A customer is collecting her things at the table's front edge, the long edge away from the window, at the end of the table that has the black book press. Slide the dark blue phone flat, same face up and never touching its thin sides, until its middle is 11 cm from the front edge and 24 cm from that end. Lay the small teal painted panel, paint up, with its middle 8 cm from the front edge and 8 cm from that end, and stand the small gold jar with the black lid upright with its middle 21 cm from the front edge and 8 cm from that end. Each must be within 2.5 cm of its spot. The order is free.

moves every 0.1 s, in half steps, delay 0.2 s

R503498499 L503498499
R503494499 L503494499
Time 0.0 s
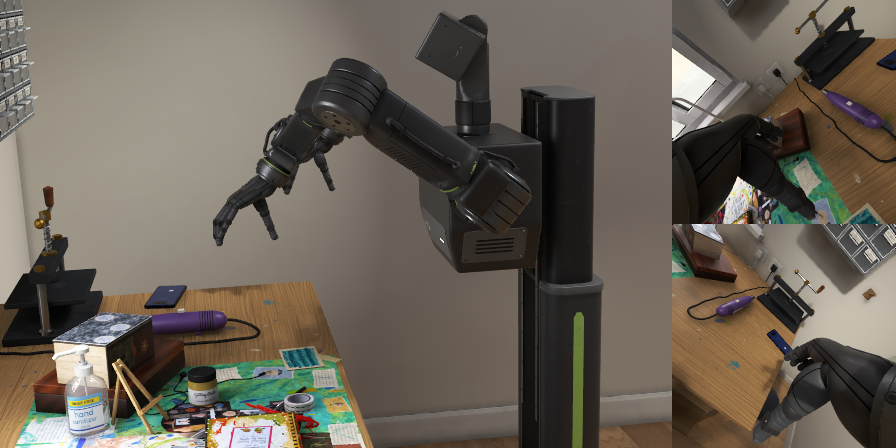C513 R480611815500600500401500488080t513490603i518589604m503590605r489590602l476588586e564600847 L453612712500600500599500512081t513510603i518411604m503410605r489410602l476412586e503543647

R501482498e500482500 L503482499e500484500
R502464496e500466500 L502466496e500468500
R502448496e497454501 L502450496e500454500
R504440497e495450502 L504440497e503450499
R503444499e496450500 L503444499e502452501
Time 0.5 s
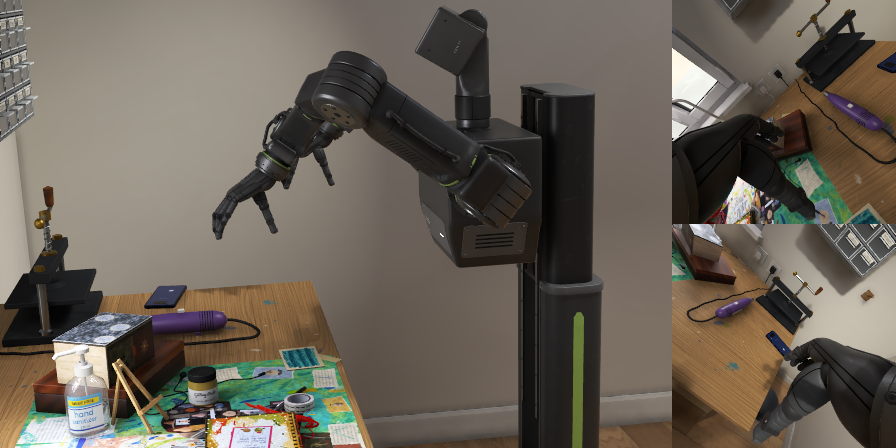C513 R480606815500600500401500488080t513490603i518589604m503590605r489590602l476588586e564595848 L453607712500600500599500512081t513510603i518411604m503410605r489410602l476412586e503538647

R503450499e497454501 L503450499e500454500
R503454499e500456500 L501454498e497456501
R503454499e500454500 L501454498e497454501
R503452499e500452500 L502452496e499452502
R502450496e500452500 L504452497e499452502
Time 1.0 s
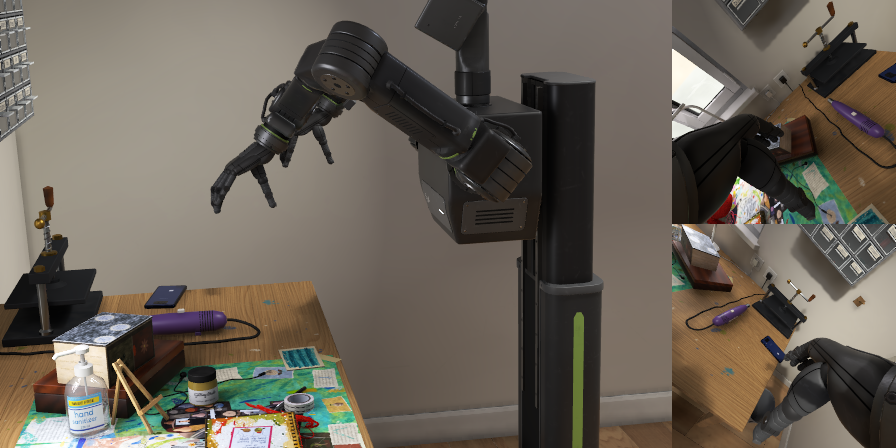C513 R480594815500600500401500488080t513490603i518589604m503590605r489590602l476588586e563584848 L453595712500600500599500512081t513510603i518411604m503410605r489410602l476412586e503527647

R502456496e503452499 L503458499e496454503
R504472497e505462498 L503472499e494464504
R503488499
hold
hold
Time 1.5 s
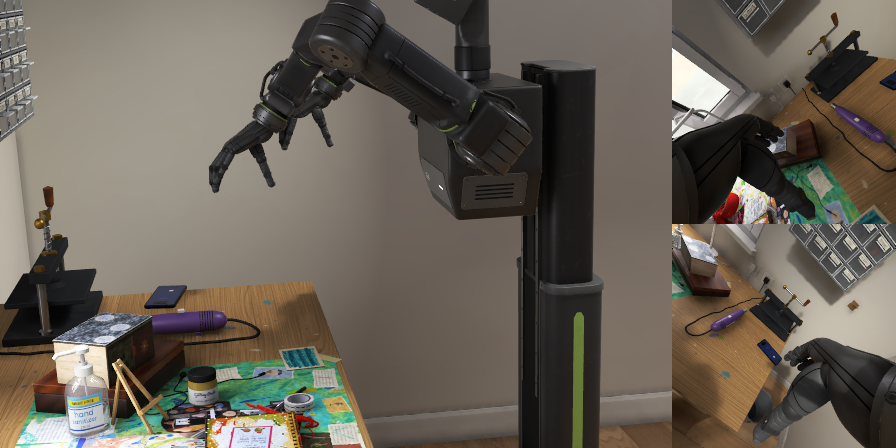C513 R480586815500600500401500488080t513490603i518589604m503590605r489590602l476588586e564575847 L453587712500600500599500512081t513510603i518411604m503410605r489410602l476412586e502518647

hold
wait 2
Ri501500500r500493501l500499501
Rm501500500r500468497l501483506
Ri502500500m502500500r501447475l505457499
Rr502456458l506448476
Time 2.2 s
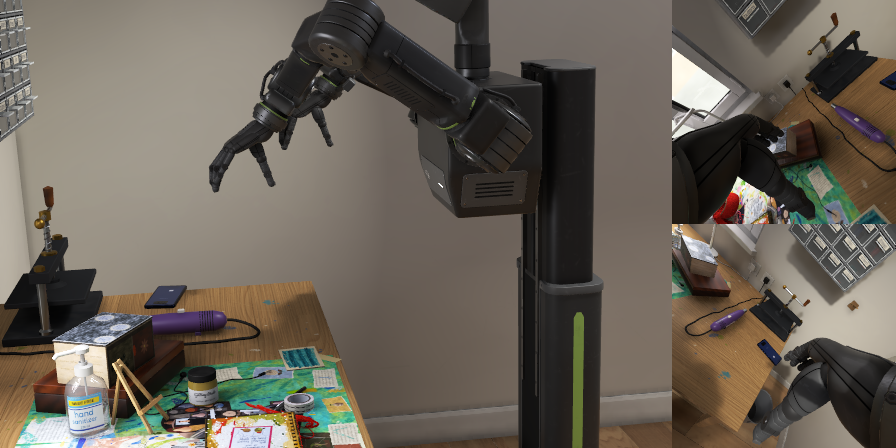C513 R480586815500600500401500488080t513490603i518589604m503590605r489585603l476586587e564575847 L453587712500600500599500512081t513510603i518411604m503410605r489410602l476412586e502518647

Rr501479463l504466460
Rr500498480
Rr500500492l500501485
Rr501500496l500501496
R499508497t500505501i500492501m500494500r501499497l500500498 L505498487
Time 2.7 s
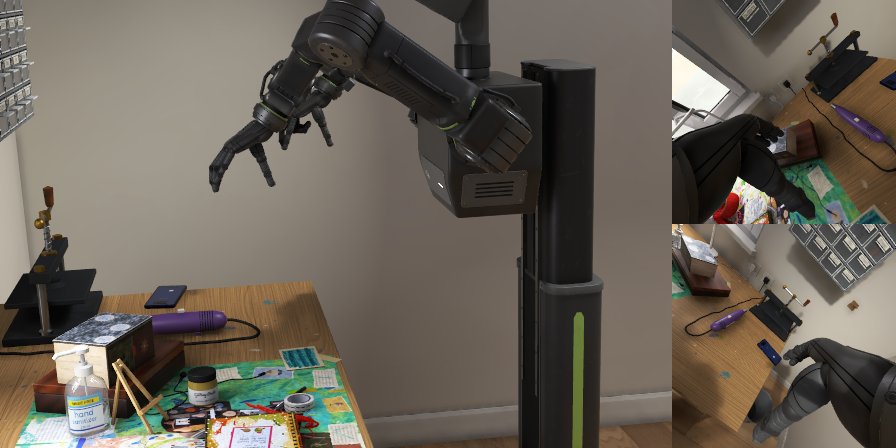C513 R480586815500600500401500488080t513489603i520589604m505590605r491534559l482532553e564575847 L453587712500600500599500512081t513510603i518411604m503410605r489410602l476412586e502518647

R496530495t500511501i500486501m500489500 L507498465
R491558491500498500500t500511501i500487500m500488500r500500499e505524496 L509498437
R486586488t500512500i500489500m500488500e502544492 L511500412
R480604486t500512500i500488500m500488500e501560489 L513500395
R478614482502498501500t500512500i500488500m500488500e497558487 L514498388
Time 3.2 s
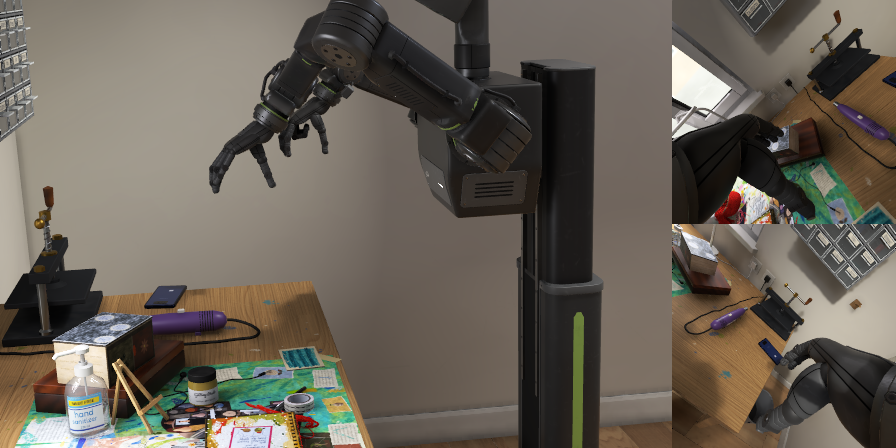C513 R479594814501600500401501487063t513500605i520574605m505578605r492534555l482532550e565578847 L454587705500600500599500512081t513510603i518411604m503410605r489410602l476412586e506519638

R480616474502496501500t500512500i500493500m500488500e493552487 L515498387
R481616466t500509500i500495500m500495500e486544488 L517500387
R482612455499498502500t500503500m500495500e481546488 L517498387
R483608444499498502500i500499500m500499500e472534493 L515498387
R485600432499496502500t500506499i500496499m500495499r500500499 L515498387
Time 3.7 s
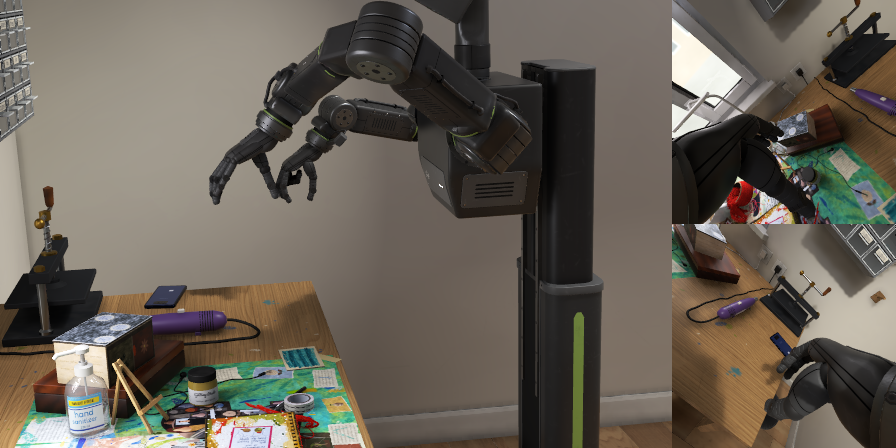C513 R473620809501600500401501485032t513517605i520561605m505562605r492534555l482532550e562590844 L457587680499600500599501512081t513510603i518411604m503410605r489410602l476412586e520524617

R489592420t500502500i500499500m500499500r499500500 L515500387e575560424
R493582409501496503500t500505499i500497499m500497499r500500499e432514501 L515500387e576570431
R496572402499494502500t500499500i500501500m500501500r500500501e431536490 L514500384e576570440
R501558393499492502500 L515500387e576564451
R503544387499492502500e446588452 L515498387
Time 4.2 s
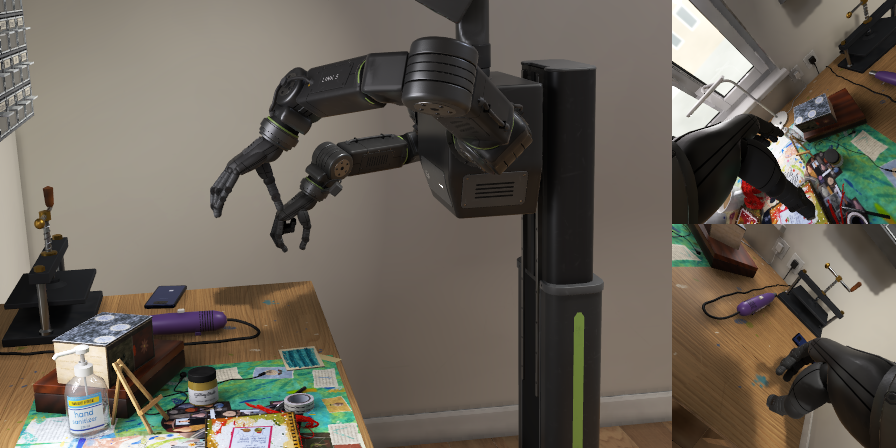C513 R470642792500600500401501483024t513521604i520558605m505558605r492534555l482532550e550595844 L460587654500600500599500512081t513510603i518411604m503410605r489410602l476412586e538538600

R505532379499492502500 L516500389
R507522376499492502500 L514498388
R509514372498492499500 L514500388500500500500
R511508373498492499500 L515498387
R512502380497492501500e424538437 L514500397
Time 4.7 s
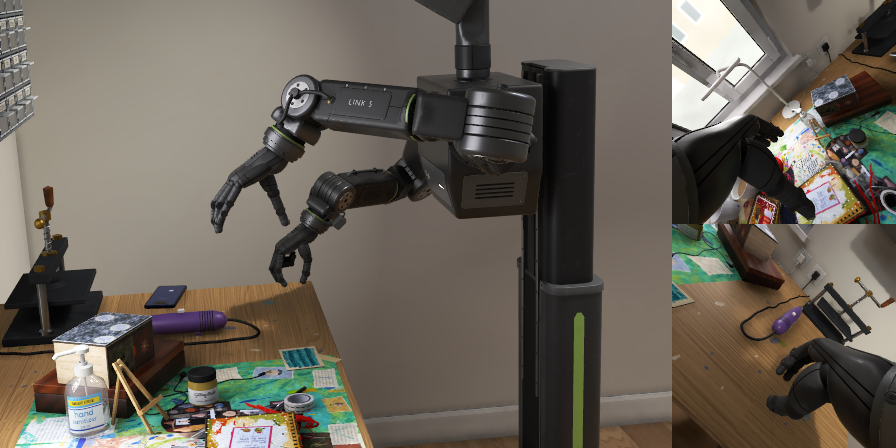C513 R471652765500600501403500477027t513519604i520559605m505559605r492534556l482532550e539617828 L464587628500600500599500512081t513510603i518411604m503410605r489410602l476412586e554553593

R511500398e370466487 L513500417
R509500417497496501500e324408511 L509498433
R508504432498498499500e310380498 L507498443
R509506435499498497500e317370463 L507496452
R509504430499498497500e334374429 L508498462
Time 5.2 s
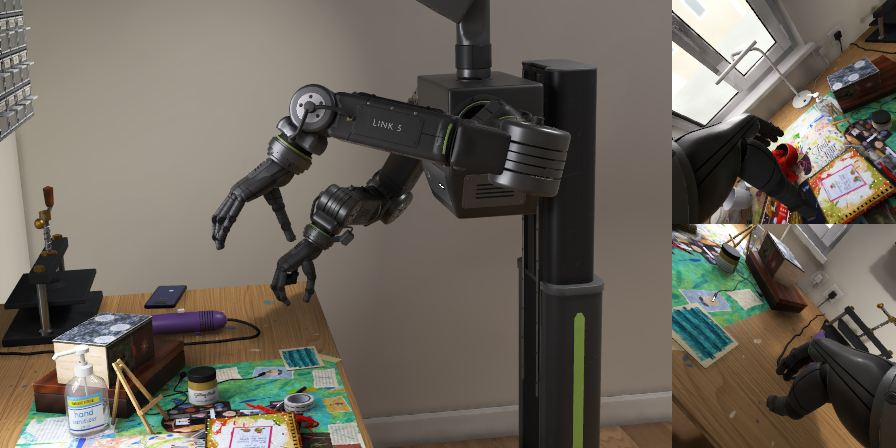C513 R474652739499600500404499472027t513519604i520559605m505559605r492534556l482532550e510612820 L466587606500600501599500512081t513510603i518411604m503410605r489410602l476412586e561560591

R509502421499496497500e359388399 L508498471
R509502408501496498500e382406370
R509502395501496498500e409428353 L503498495
R512502385501494498500e438450349
R513502381e459462351
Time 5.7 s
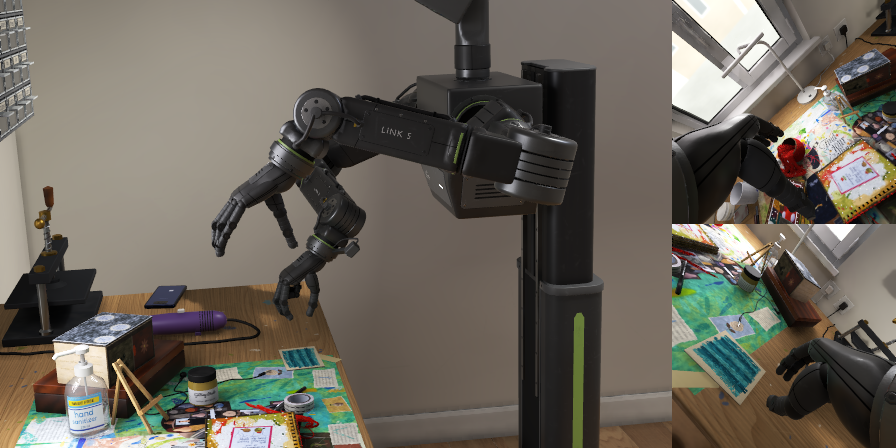C513 R475654720499600500405499469027t513519604i520559605m505560605r492534556l482532550e479589796 L467587599500600500599500512081t513510603i518411604m503410605r489410602l476412586e563562591

R514502384499494497500e480476364
R512500392e493488386
R511500416500496500500e501490411 L503496504
R508500444e501486436
R505500473e500486464
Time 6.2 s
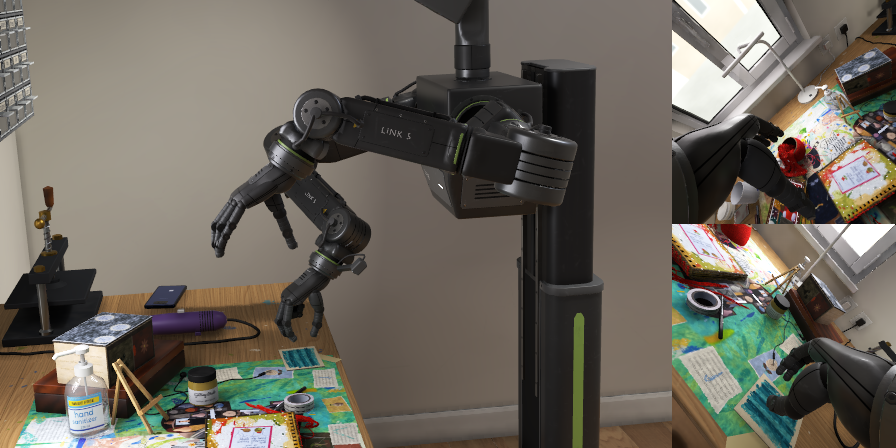C513 R478655694500600501406501466027t513519604i520559605m505560605r492534556l482532550e474583766 L467587599500600500599500512081t513510603i518411604m503410605r489410602l476412586e562562591

R503498490497498501500e499488484
Re499496497
hold
hold
hold
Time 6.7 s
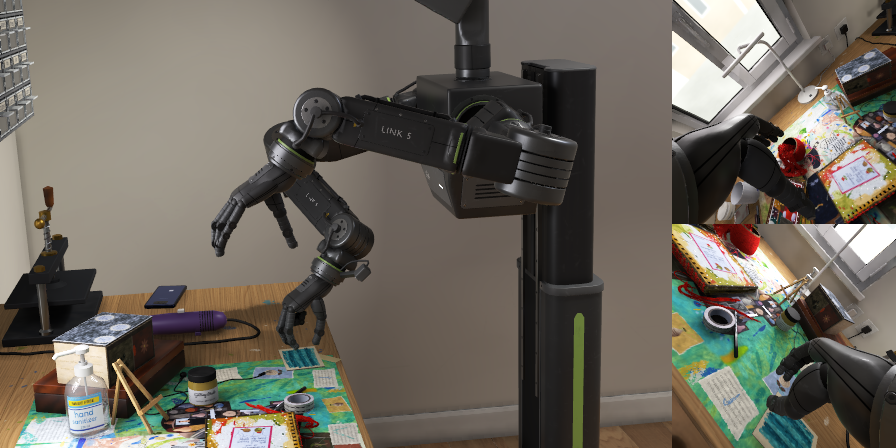C513 R479655688500600500407500464027t513519604i520559605m505560605r492534556l482532550e474581762 L467587599500600500599500512081t513510603i518411604m503410605r489410602l476412586e562562591

hold
R503498504 L503496504
L504496505
hold
R501498503 L503498504
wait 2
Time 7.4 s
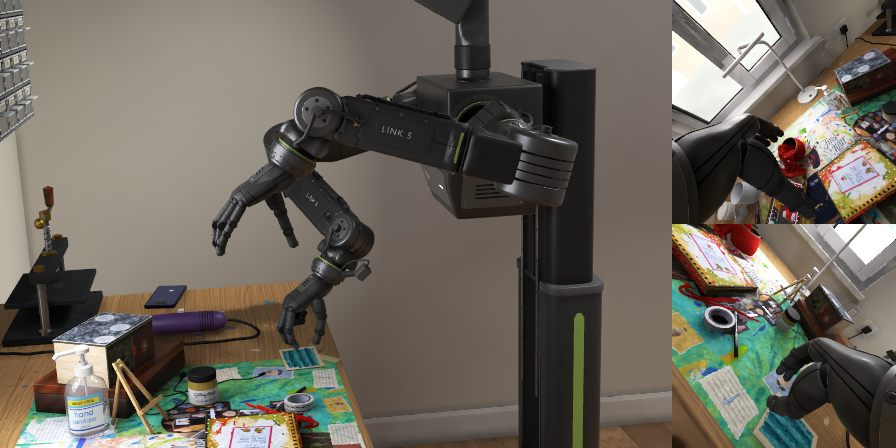C513 R479655688500600500407500464027t513519604i520559605m505560605r492534556l482532550e474581762 L467587599500600500599500512081t513510603i518411604m503410605r489410602l476412586e563562591

R501518503
R501540503
R502556501
R499558502e512534490
R499552502e512530490
R500542504e508520493
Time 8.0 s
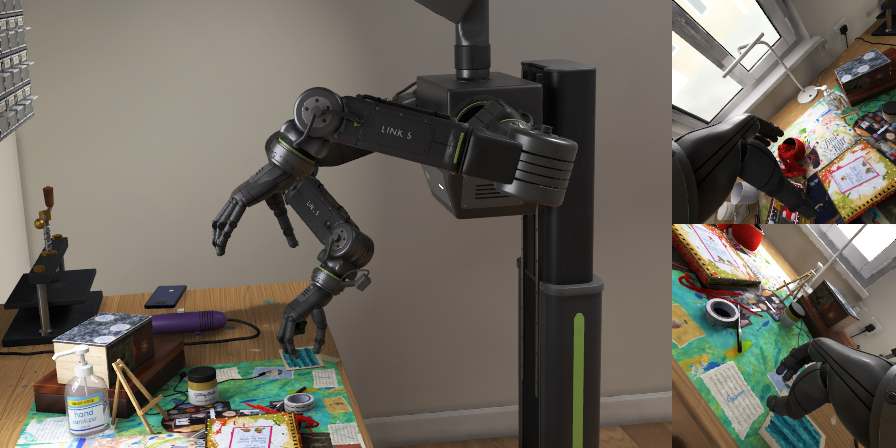C513 R479662688500600500407500464027t513519604i520559605m505560605r492534556l482532550e475587761 L467587599500600500599500512081t513510603i518411604m503410605r489410602l476412586e563562591

R501524503e506516496
Re503508499
hold
Rt500502500m500499500r500500499
Rt501507499i500497500m500497499r500500498l501501498
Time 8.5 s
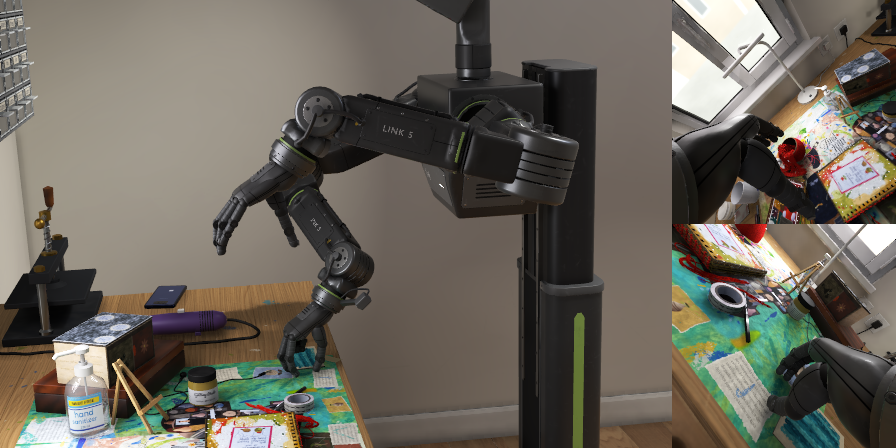C513 R478668688500600500407500464027t512520604i520559605m505560605r492534556l482532550e476589760 L468587599500600500599500512081t513510603i518411604m503410605r489410602l476412586e562562591

R501510507t501509499m500496499l501500498
R498508521t501506499i500498500m500498500
R494506542t500499500i500501500m500503501r500500501l500500501
R489506571503502499500t499492501i499503500m500506501e491490554
R484506593501504498500t499491502i499504501e491484571
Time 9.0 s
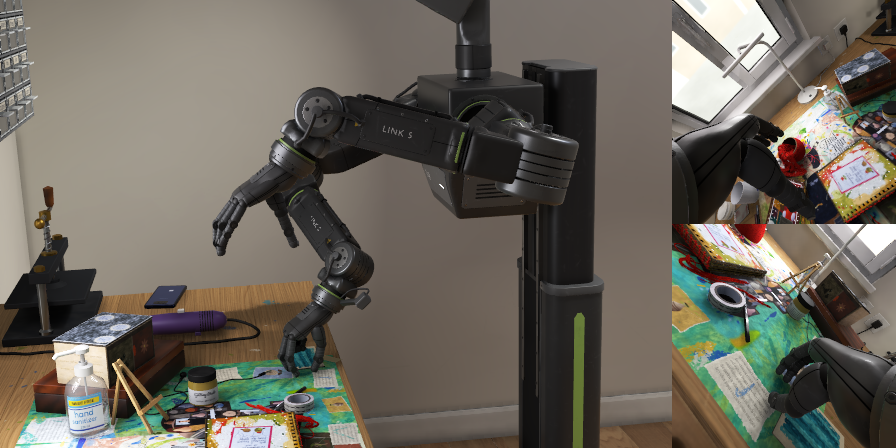C513 R478668690500600499407499464020t513525603i520559605m505557604r492534554l482533548e476589763 L468587599500600500599500512081t513510603i518411604m503410605r489410602l476412586e562562591

R481506607501506498500t499491502i500504501l500500501e493482589
R481506616t497492501m500502501e499482594
R482508619502504501500t496493500i500501500e505480597
R481508621502504501500t495494500e511478598
R482508619t495496500e523488608
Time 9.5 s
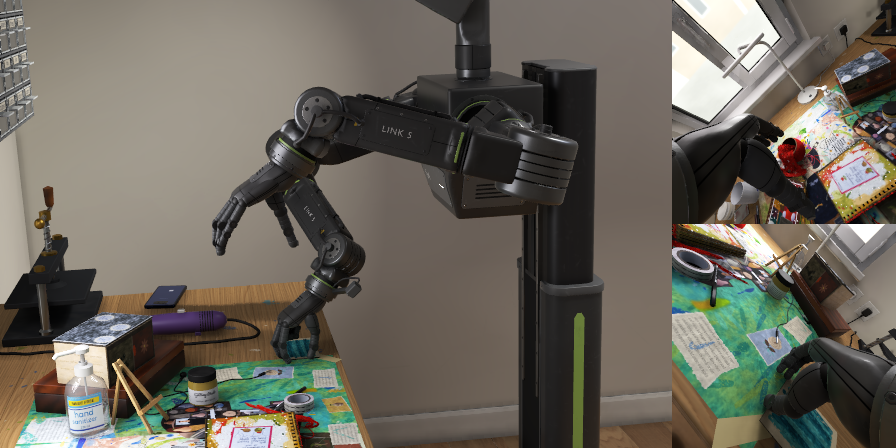C513 R474668711500600499406500467034t516516605i520563606m505563605r492534555l482533550e474584783 L467587599500600500599500512081t513510603i518411604m503410605r489410602l476412586e562562591

R484508620t494498500e543504627
R484508620503502499500t497504500i500498500m500498500e564520638
R485508622502504501500t499511498i499495499m500496499r500500498l500500498e574516632
R485508622t501516497i499493499m500494498l501500498e582508620
R486506621t499505500i500498500m500499500r500500497e581492606
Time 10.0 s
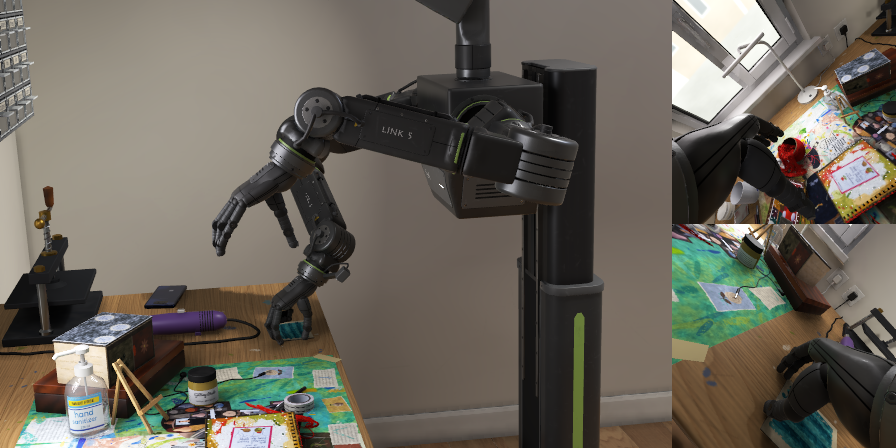C513 R470668737500600499405500468034t513515605i520562605m505561605r492534555l482533550e484584812 L467587599500600500599500512081t513510603i518411604m503410605r489410602l476412586e562562591

R484506620t499494501i500503501m500503501l501500498e575478590
R486506621503502499500r500501498l500501499e576476579
R486506621m500503501r500501500e580478572
R486506621r500500502l500500501e576476561
R485506622500504500500l500499502
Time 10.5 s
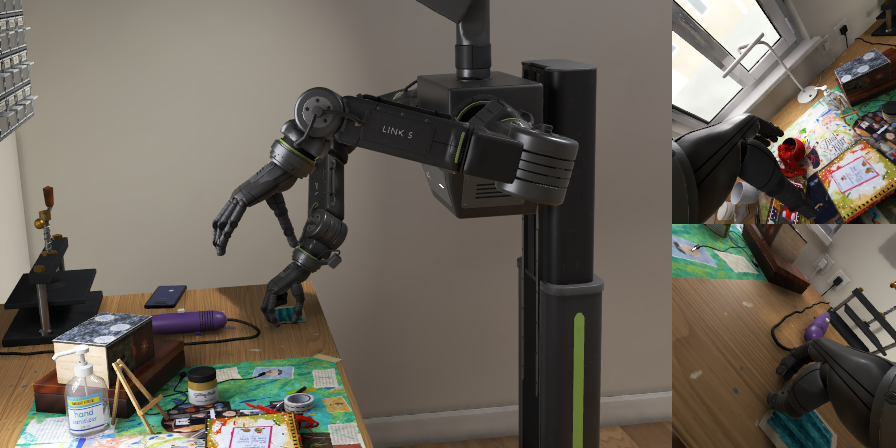C513 R466668763500600500405500469028t514520604i520561605m505561605r492534552l482533547e502580833 L468587599500600500599500512081t513510603i518411604m503410605r489410602l476412586e562562591

R487506622
R488506617
R489506609
R490506589
R492506568
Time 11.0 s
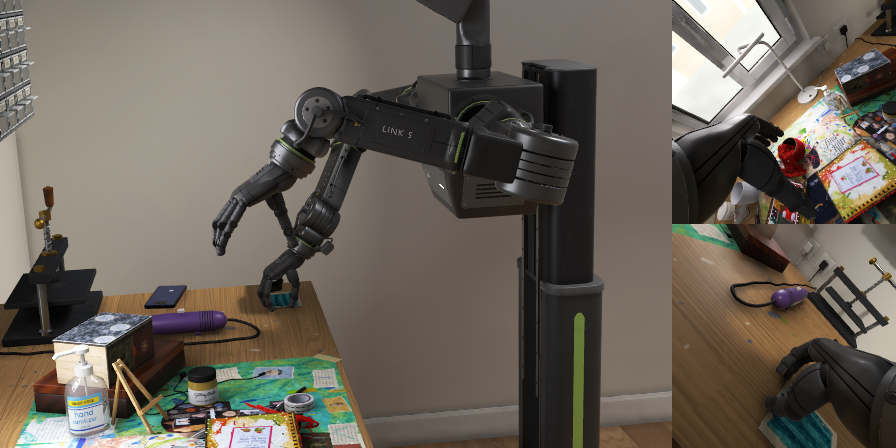C513 R462668788500600499404499471030t514518604i520562605m505561605r492534554l482533549e518574843 L468587599500600500599500512081t513510603i518411604m503410605r489410602l476412586e562562591

R497506541
hold
hold
hold
R502488501
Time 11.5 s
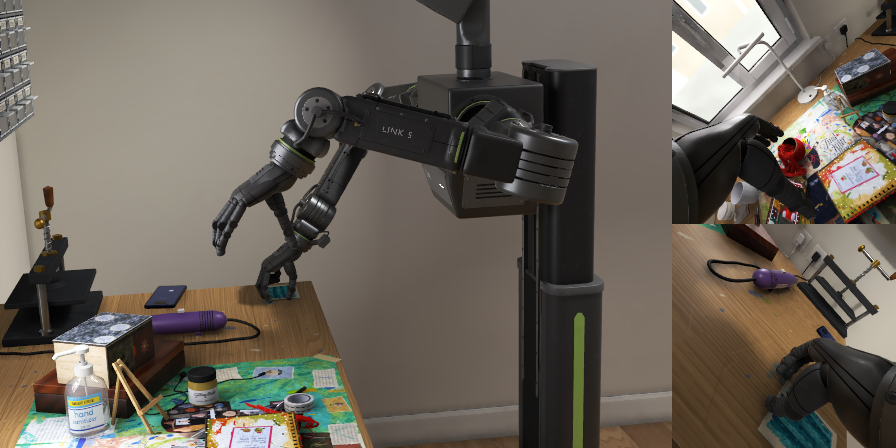C513 R461668799499600499404499471031t514518604i520562605m505561605r492534554l482533549e522573845 L467587599500600500599500512081t513510603i518411604m503410605r489410602l476412586e562562591

R500468496r500500501
R488446494500502500500t499498501i500501500m500502500
R472438497501502503500t499497501i500502500l500500501
R443456511499504506500t500492500i500508500m500508500r500500501
R417480527497506510500t500498500i500502500m500502500
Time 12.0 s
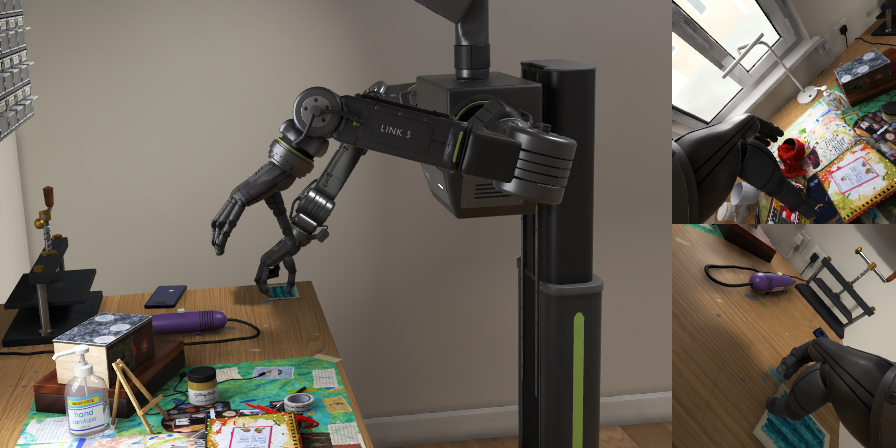C513 R460662799500600500404500472033t513516604i520562605m505563605r492534555l482533549e525570846 L467587599500600500599500512081t513510603i518411604m503410605r489410602l476412586e562562592

R400498539496506512500t500494500i500506500m500506500
R396502541498506513500t500490500i500509500m500509500
R396502541498506513500t500485500i500515500m500514500
R398500542497508514500t500483499i500516499m500516500
R401500540497508514500t500486499i500512499m500514500
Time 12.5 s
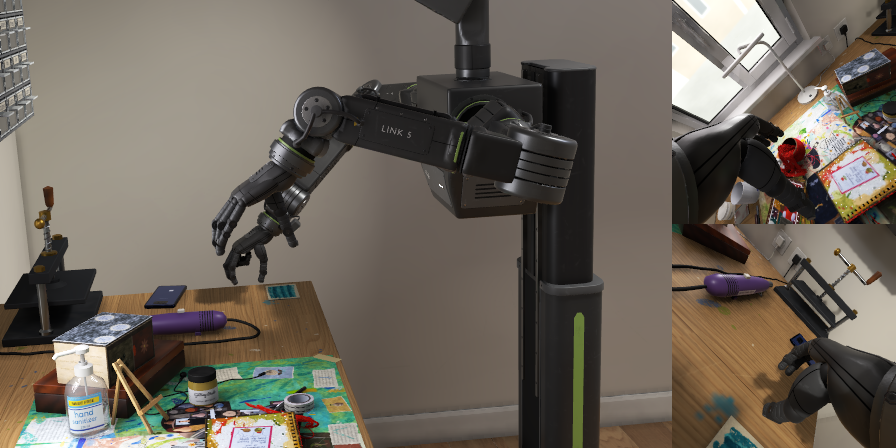C513 R439658805493600498403492476055t513506605i520573606m506573605r492534555l482533550e515571842 L467587599500600500599500512081t513510603i518411604m503410605r489410602l476412586e562562591

R409500537498506513500i500507499
R426500530500504509500
R449500521501504507500
R471498512
hold
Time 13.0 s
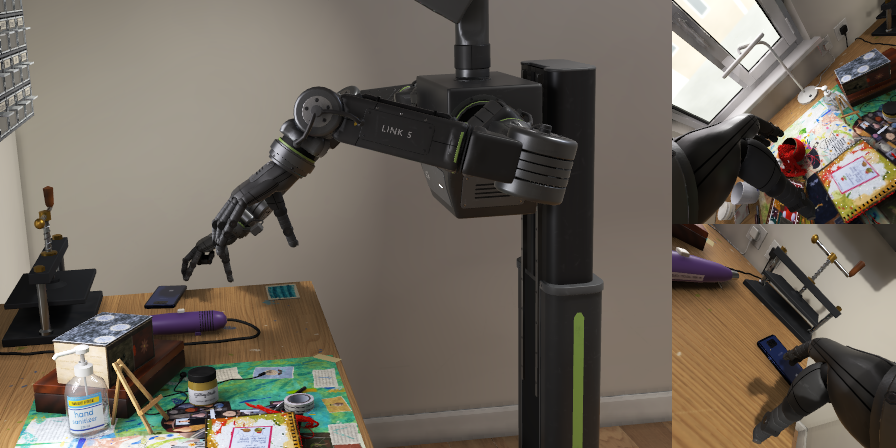C513 R418659813484599497403484480080t512490603i520589604m506590606r492534555l482533550e503573835 L467587599500600500599500512081t513510603i518411604m503410605r489410602l476412586e563562591

R499498502
hold
hold
hold
hold
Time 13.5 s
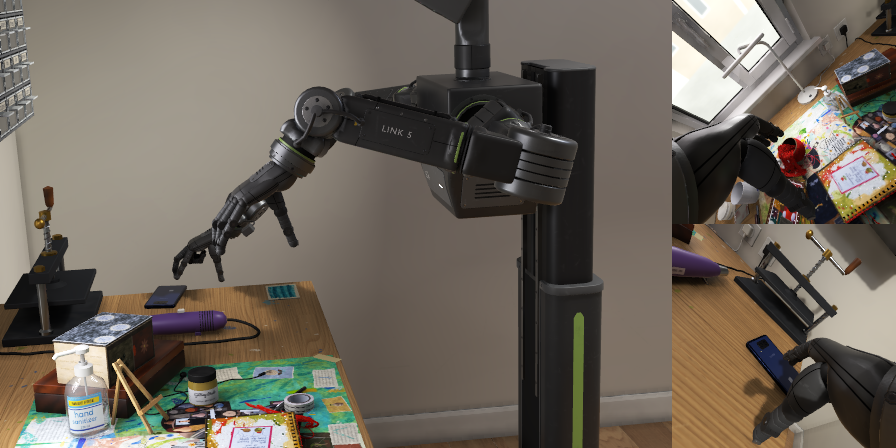C513 R416659814483599497403483481080t512489603i520589604m506590606r492534555l482533550e503574834 L467587599500600500599500512081t513510603i518411604m503410605r489410602l476412586e563562591

hold
R503500499
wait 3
Rt504503501i500502499
Rt527518502i501511495m500507499r500500504l500500501
Rt547544492i501519489m499516496r498508529l500499511
Rt544566475i502528480m498527489r495543545l494518534
Rt514574462m498530483r493580525l485555530
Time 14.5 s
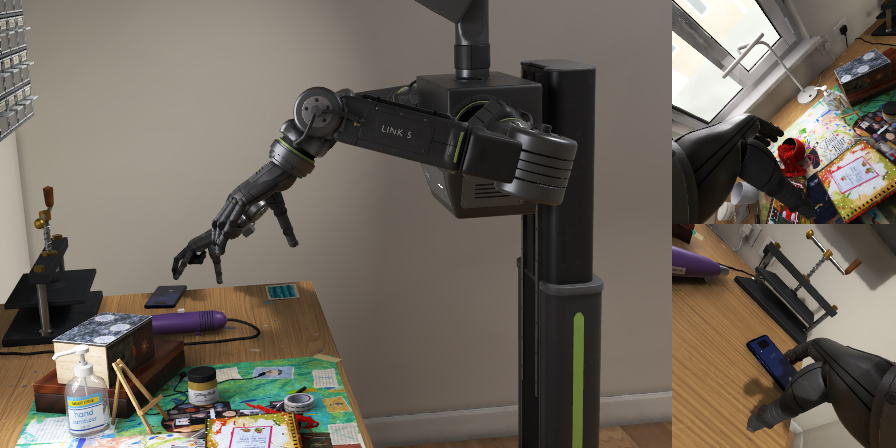C513 R416659814483598497403483481078t541507604i521598600m505598604r492533565l482532553e503574835 L467587599500600500599500512081t513510603i518411604m503410605r489410602l476412586e563562591

Rt487557467i501512489m499518488r494573500l484568508
Rm500509492r499541485l489547491
R503498499t491510493i500503497m500504495l498517489
Rt494504498i500500499r501508493l500505495
R503508499i500500499r500506494l500505495
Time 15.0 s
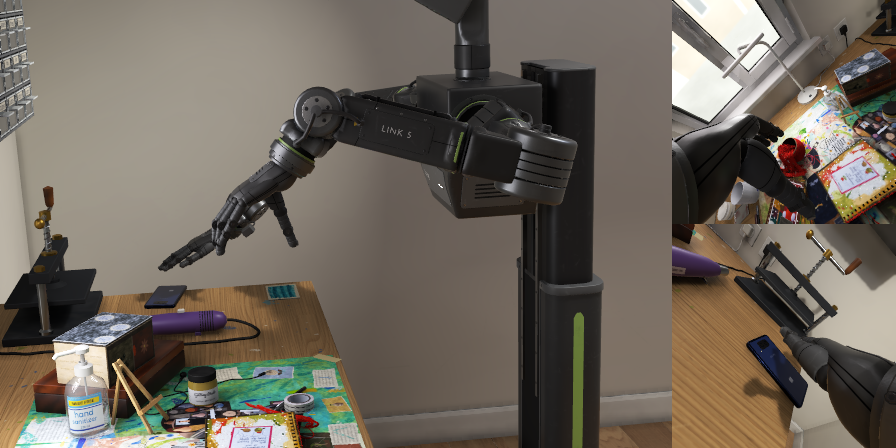C513 R416659814483598497403483481025t550585564i522618585m504627587r485616588l466598577e503574835 L467587599500600500599500512081t513510603i518411604m503410605r489410602l476412586e563562591

R502524501i500502497
R500542500
R500556500t500500499r500500499
R500562500
R502558501r500499500
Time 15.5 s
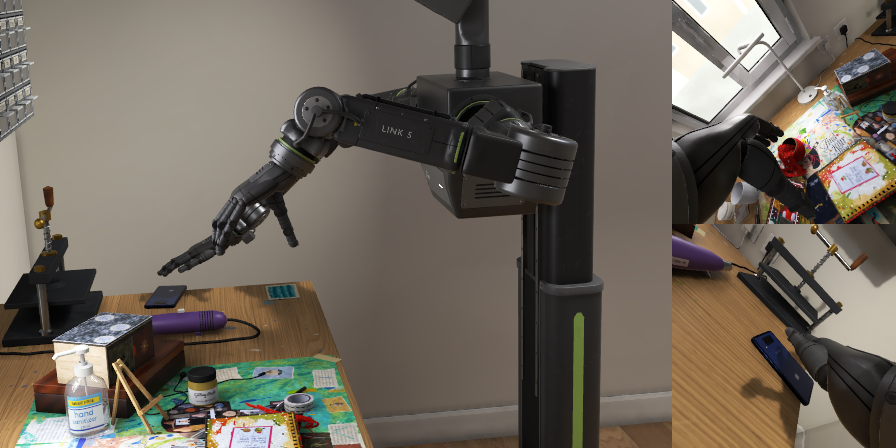C513 R416666813483599497403483481024t546587563i522620582m504629585r485620584l466603572e502579833 L467587599500600500599500512081t513510603i518411604m503410605r489410602l476412586e563562591

R502550501r500502497
R502544501
R502538501
R504538502m500501500r500502498
R502536501499500497500i500499501m500498503r500500499
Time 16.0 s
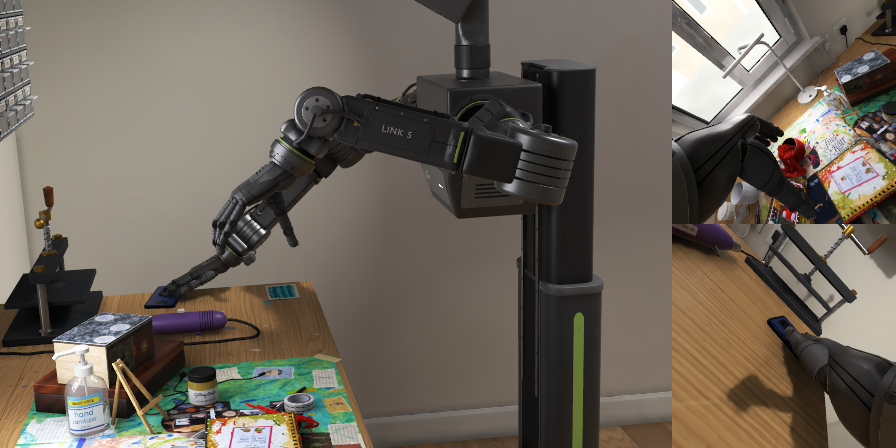C513 R416676814482598497404481481026t547587562i522621580m504631583r485622582l466603572e502590829 L468587599500600500599500512081t513510603i518411604m503410605r489410602l476412586e563562591

R503530499t499501500i500498502m499496506r499497503
Ri500498503m499495507r499497503
R506522496i500497504m499494508r499496504l501498502
R507522495i499497505m499492510r498495504l500499500
R511522492i499496506m498491510r498495505l500499501
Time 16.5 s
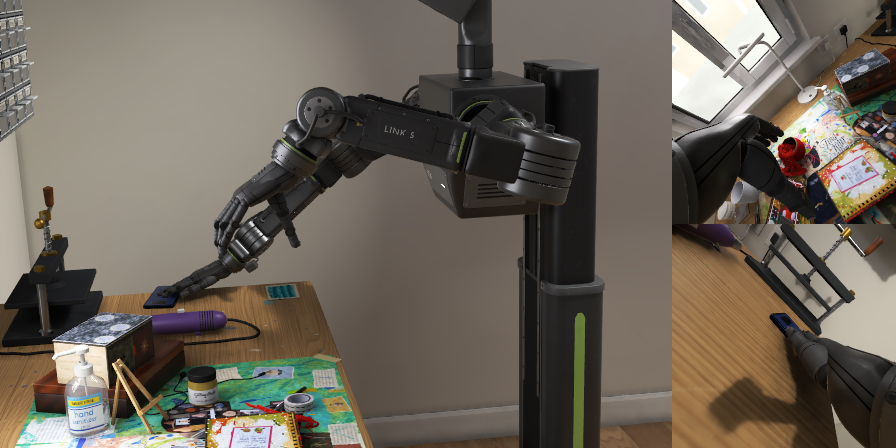C513 R415678814478597497404478481029t546588562i523624576m505634579r486625578l467603572e503594828 L468587599500600500599500512081t513510603i518411604m503410605r489410602l476412586e562562591

Ri499495507m498491511r498495504l500500499
R513522491t501500500i499494507r498496503
R516522490i500494508m499490512r498495505
R520520488i500493508r499494506l500500501
R521520486t501499500i501492509m500488513r500494507
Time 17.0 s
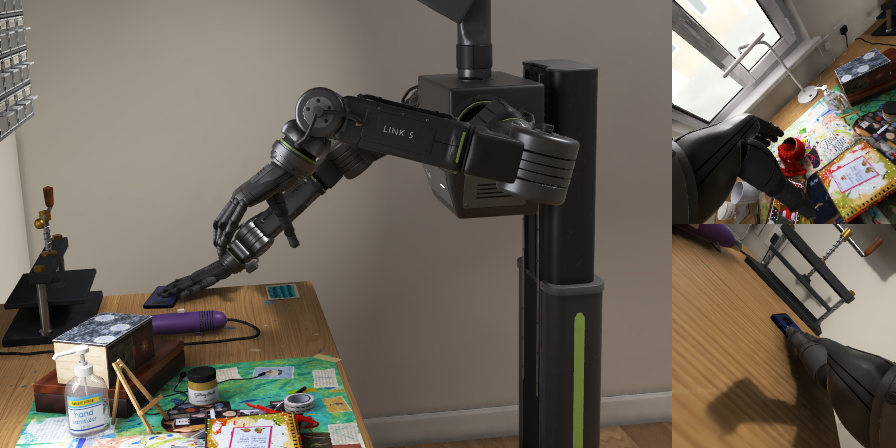C513 R415678813478597496404478482029t547587562i522625576m503634579r484625576l466603571e504595828 L468587599500600500599500512081t513510603i518411604m503410605r489410602l476412586e562562591

R523520485t500500501i502492510m501488514r500494508
R522520487i503491510r501493508
Ri503489512m503487514r502493509
Ri503488512m503487515
R515522492i504489512m503486515r503493509l501500500
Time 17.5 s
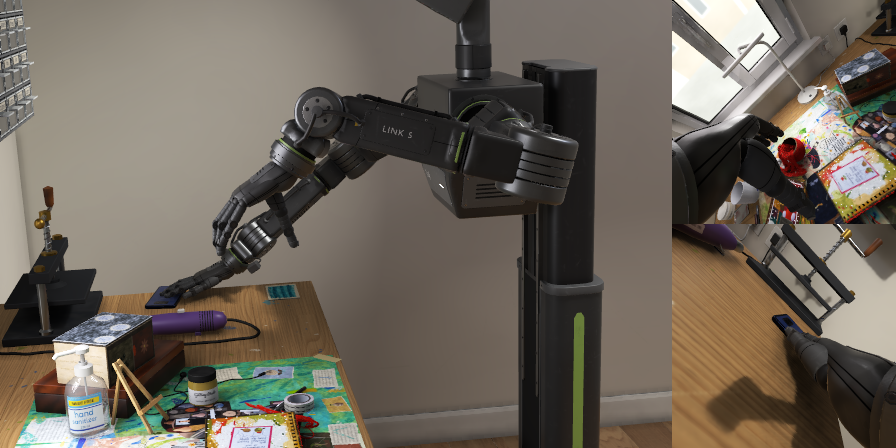C513 R417678812478598496404478483029t547587563i521624577m502634579r483624577l466603572e506595830 L468587599500600500599500512081t513510603i518411604m503410605r489410602l476412586e562562591

Ri504489511m503485515r503493509
Rm503484516
Ri503488512m503484516r503492509
Ri503489511m503484516r503491510
R516526490m503483516r503490511
R519526489i503488512m503483517l499500500
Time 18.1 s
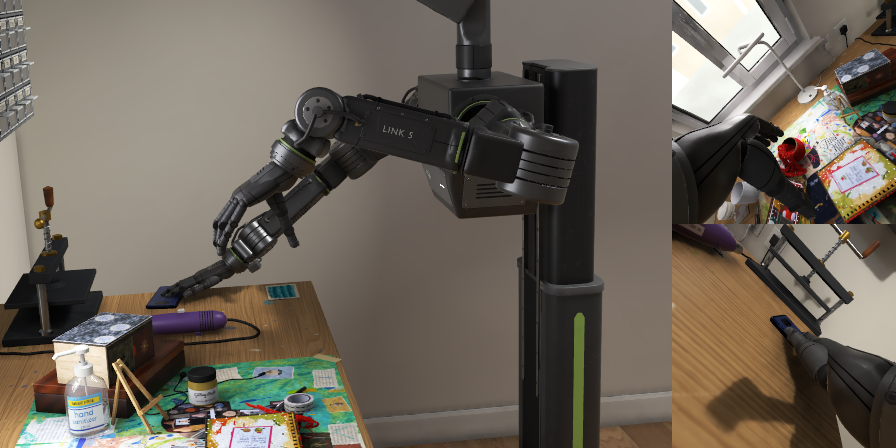C513 R417677812478597496404477483027t547587563i522622579m503632581r484623580l467603572e506595830 L468587599500600500599500512081t513510603i518411604m503410605r489410602l476412586e562562591

R520526488m503482517
R523526485i503488512m503482517
R524528483i503487512m503480518
R528528481m503480518r503491509
R530530477502498487500m503479518
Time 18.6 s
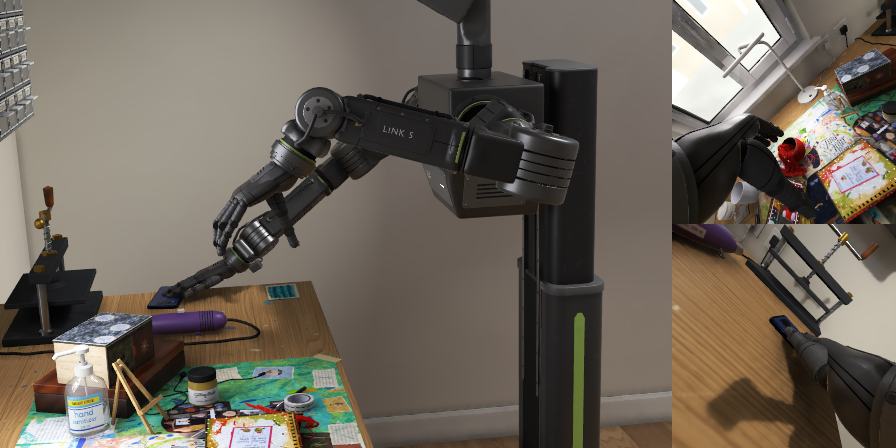C513 R418677812477597496404477483026t547587563i523621581m503631583r485622581l466603572e508596831 L468587599500600500599500512081t513510603i518411604m503410605r489410602l476412586e562562591

R534530473m503479518
R540530469500498487500m503479518r504491509
R549530462501498485500
R554530456501500485500m503478518
R562532449503500486500
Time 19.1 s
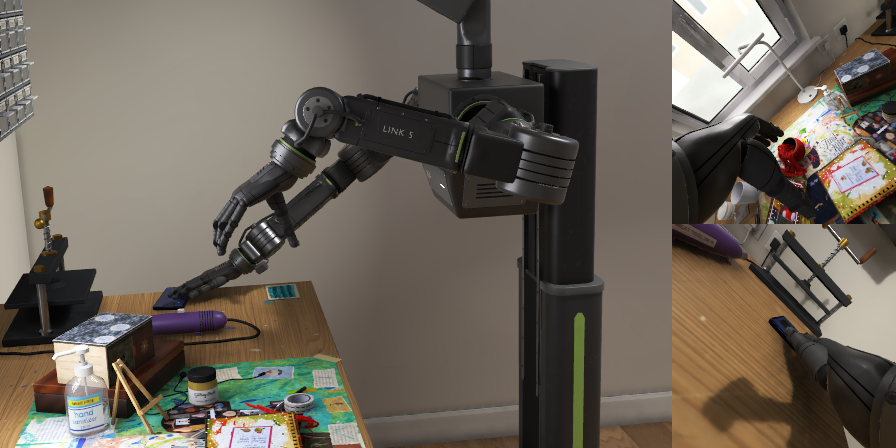C513 R423677808477597497404477485025t547587563i523620582m503630584r485622582l466603572e513597833 L468587599500600500599500512081t513510603i518411604m503410605r489410602l476412586e562562591

R570532441500500487500m503478519r504491508e514502507
R574530439501500485500e512502506
R575530437501502485500m504477519e512502504
R576530435501502485500m504478518
R576530435501502485500i503489510r504491508
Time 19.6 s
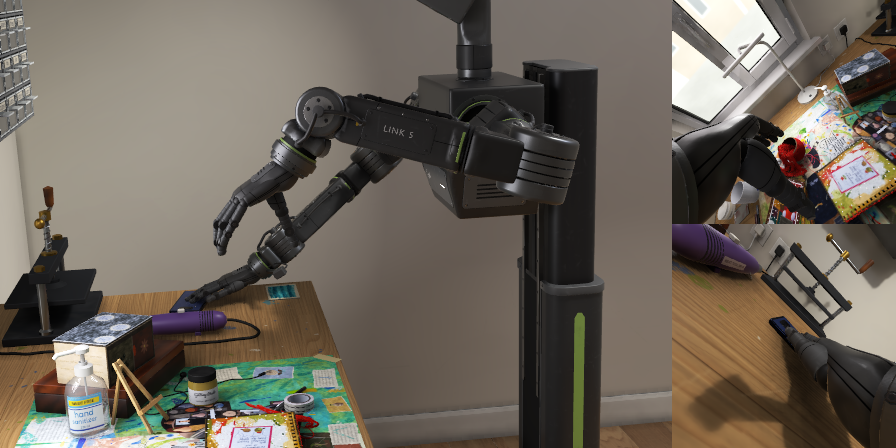C513 R435677797476597498404476490025t547587563i522620582m503630585r485621582l466603572e520599835 L468587599500600500599500512081t513510603i518411604m503410605r489410602l476412586e562562591

R575530437
R576530440500500482500r503492508
R576528442500502482500i503490510m504478518
R579528446500502482500
R582528450502502483500r503491509
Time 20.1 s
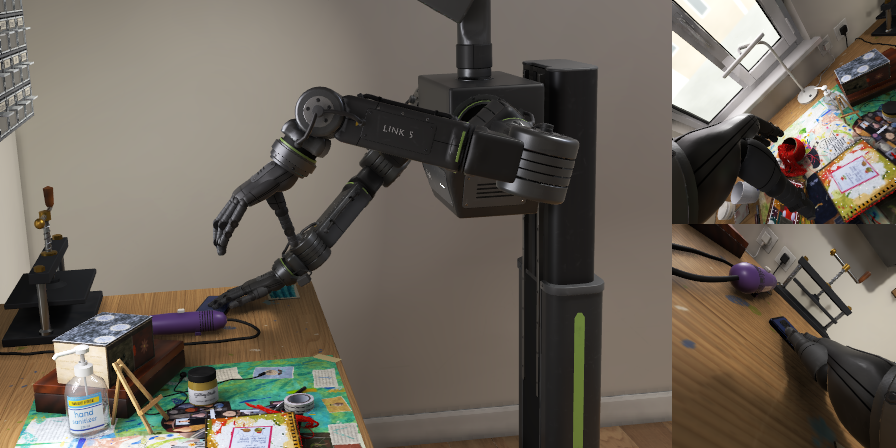C513 R449677784475597499403475495026t547587563i522620581m503630584r486622582l466603572e524602836 L468587599500600500599500512081t513510603i518411604m503410605r489410602l476412586e562562591

R584528455502502483500i503490510m504477519
R585528460i503489510
R589528467499500484500m504476519e513510497
R585528474r502491509
R577526481
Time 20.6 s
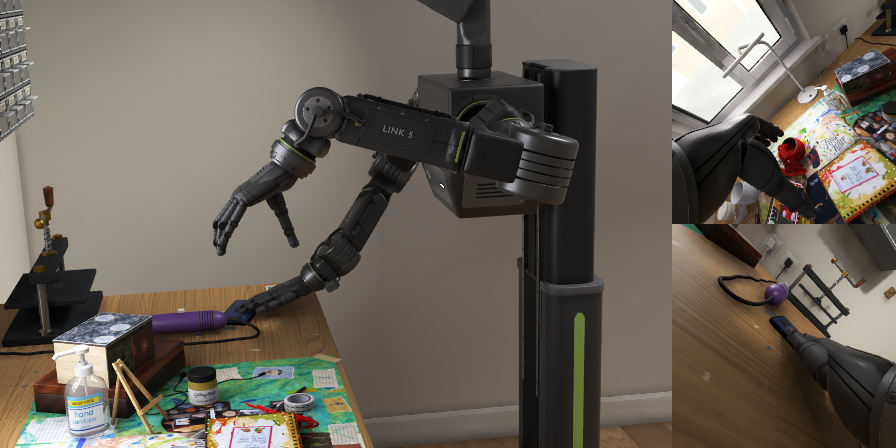C513 R465677775475597500403475499026t547587563i523621581m504630584r487622581l466603572e529605835 L468587599500600500599500512081t513510603i518411604m503410605r489410602l476412586e562562591

R563526487500498482500m502474520r501490510
R548526493i501489511r500490510
R533526497i500489511
Rm501473521r499490510
R518526500i500489510
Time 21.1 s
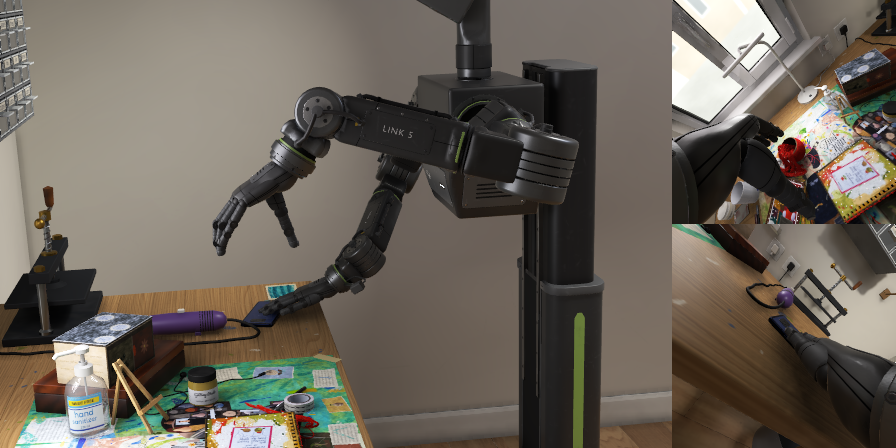C513 R475678772475597500403475499026t547587563i524621581m505631583r487622581l466603572e532606836 L468587599500600500599500512081t513510603i518411604m503410605r489410602l476412586e562562591

Ri500490510m501472521r499489510
Ri500489510
Ri500488511m501472521
R512516504m501472521r499490510
R512496504m501472521r499490510
R511468501i500489510m501472521
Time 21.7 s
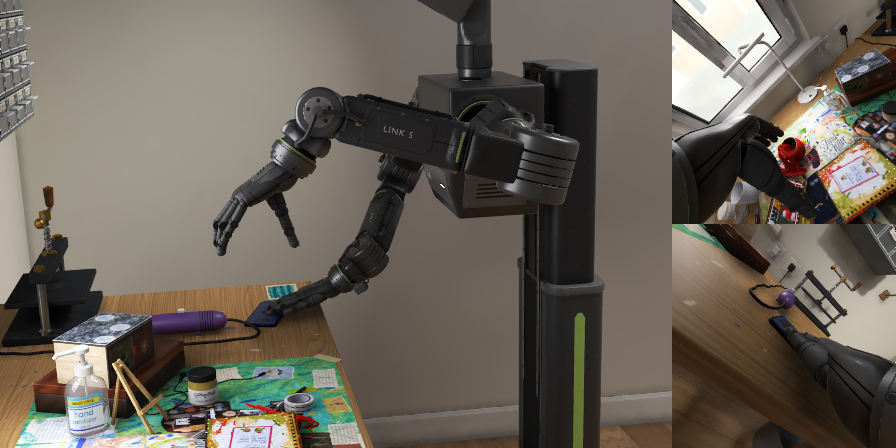C513 R476677772475597500403475498025t547587563i523620581m504630584r486621582l466603572e532606836 L468587599500600500599500512081t513510603i518411604m503410605r489410602l476412586e562562591

R508440497i499491508
R498426481500494487500i499492506m500475515r499497503
R482424457501486489500i499506495m500486507r500507494
R466432431500476491500i500511490m499513493r500509491e451504482
R457440413502470492500i500511490m499523486
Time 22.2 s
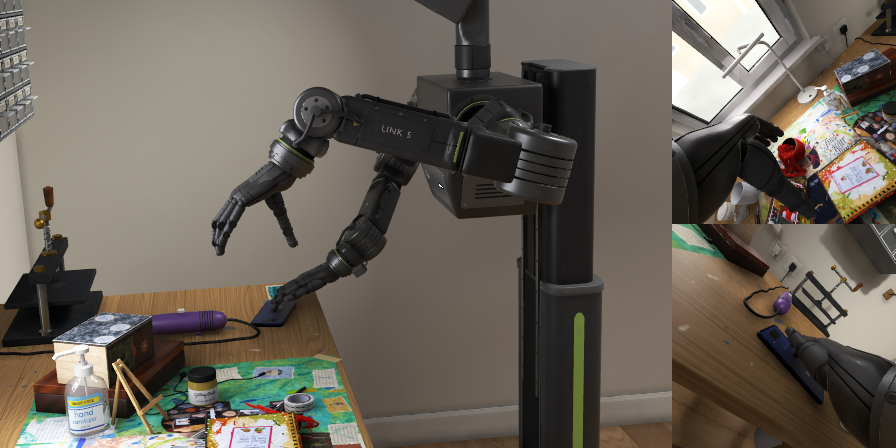C513 R476666770482598500402482496005t547587563i522608592m505601605r485613591l466603572e530601838 L467587599500600500599500512081t513510603i518411604m503410605r489410602l476412586e562562591

R454444405502468492500m499521485
R453446402502468492500m499511490
R454448400499468493500m500507493r500501499
R456452397499468493500m500505495
R457456395501470494500m500503497e417514424
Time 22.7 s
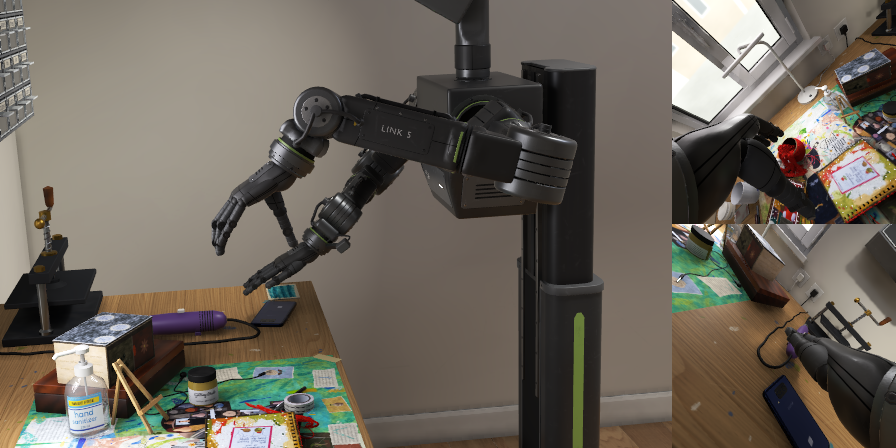C513 R466653749489599498404489473023t547587563i522620582m504625590r485621582l466603572e514607828 L467587599500600500599500512081t513510603i518411604m503410605r489410602l476412586e562562591

R461462392501472494500
R462466389500476496500
R465472388499484497500
R469478385501490498500e430498395
R471484384501492498500e425472397
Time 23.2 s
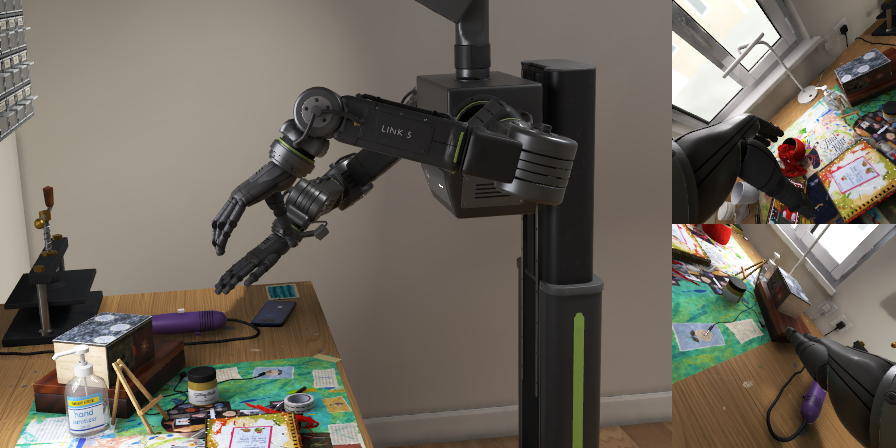C513 R457644724495600497412494453025t547587563i522620582m504629586r485622582l466603572e497610807 L467587599500600500599500512081t513510603i518411604m503410605r489410602l476412586e563562591

R474488384501494498500e422448397
R474492384501494498500e435448395
R476492384501494498500e456464388
R477494383499494497500e467466384
R478494385499496497500e476462384
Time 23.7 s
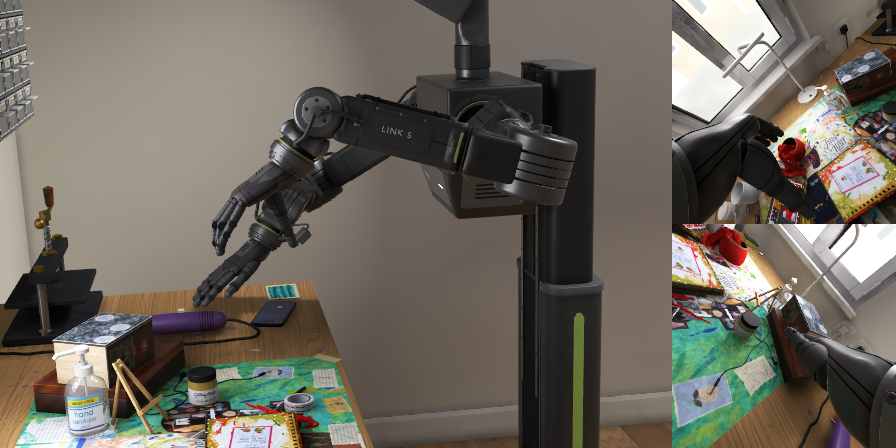C513 R450641697497600499415497447025t547587563i522620582m504629586r485622582l466603572e481602782 L467587599500600500599500512081t513510603i518411604m503410605r489410602l476412586e563562591

R478496390501496498500e488466386
R481494405500496500500e500476399
R485496427
R492498458497498501500
R496498482
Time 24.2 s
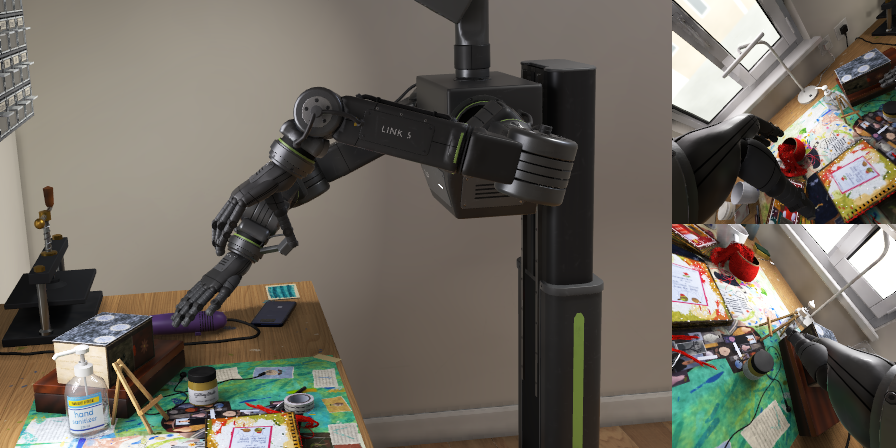C513 R445640671500600501418501443025t547587563i522620582m504629586r485622582l466603572e479595758 L467587599500600500599500512081t513510603i518411604m503410605r489410602l476412586e563562591

R499500497
hold
hold
hold
hold
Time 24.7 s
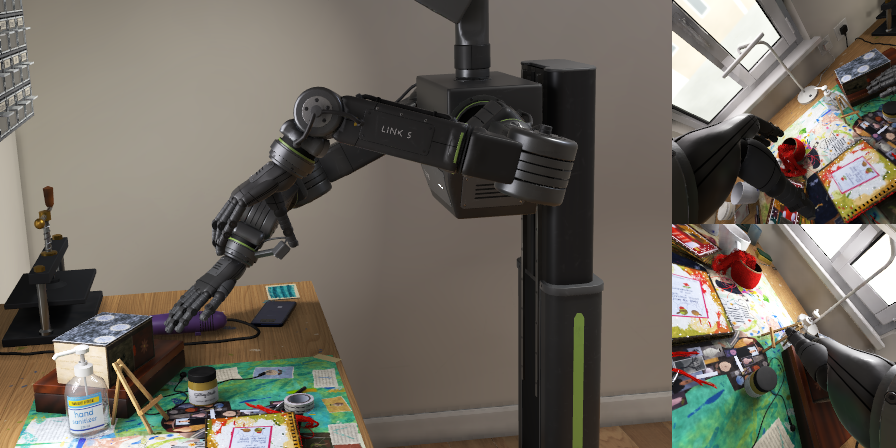C513 R444640667500600500418500442025t547587563i522620582m504629586r485622582l466603572e479595756 L467587599500600500599500512081t513510603i518411604m503410605r489410602l476412586e563562591

hold
R500498504
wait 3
Rt503499500i500499501
Rt516484509i499492508m500495505r500493507l500499501
Rt518460525i499485514m501482514r502462519l502485511
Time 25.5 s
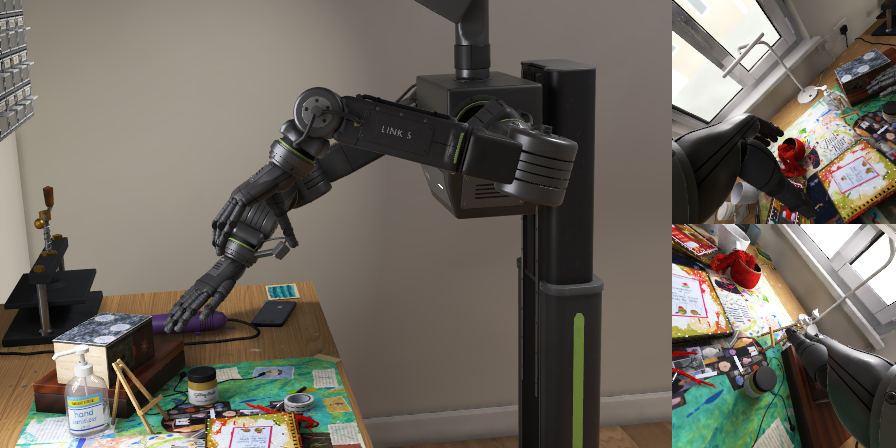C513 R444640667500600500418500443025t548587563i522620582m504629586r485622582l466603572e479595756 L467587599500600500599500512081t513510603i518411604m503410605r489410602l476412586e563562591

Rt499437537i498474519m501473517r505425505l509449513
Rt463425533i499480513m501468513r506424468l515434487
Rt451441518i499485508r504455459l512451467
Rt466467504r502488472l510482468
Rt486483497i500496502
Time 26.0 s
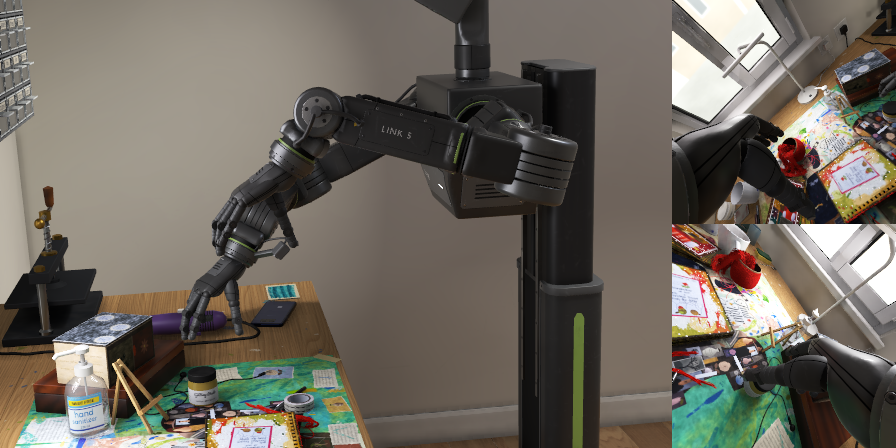C513 R444640667500600500418500443075t532506606i520593603m505593605r491535567l479534566e479595756 L467587599500600500599500512081t513510603i518411604m503410605r489410602l476412586e563562591

Rt492493498i500498501r500500495l501500495
R496504498r500500496
R483514489e498484477
R468528479m500499500e502480461
R455540473
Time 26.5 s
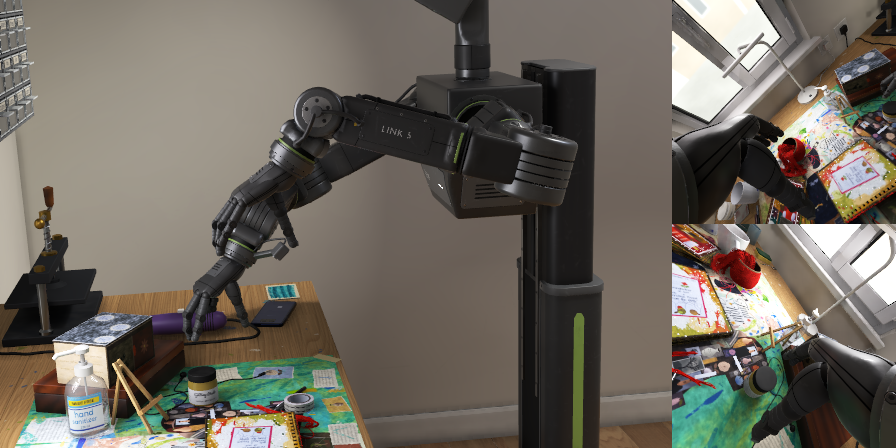C513 R443641667500600500418500443080t513490603i520589604m505590605r492534556l482533550e479594755 L467587599500600500599500512081t513510603i518411604m503410605r489410602l476412586e563562591

R457552474t500505501i500495501m500495500
R471562483
R487564491i500494501m500495500
R498562499t500502500i500499500m501500500
R501552503t500508501i500497500m500497500r500500499l500500499
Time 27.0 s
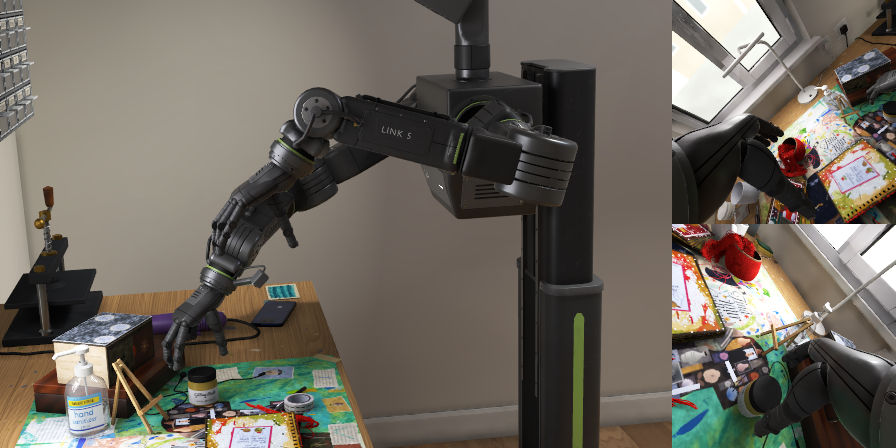C513 R435653661501600500418501443077t513495604i520583605m505585605r492534556l482533550e484595743 L467587599500600500599500512081t513510603i518411604m503410605r489410602l476412586e563562591

R503542504t499502500i500499500m500498500l501500500
R504530502t500506501i500498500m500497500l501500500
Rt500498500i500501500m500499500l500500501
hold
Rt500497499i500501500
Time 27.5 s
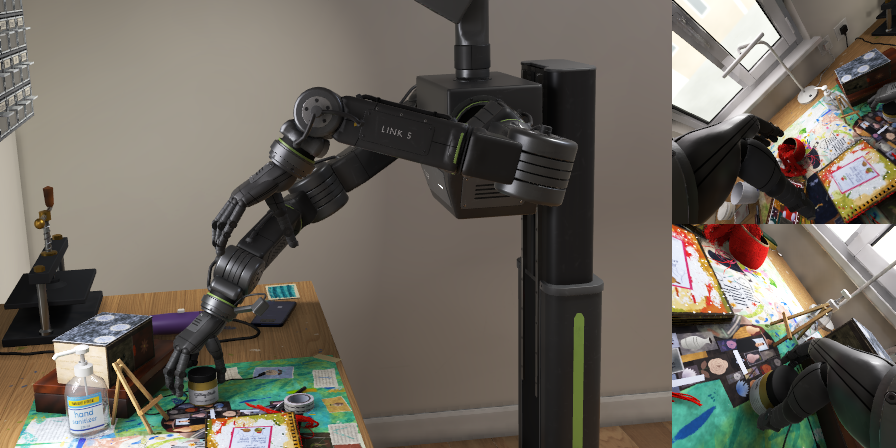C513 R435663661500600500418500443069t513500605i520581606m505582605r492534555l483533550e487599740 L467587599500600500599500512081t513510603i518411604m503410605r489410602l476412586e563562591

Rt500502500i500496500m500495500
Rt500503500r500500501
Rt500504500i500496500m500495500
Rt500503500i500496500m500495500
Rt500503500i500496500m500495500
Rt500503500i500496500m500495500
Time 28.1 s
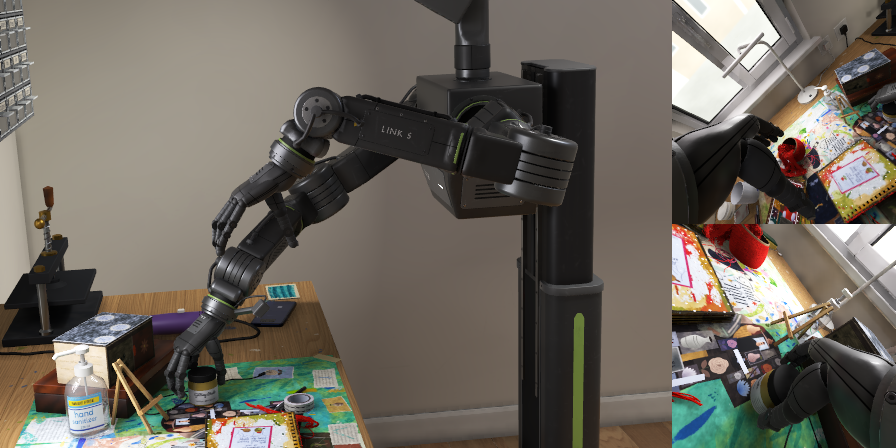C513 R435663661500600500418500443063t513501605i520577606m505576605r492534556l482533550e487599740 L467587599500600500599500512081t513510603i518411604m503410605r489410602l476412586e563562591

Rt500503500i500496500m500495500
Rt500503500i500496500m500495500
Rt499500500i500496500m500495500
Rt500498500i500496500m500495500
Ri500496500m500495500
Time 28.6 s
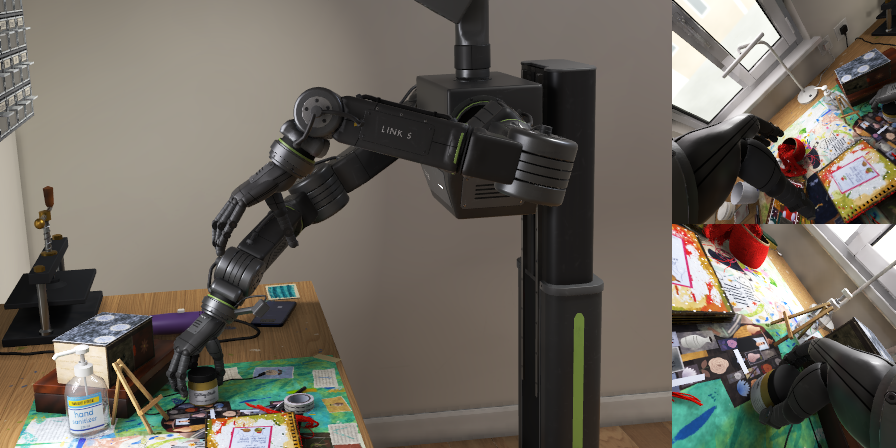C513 R435663661500600500418500443052t513505605i520571606m505568605r492534556l482533551e487599740 L467587599500600500599500512081t513510603i518411604m503410605r489410602l476412586e563562591

Ri500495500m500495500
Rt500499500i500495500m500495500
Ri500495500m500499500
Rt500499500i500494500
Rt500499500i500494500
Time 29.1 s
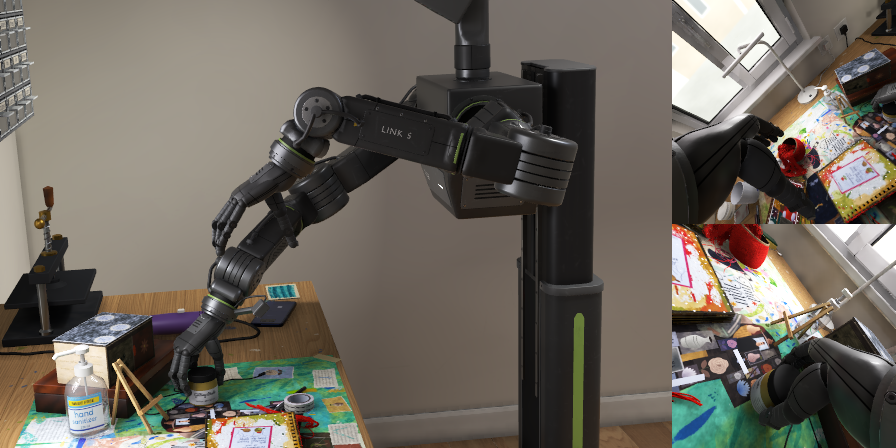C513 R435663661500600500418500443047t513503605i520564606m505561606r492534556l482533551e487599740 L467587599500600500599500512081t513510603i518411604m503410605r489410602l476412586e563562591

Ri500494500
Rt500507500i499496499m500496499r500500499l500500499
Rt501517500i499493498m500492498r500500497l500500498
Rt501525498i499490496m500489496l501500498
Rt501523498r500500497l501500498
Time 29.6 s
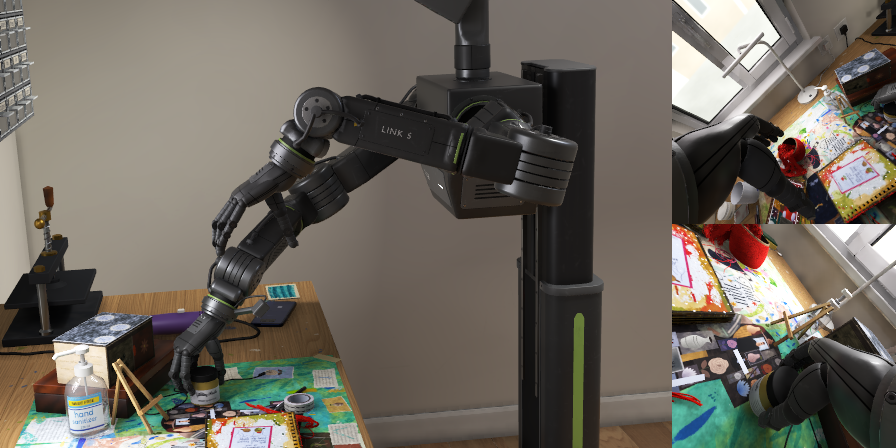C513 R435663661500600500418500443044t513503605i520559606m505560605r492534555l482533550e487599740 L467587599500600500599500512081t513510603i518411604m503410605r489410602l476412586e563562591

Rt501523498i498487497m500489497l501500498
Rr500500498l500500498
Rr500500498l500500498
hold
Rm499489496r500500498l500500498
R503486504
R503464504
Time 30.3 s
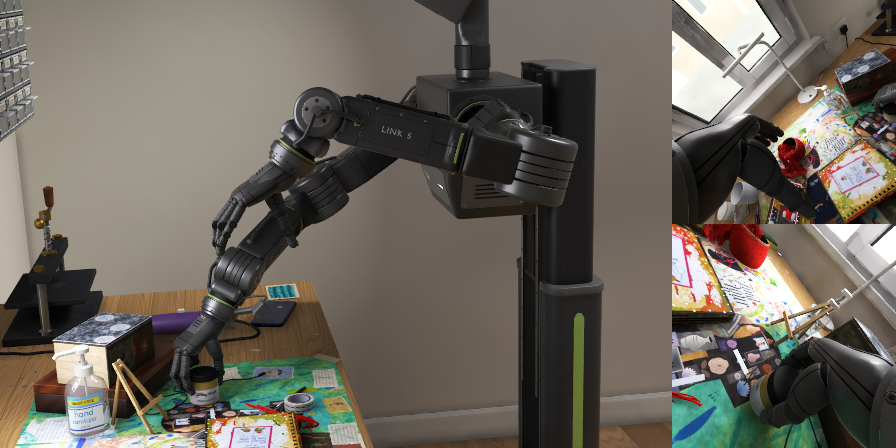C513 R435663661500600500418500443041t513504605i520558606m505559605r492533550l482533545e487599740 L467587599500600500599500512081t513510603i518411604m503410605r489410602l476412586e563562591

R501434507r500501499l500501499
R501404512e466460532
R501398534500502500500e459458553
R499408564500508500500t501523497r499501499l500501499e458466578
R497436595501512498500e465482599
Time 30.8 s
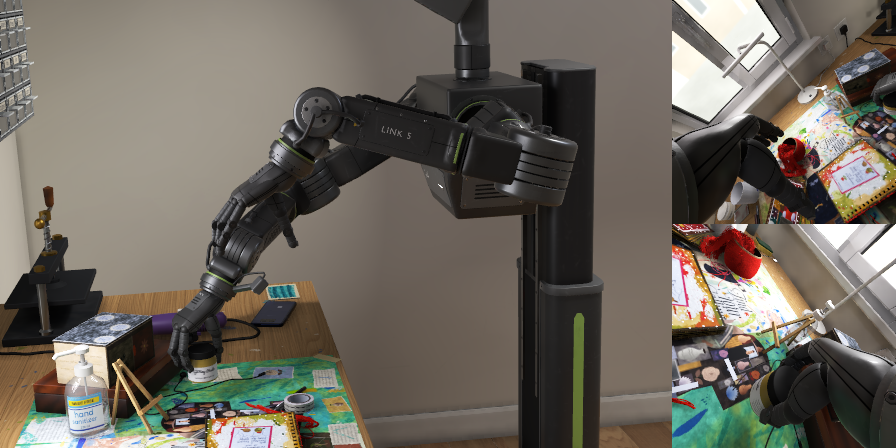C513 R435648663499600500418499443041t513504605i520558606m505559605r492534548l482534544e481593747 L467587599500600500599500512081t513510603i518411604m503410605r489410602l476412586e563562591

R495464616501516498500e476494609
R495484628501516498500e487502614
R496494631501516498500i499488496r500501499e496502614
R495498632501516498500e504502612
R495500632501518498500e512500609
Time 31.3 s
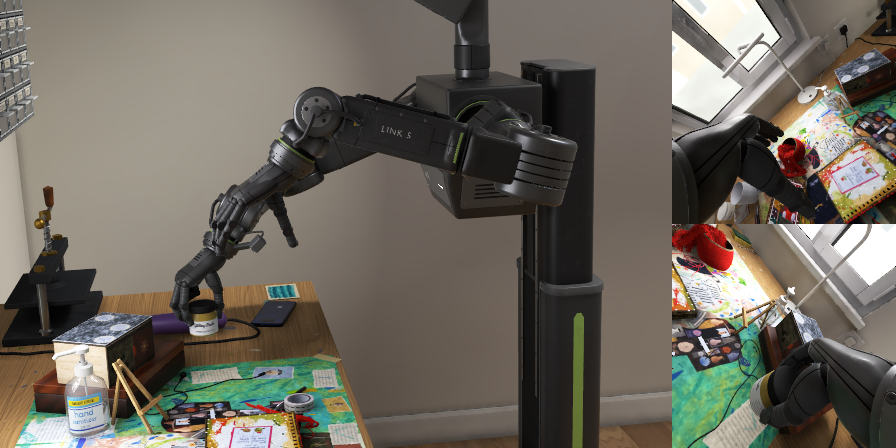C513 R433639688499600500412499453041t513504605i520558606m505559605r491535547l482535543e476591773 L467587599500600500599500512081t513510603i518411604m503410605r489410602l476412586e563562591

R495500632501518498500e518498606
R495500632501516498500e523494604
R494500631501516498500e530494600
R494500631501516498500e534490596
R496498631500518500500e540486594
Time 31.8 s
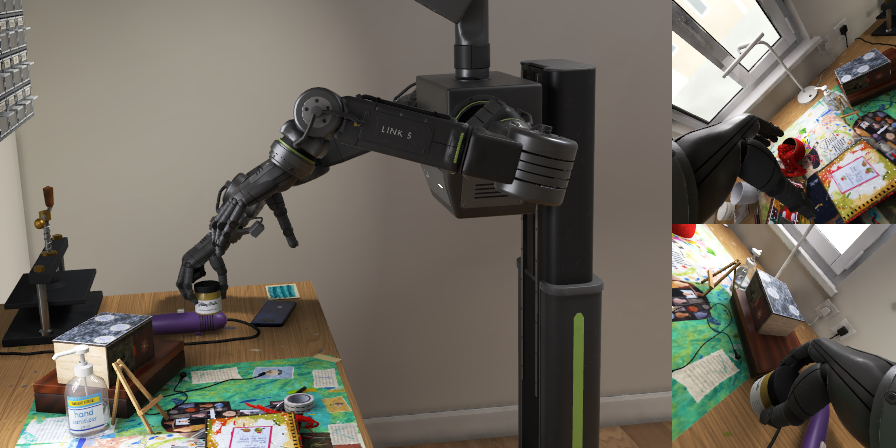C513 R432639718500600500407500464041t513504604i520558605m505559605r491536547l482535543e480591798 L467587599500600500599500512081t513510603i518411604m503410605r489410602l476412586e563562591

R496498631500518500500e544484590
R495498632502516501500e547480584
R495500632503516499500
R495500630501516498500
R495500630501518498500
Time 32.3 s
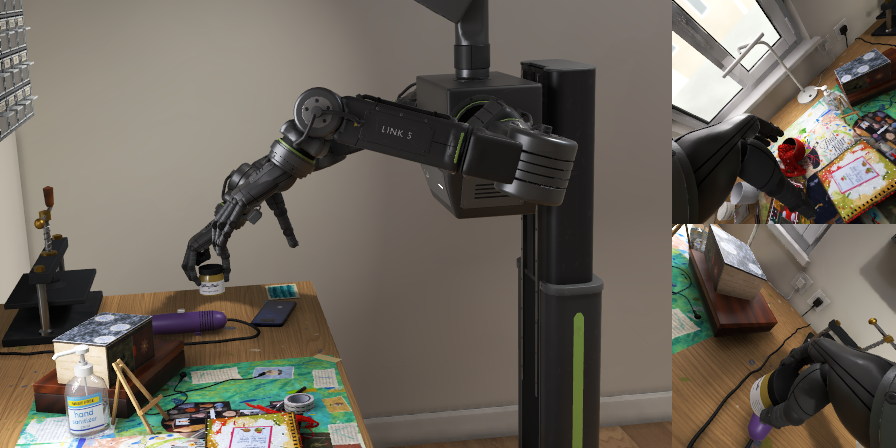C513 R430639747499600500403499477041t513504604i520558605m505559605r491536547l482535543e491587819 L467587599500600500599500512081t513510603i518411604m503410605r489410602l476412586e563562591

R495498630500516500500
R496498631500516500500
R496498631500516500500
R495496630502518501500e550470543
R495498628502518501500e546470537
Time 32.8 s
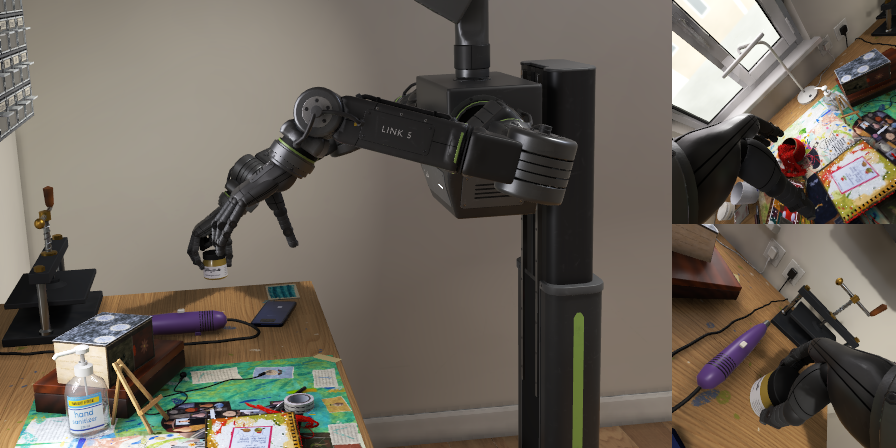C513 R428640777500600499400500490041t513504604i520558605m505559605r491536547l482535543e504582833 L467587599500600500599500512081t513510603i518411604m503410605r489410602l476412586e563562591

R495500628500518500500
R496514619500516500500
R497540602500514500500
R499566572t500524498i499489497
R501586538502504501500
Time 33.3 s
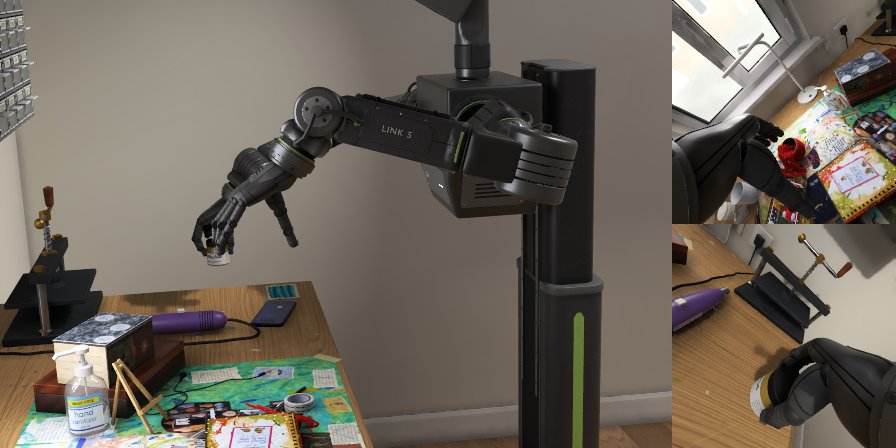C513 R427643804500600499400500503041t513504604i520558605m505559605r491536547l482535543e513578840 L467587599500600500599500512081t513510603i518411604m503410605r489410602l476412586e563562591

R501586512
R502570501
R503550499
R504536497
R503524499
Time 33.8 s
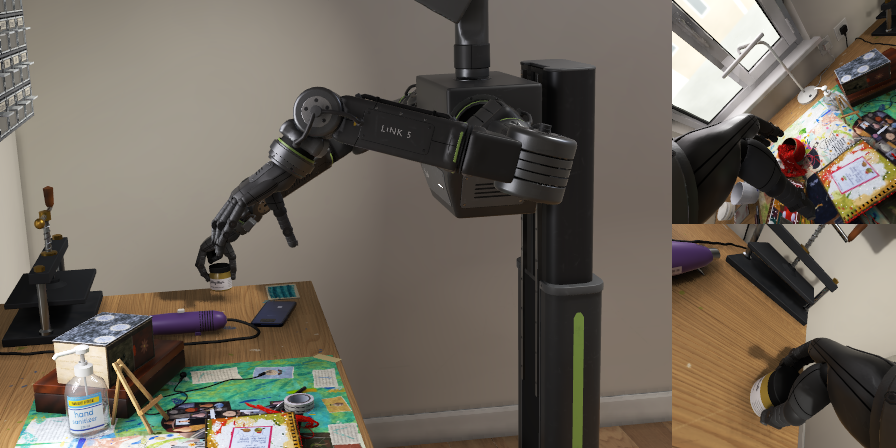C513 R426660810500600500400500505041t512504605i521558605m505559605r491536547l482535543e512584838 L467587599500600500599500512081t513510603i518411604m503410605r489410602l476412586e563562591

hold
R501502498
hold
hold
Rt502518499i498492498m500492497
Rt501506500i499497499m500497499
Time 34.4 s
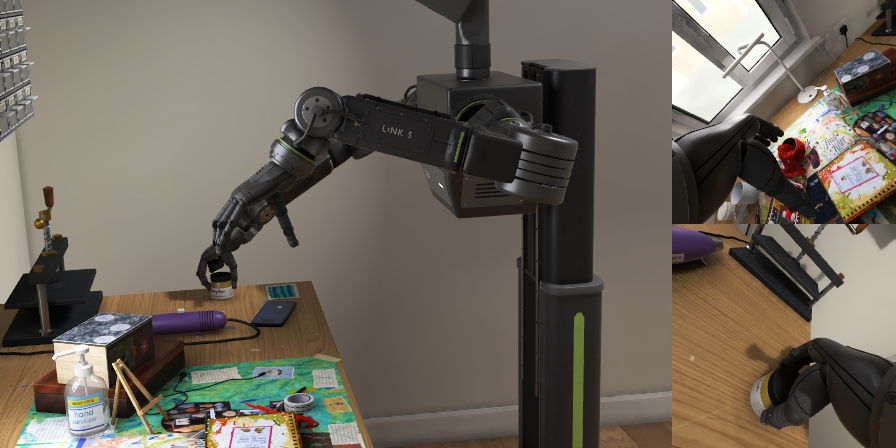C513 R427663809500600500400500505041t511504605i521557605m505559605r491536547l482535543e511585837 L467587599500600500599500512081t513510603i518411604m503410605r489410602l476412586e563562591

Rt500499500i500501500m500501500
Rt500499500i501501500m500501500
Rt500499500i501502500m500502500
R502500501t500498500i500502500m500502500
R502500501t500495500i500507500m500507500r500499501l500500501
Rt501491500i500518500m500517500r500498503l500499503
Rt501494500i500517500r500499505
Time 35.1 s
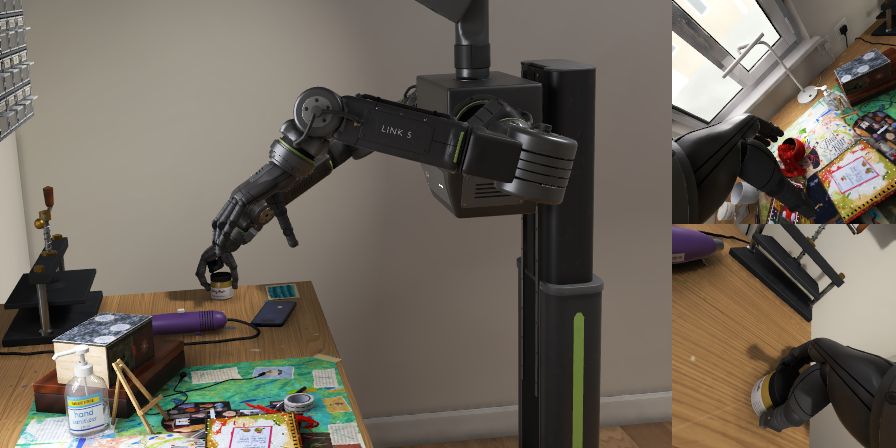C513 R427663809500600500400500505048t511500604i521561605m505562605r491536547l482535543e511585837 L467587599500600500599500512081t513510603i518411604m503410605r489410602l476412586e563562591

Rt501499500i499511500l501499504
R502496501t501500500i499507500m500507500r500500502l500500503
R502480501t500496499i499508500m500509500r500500502
R502458501t500498500i500504500m500505500l500500501
R503434499t500497499i500506499m500507500r500500502
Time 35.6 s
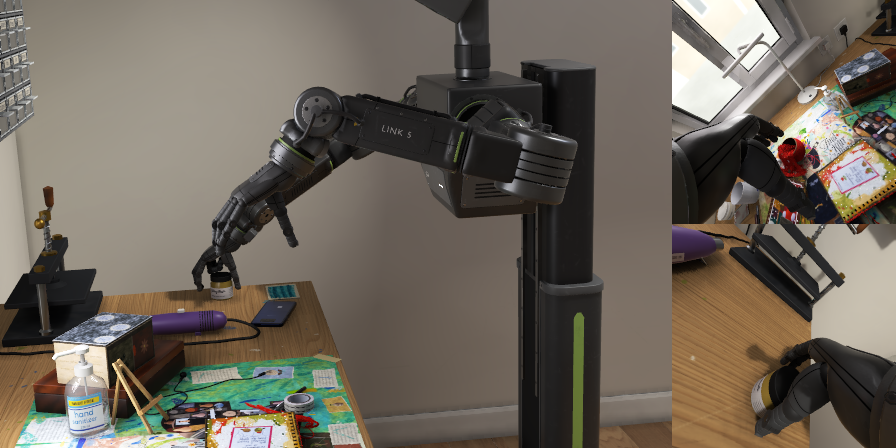C513 R427663809500600500400500505074t513494604i520581606m505581605r491534552l482534548e511585837 L467587599500600500599500512081t513510603i518411604m503410605r489410602l476412586e563562591

R507420499r500500502l501500501
R521410495
R539410490r500500501l500500501
R552416486l500499501
R558424487
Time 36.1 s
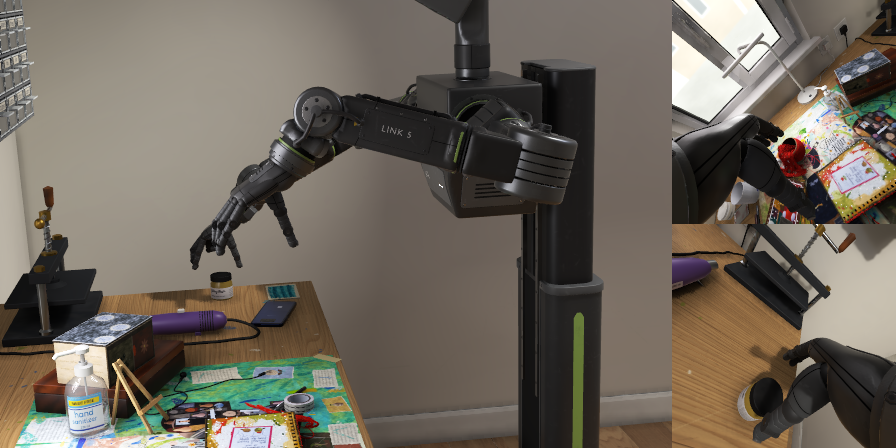C513 R429647809499600500400499505080t513490603i520589604m505589605r492534555l482534549e517577842 L467587599500600500599500512081t513510603i518411604m503410605r489410602l476412586e563562591

R551440488
R539458490
R521478495
hold
hold
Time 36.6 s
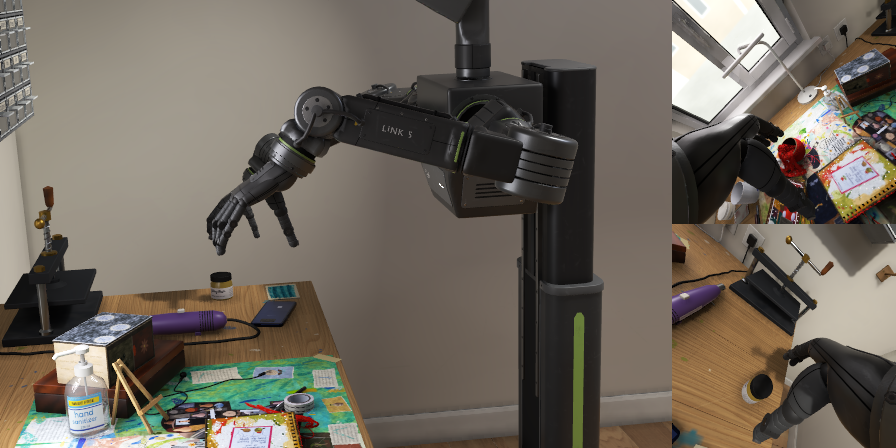C513 R439632806499600501400499505080t513490603i520589604m505589605r492534555l482533550e524571846 L467587599500600500599500512081t513510603i518411604m503410605r489410602l476412586e562562591

hold
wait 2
R503498499
hold
R504498497
hold
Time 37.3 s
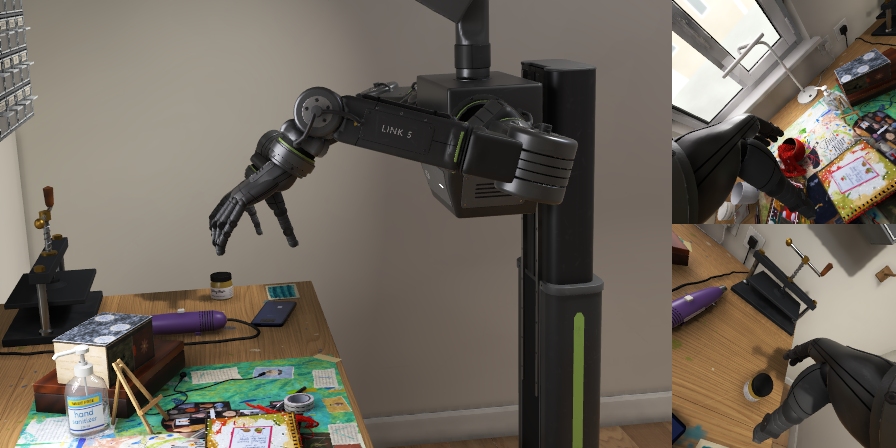C513 R440632806500600500400500505080t513490603i520589604m505589605r492534555l482533550e525571846 L467587599500600500599500512081t513510603i518411604m503410605r489410602l476412586e563562591

hold
R502500501
hold
hold
hold
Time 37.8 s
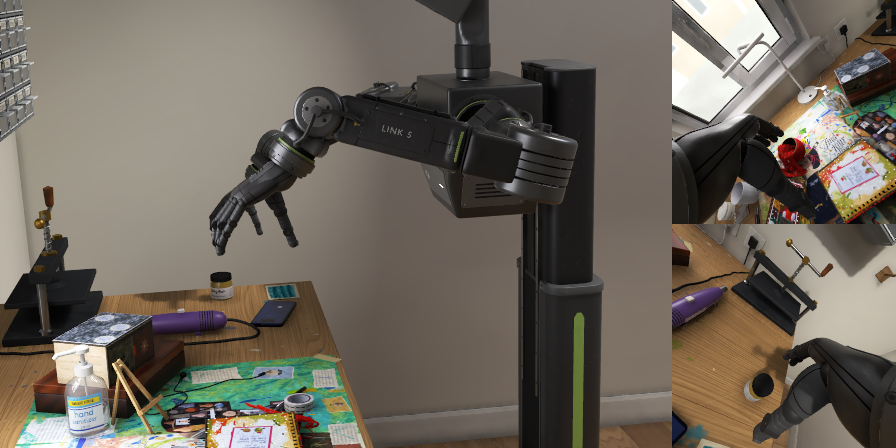C513 R440632805500600500400500505080t513490603i520589604m505589605r492534555l482533550e525571846 L467587599500600500599500512081t513510603i518411604m503410605r489410602l476412586e563562591

hold
hold
hold
hold
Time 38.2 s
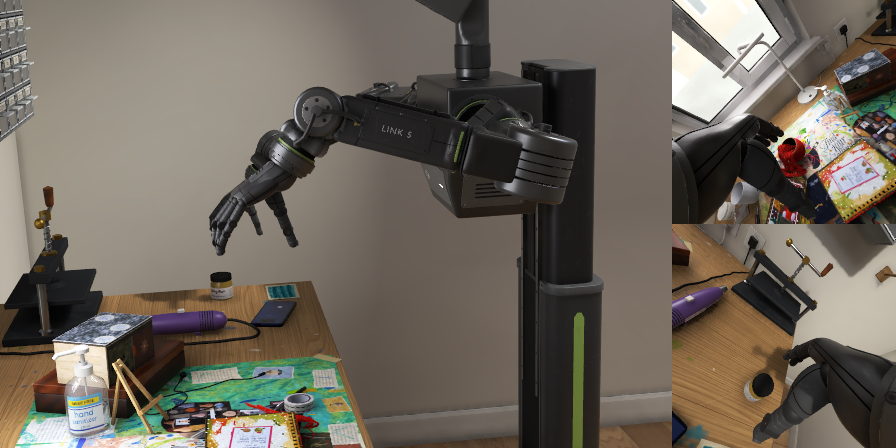C513 R440632805500600500400500505080t513490603i520589604m505589605r492534555l482533550e525571846 L467587599500600500599500512081t513510603i518411604m503410605r489410602l476412586e563562591

hold
hold
hold
hold
hold
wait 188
done
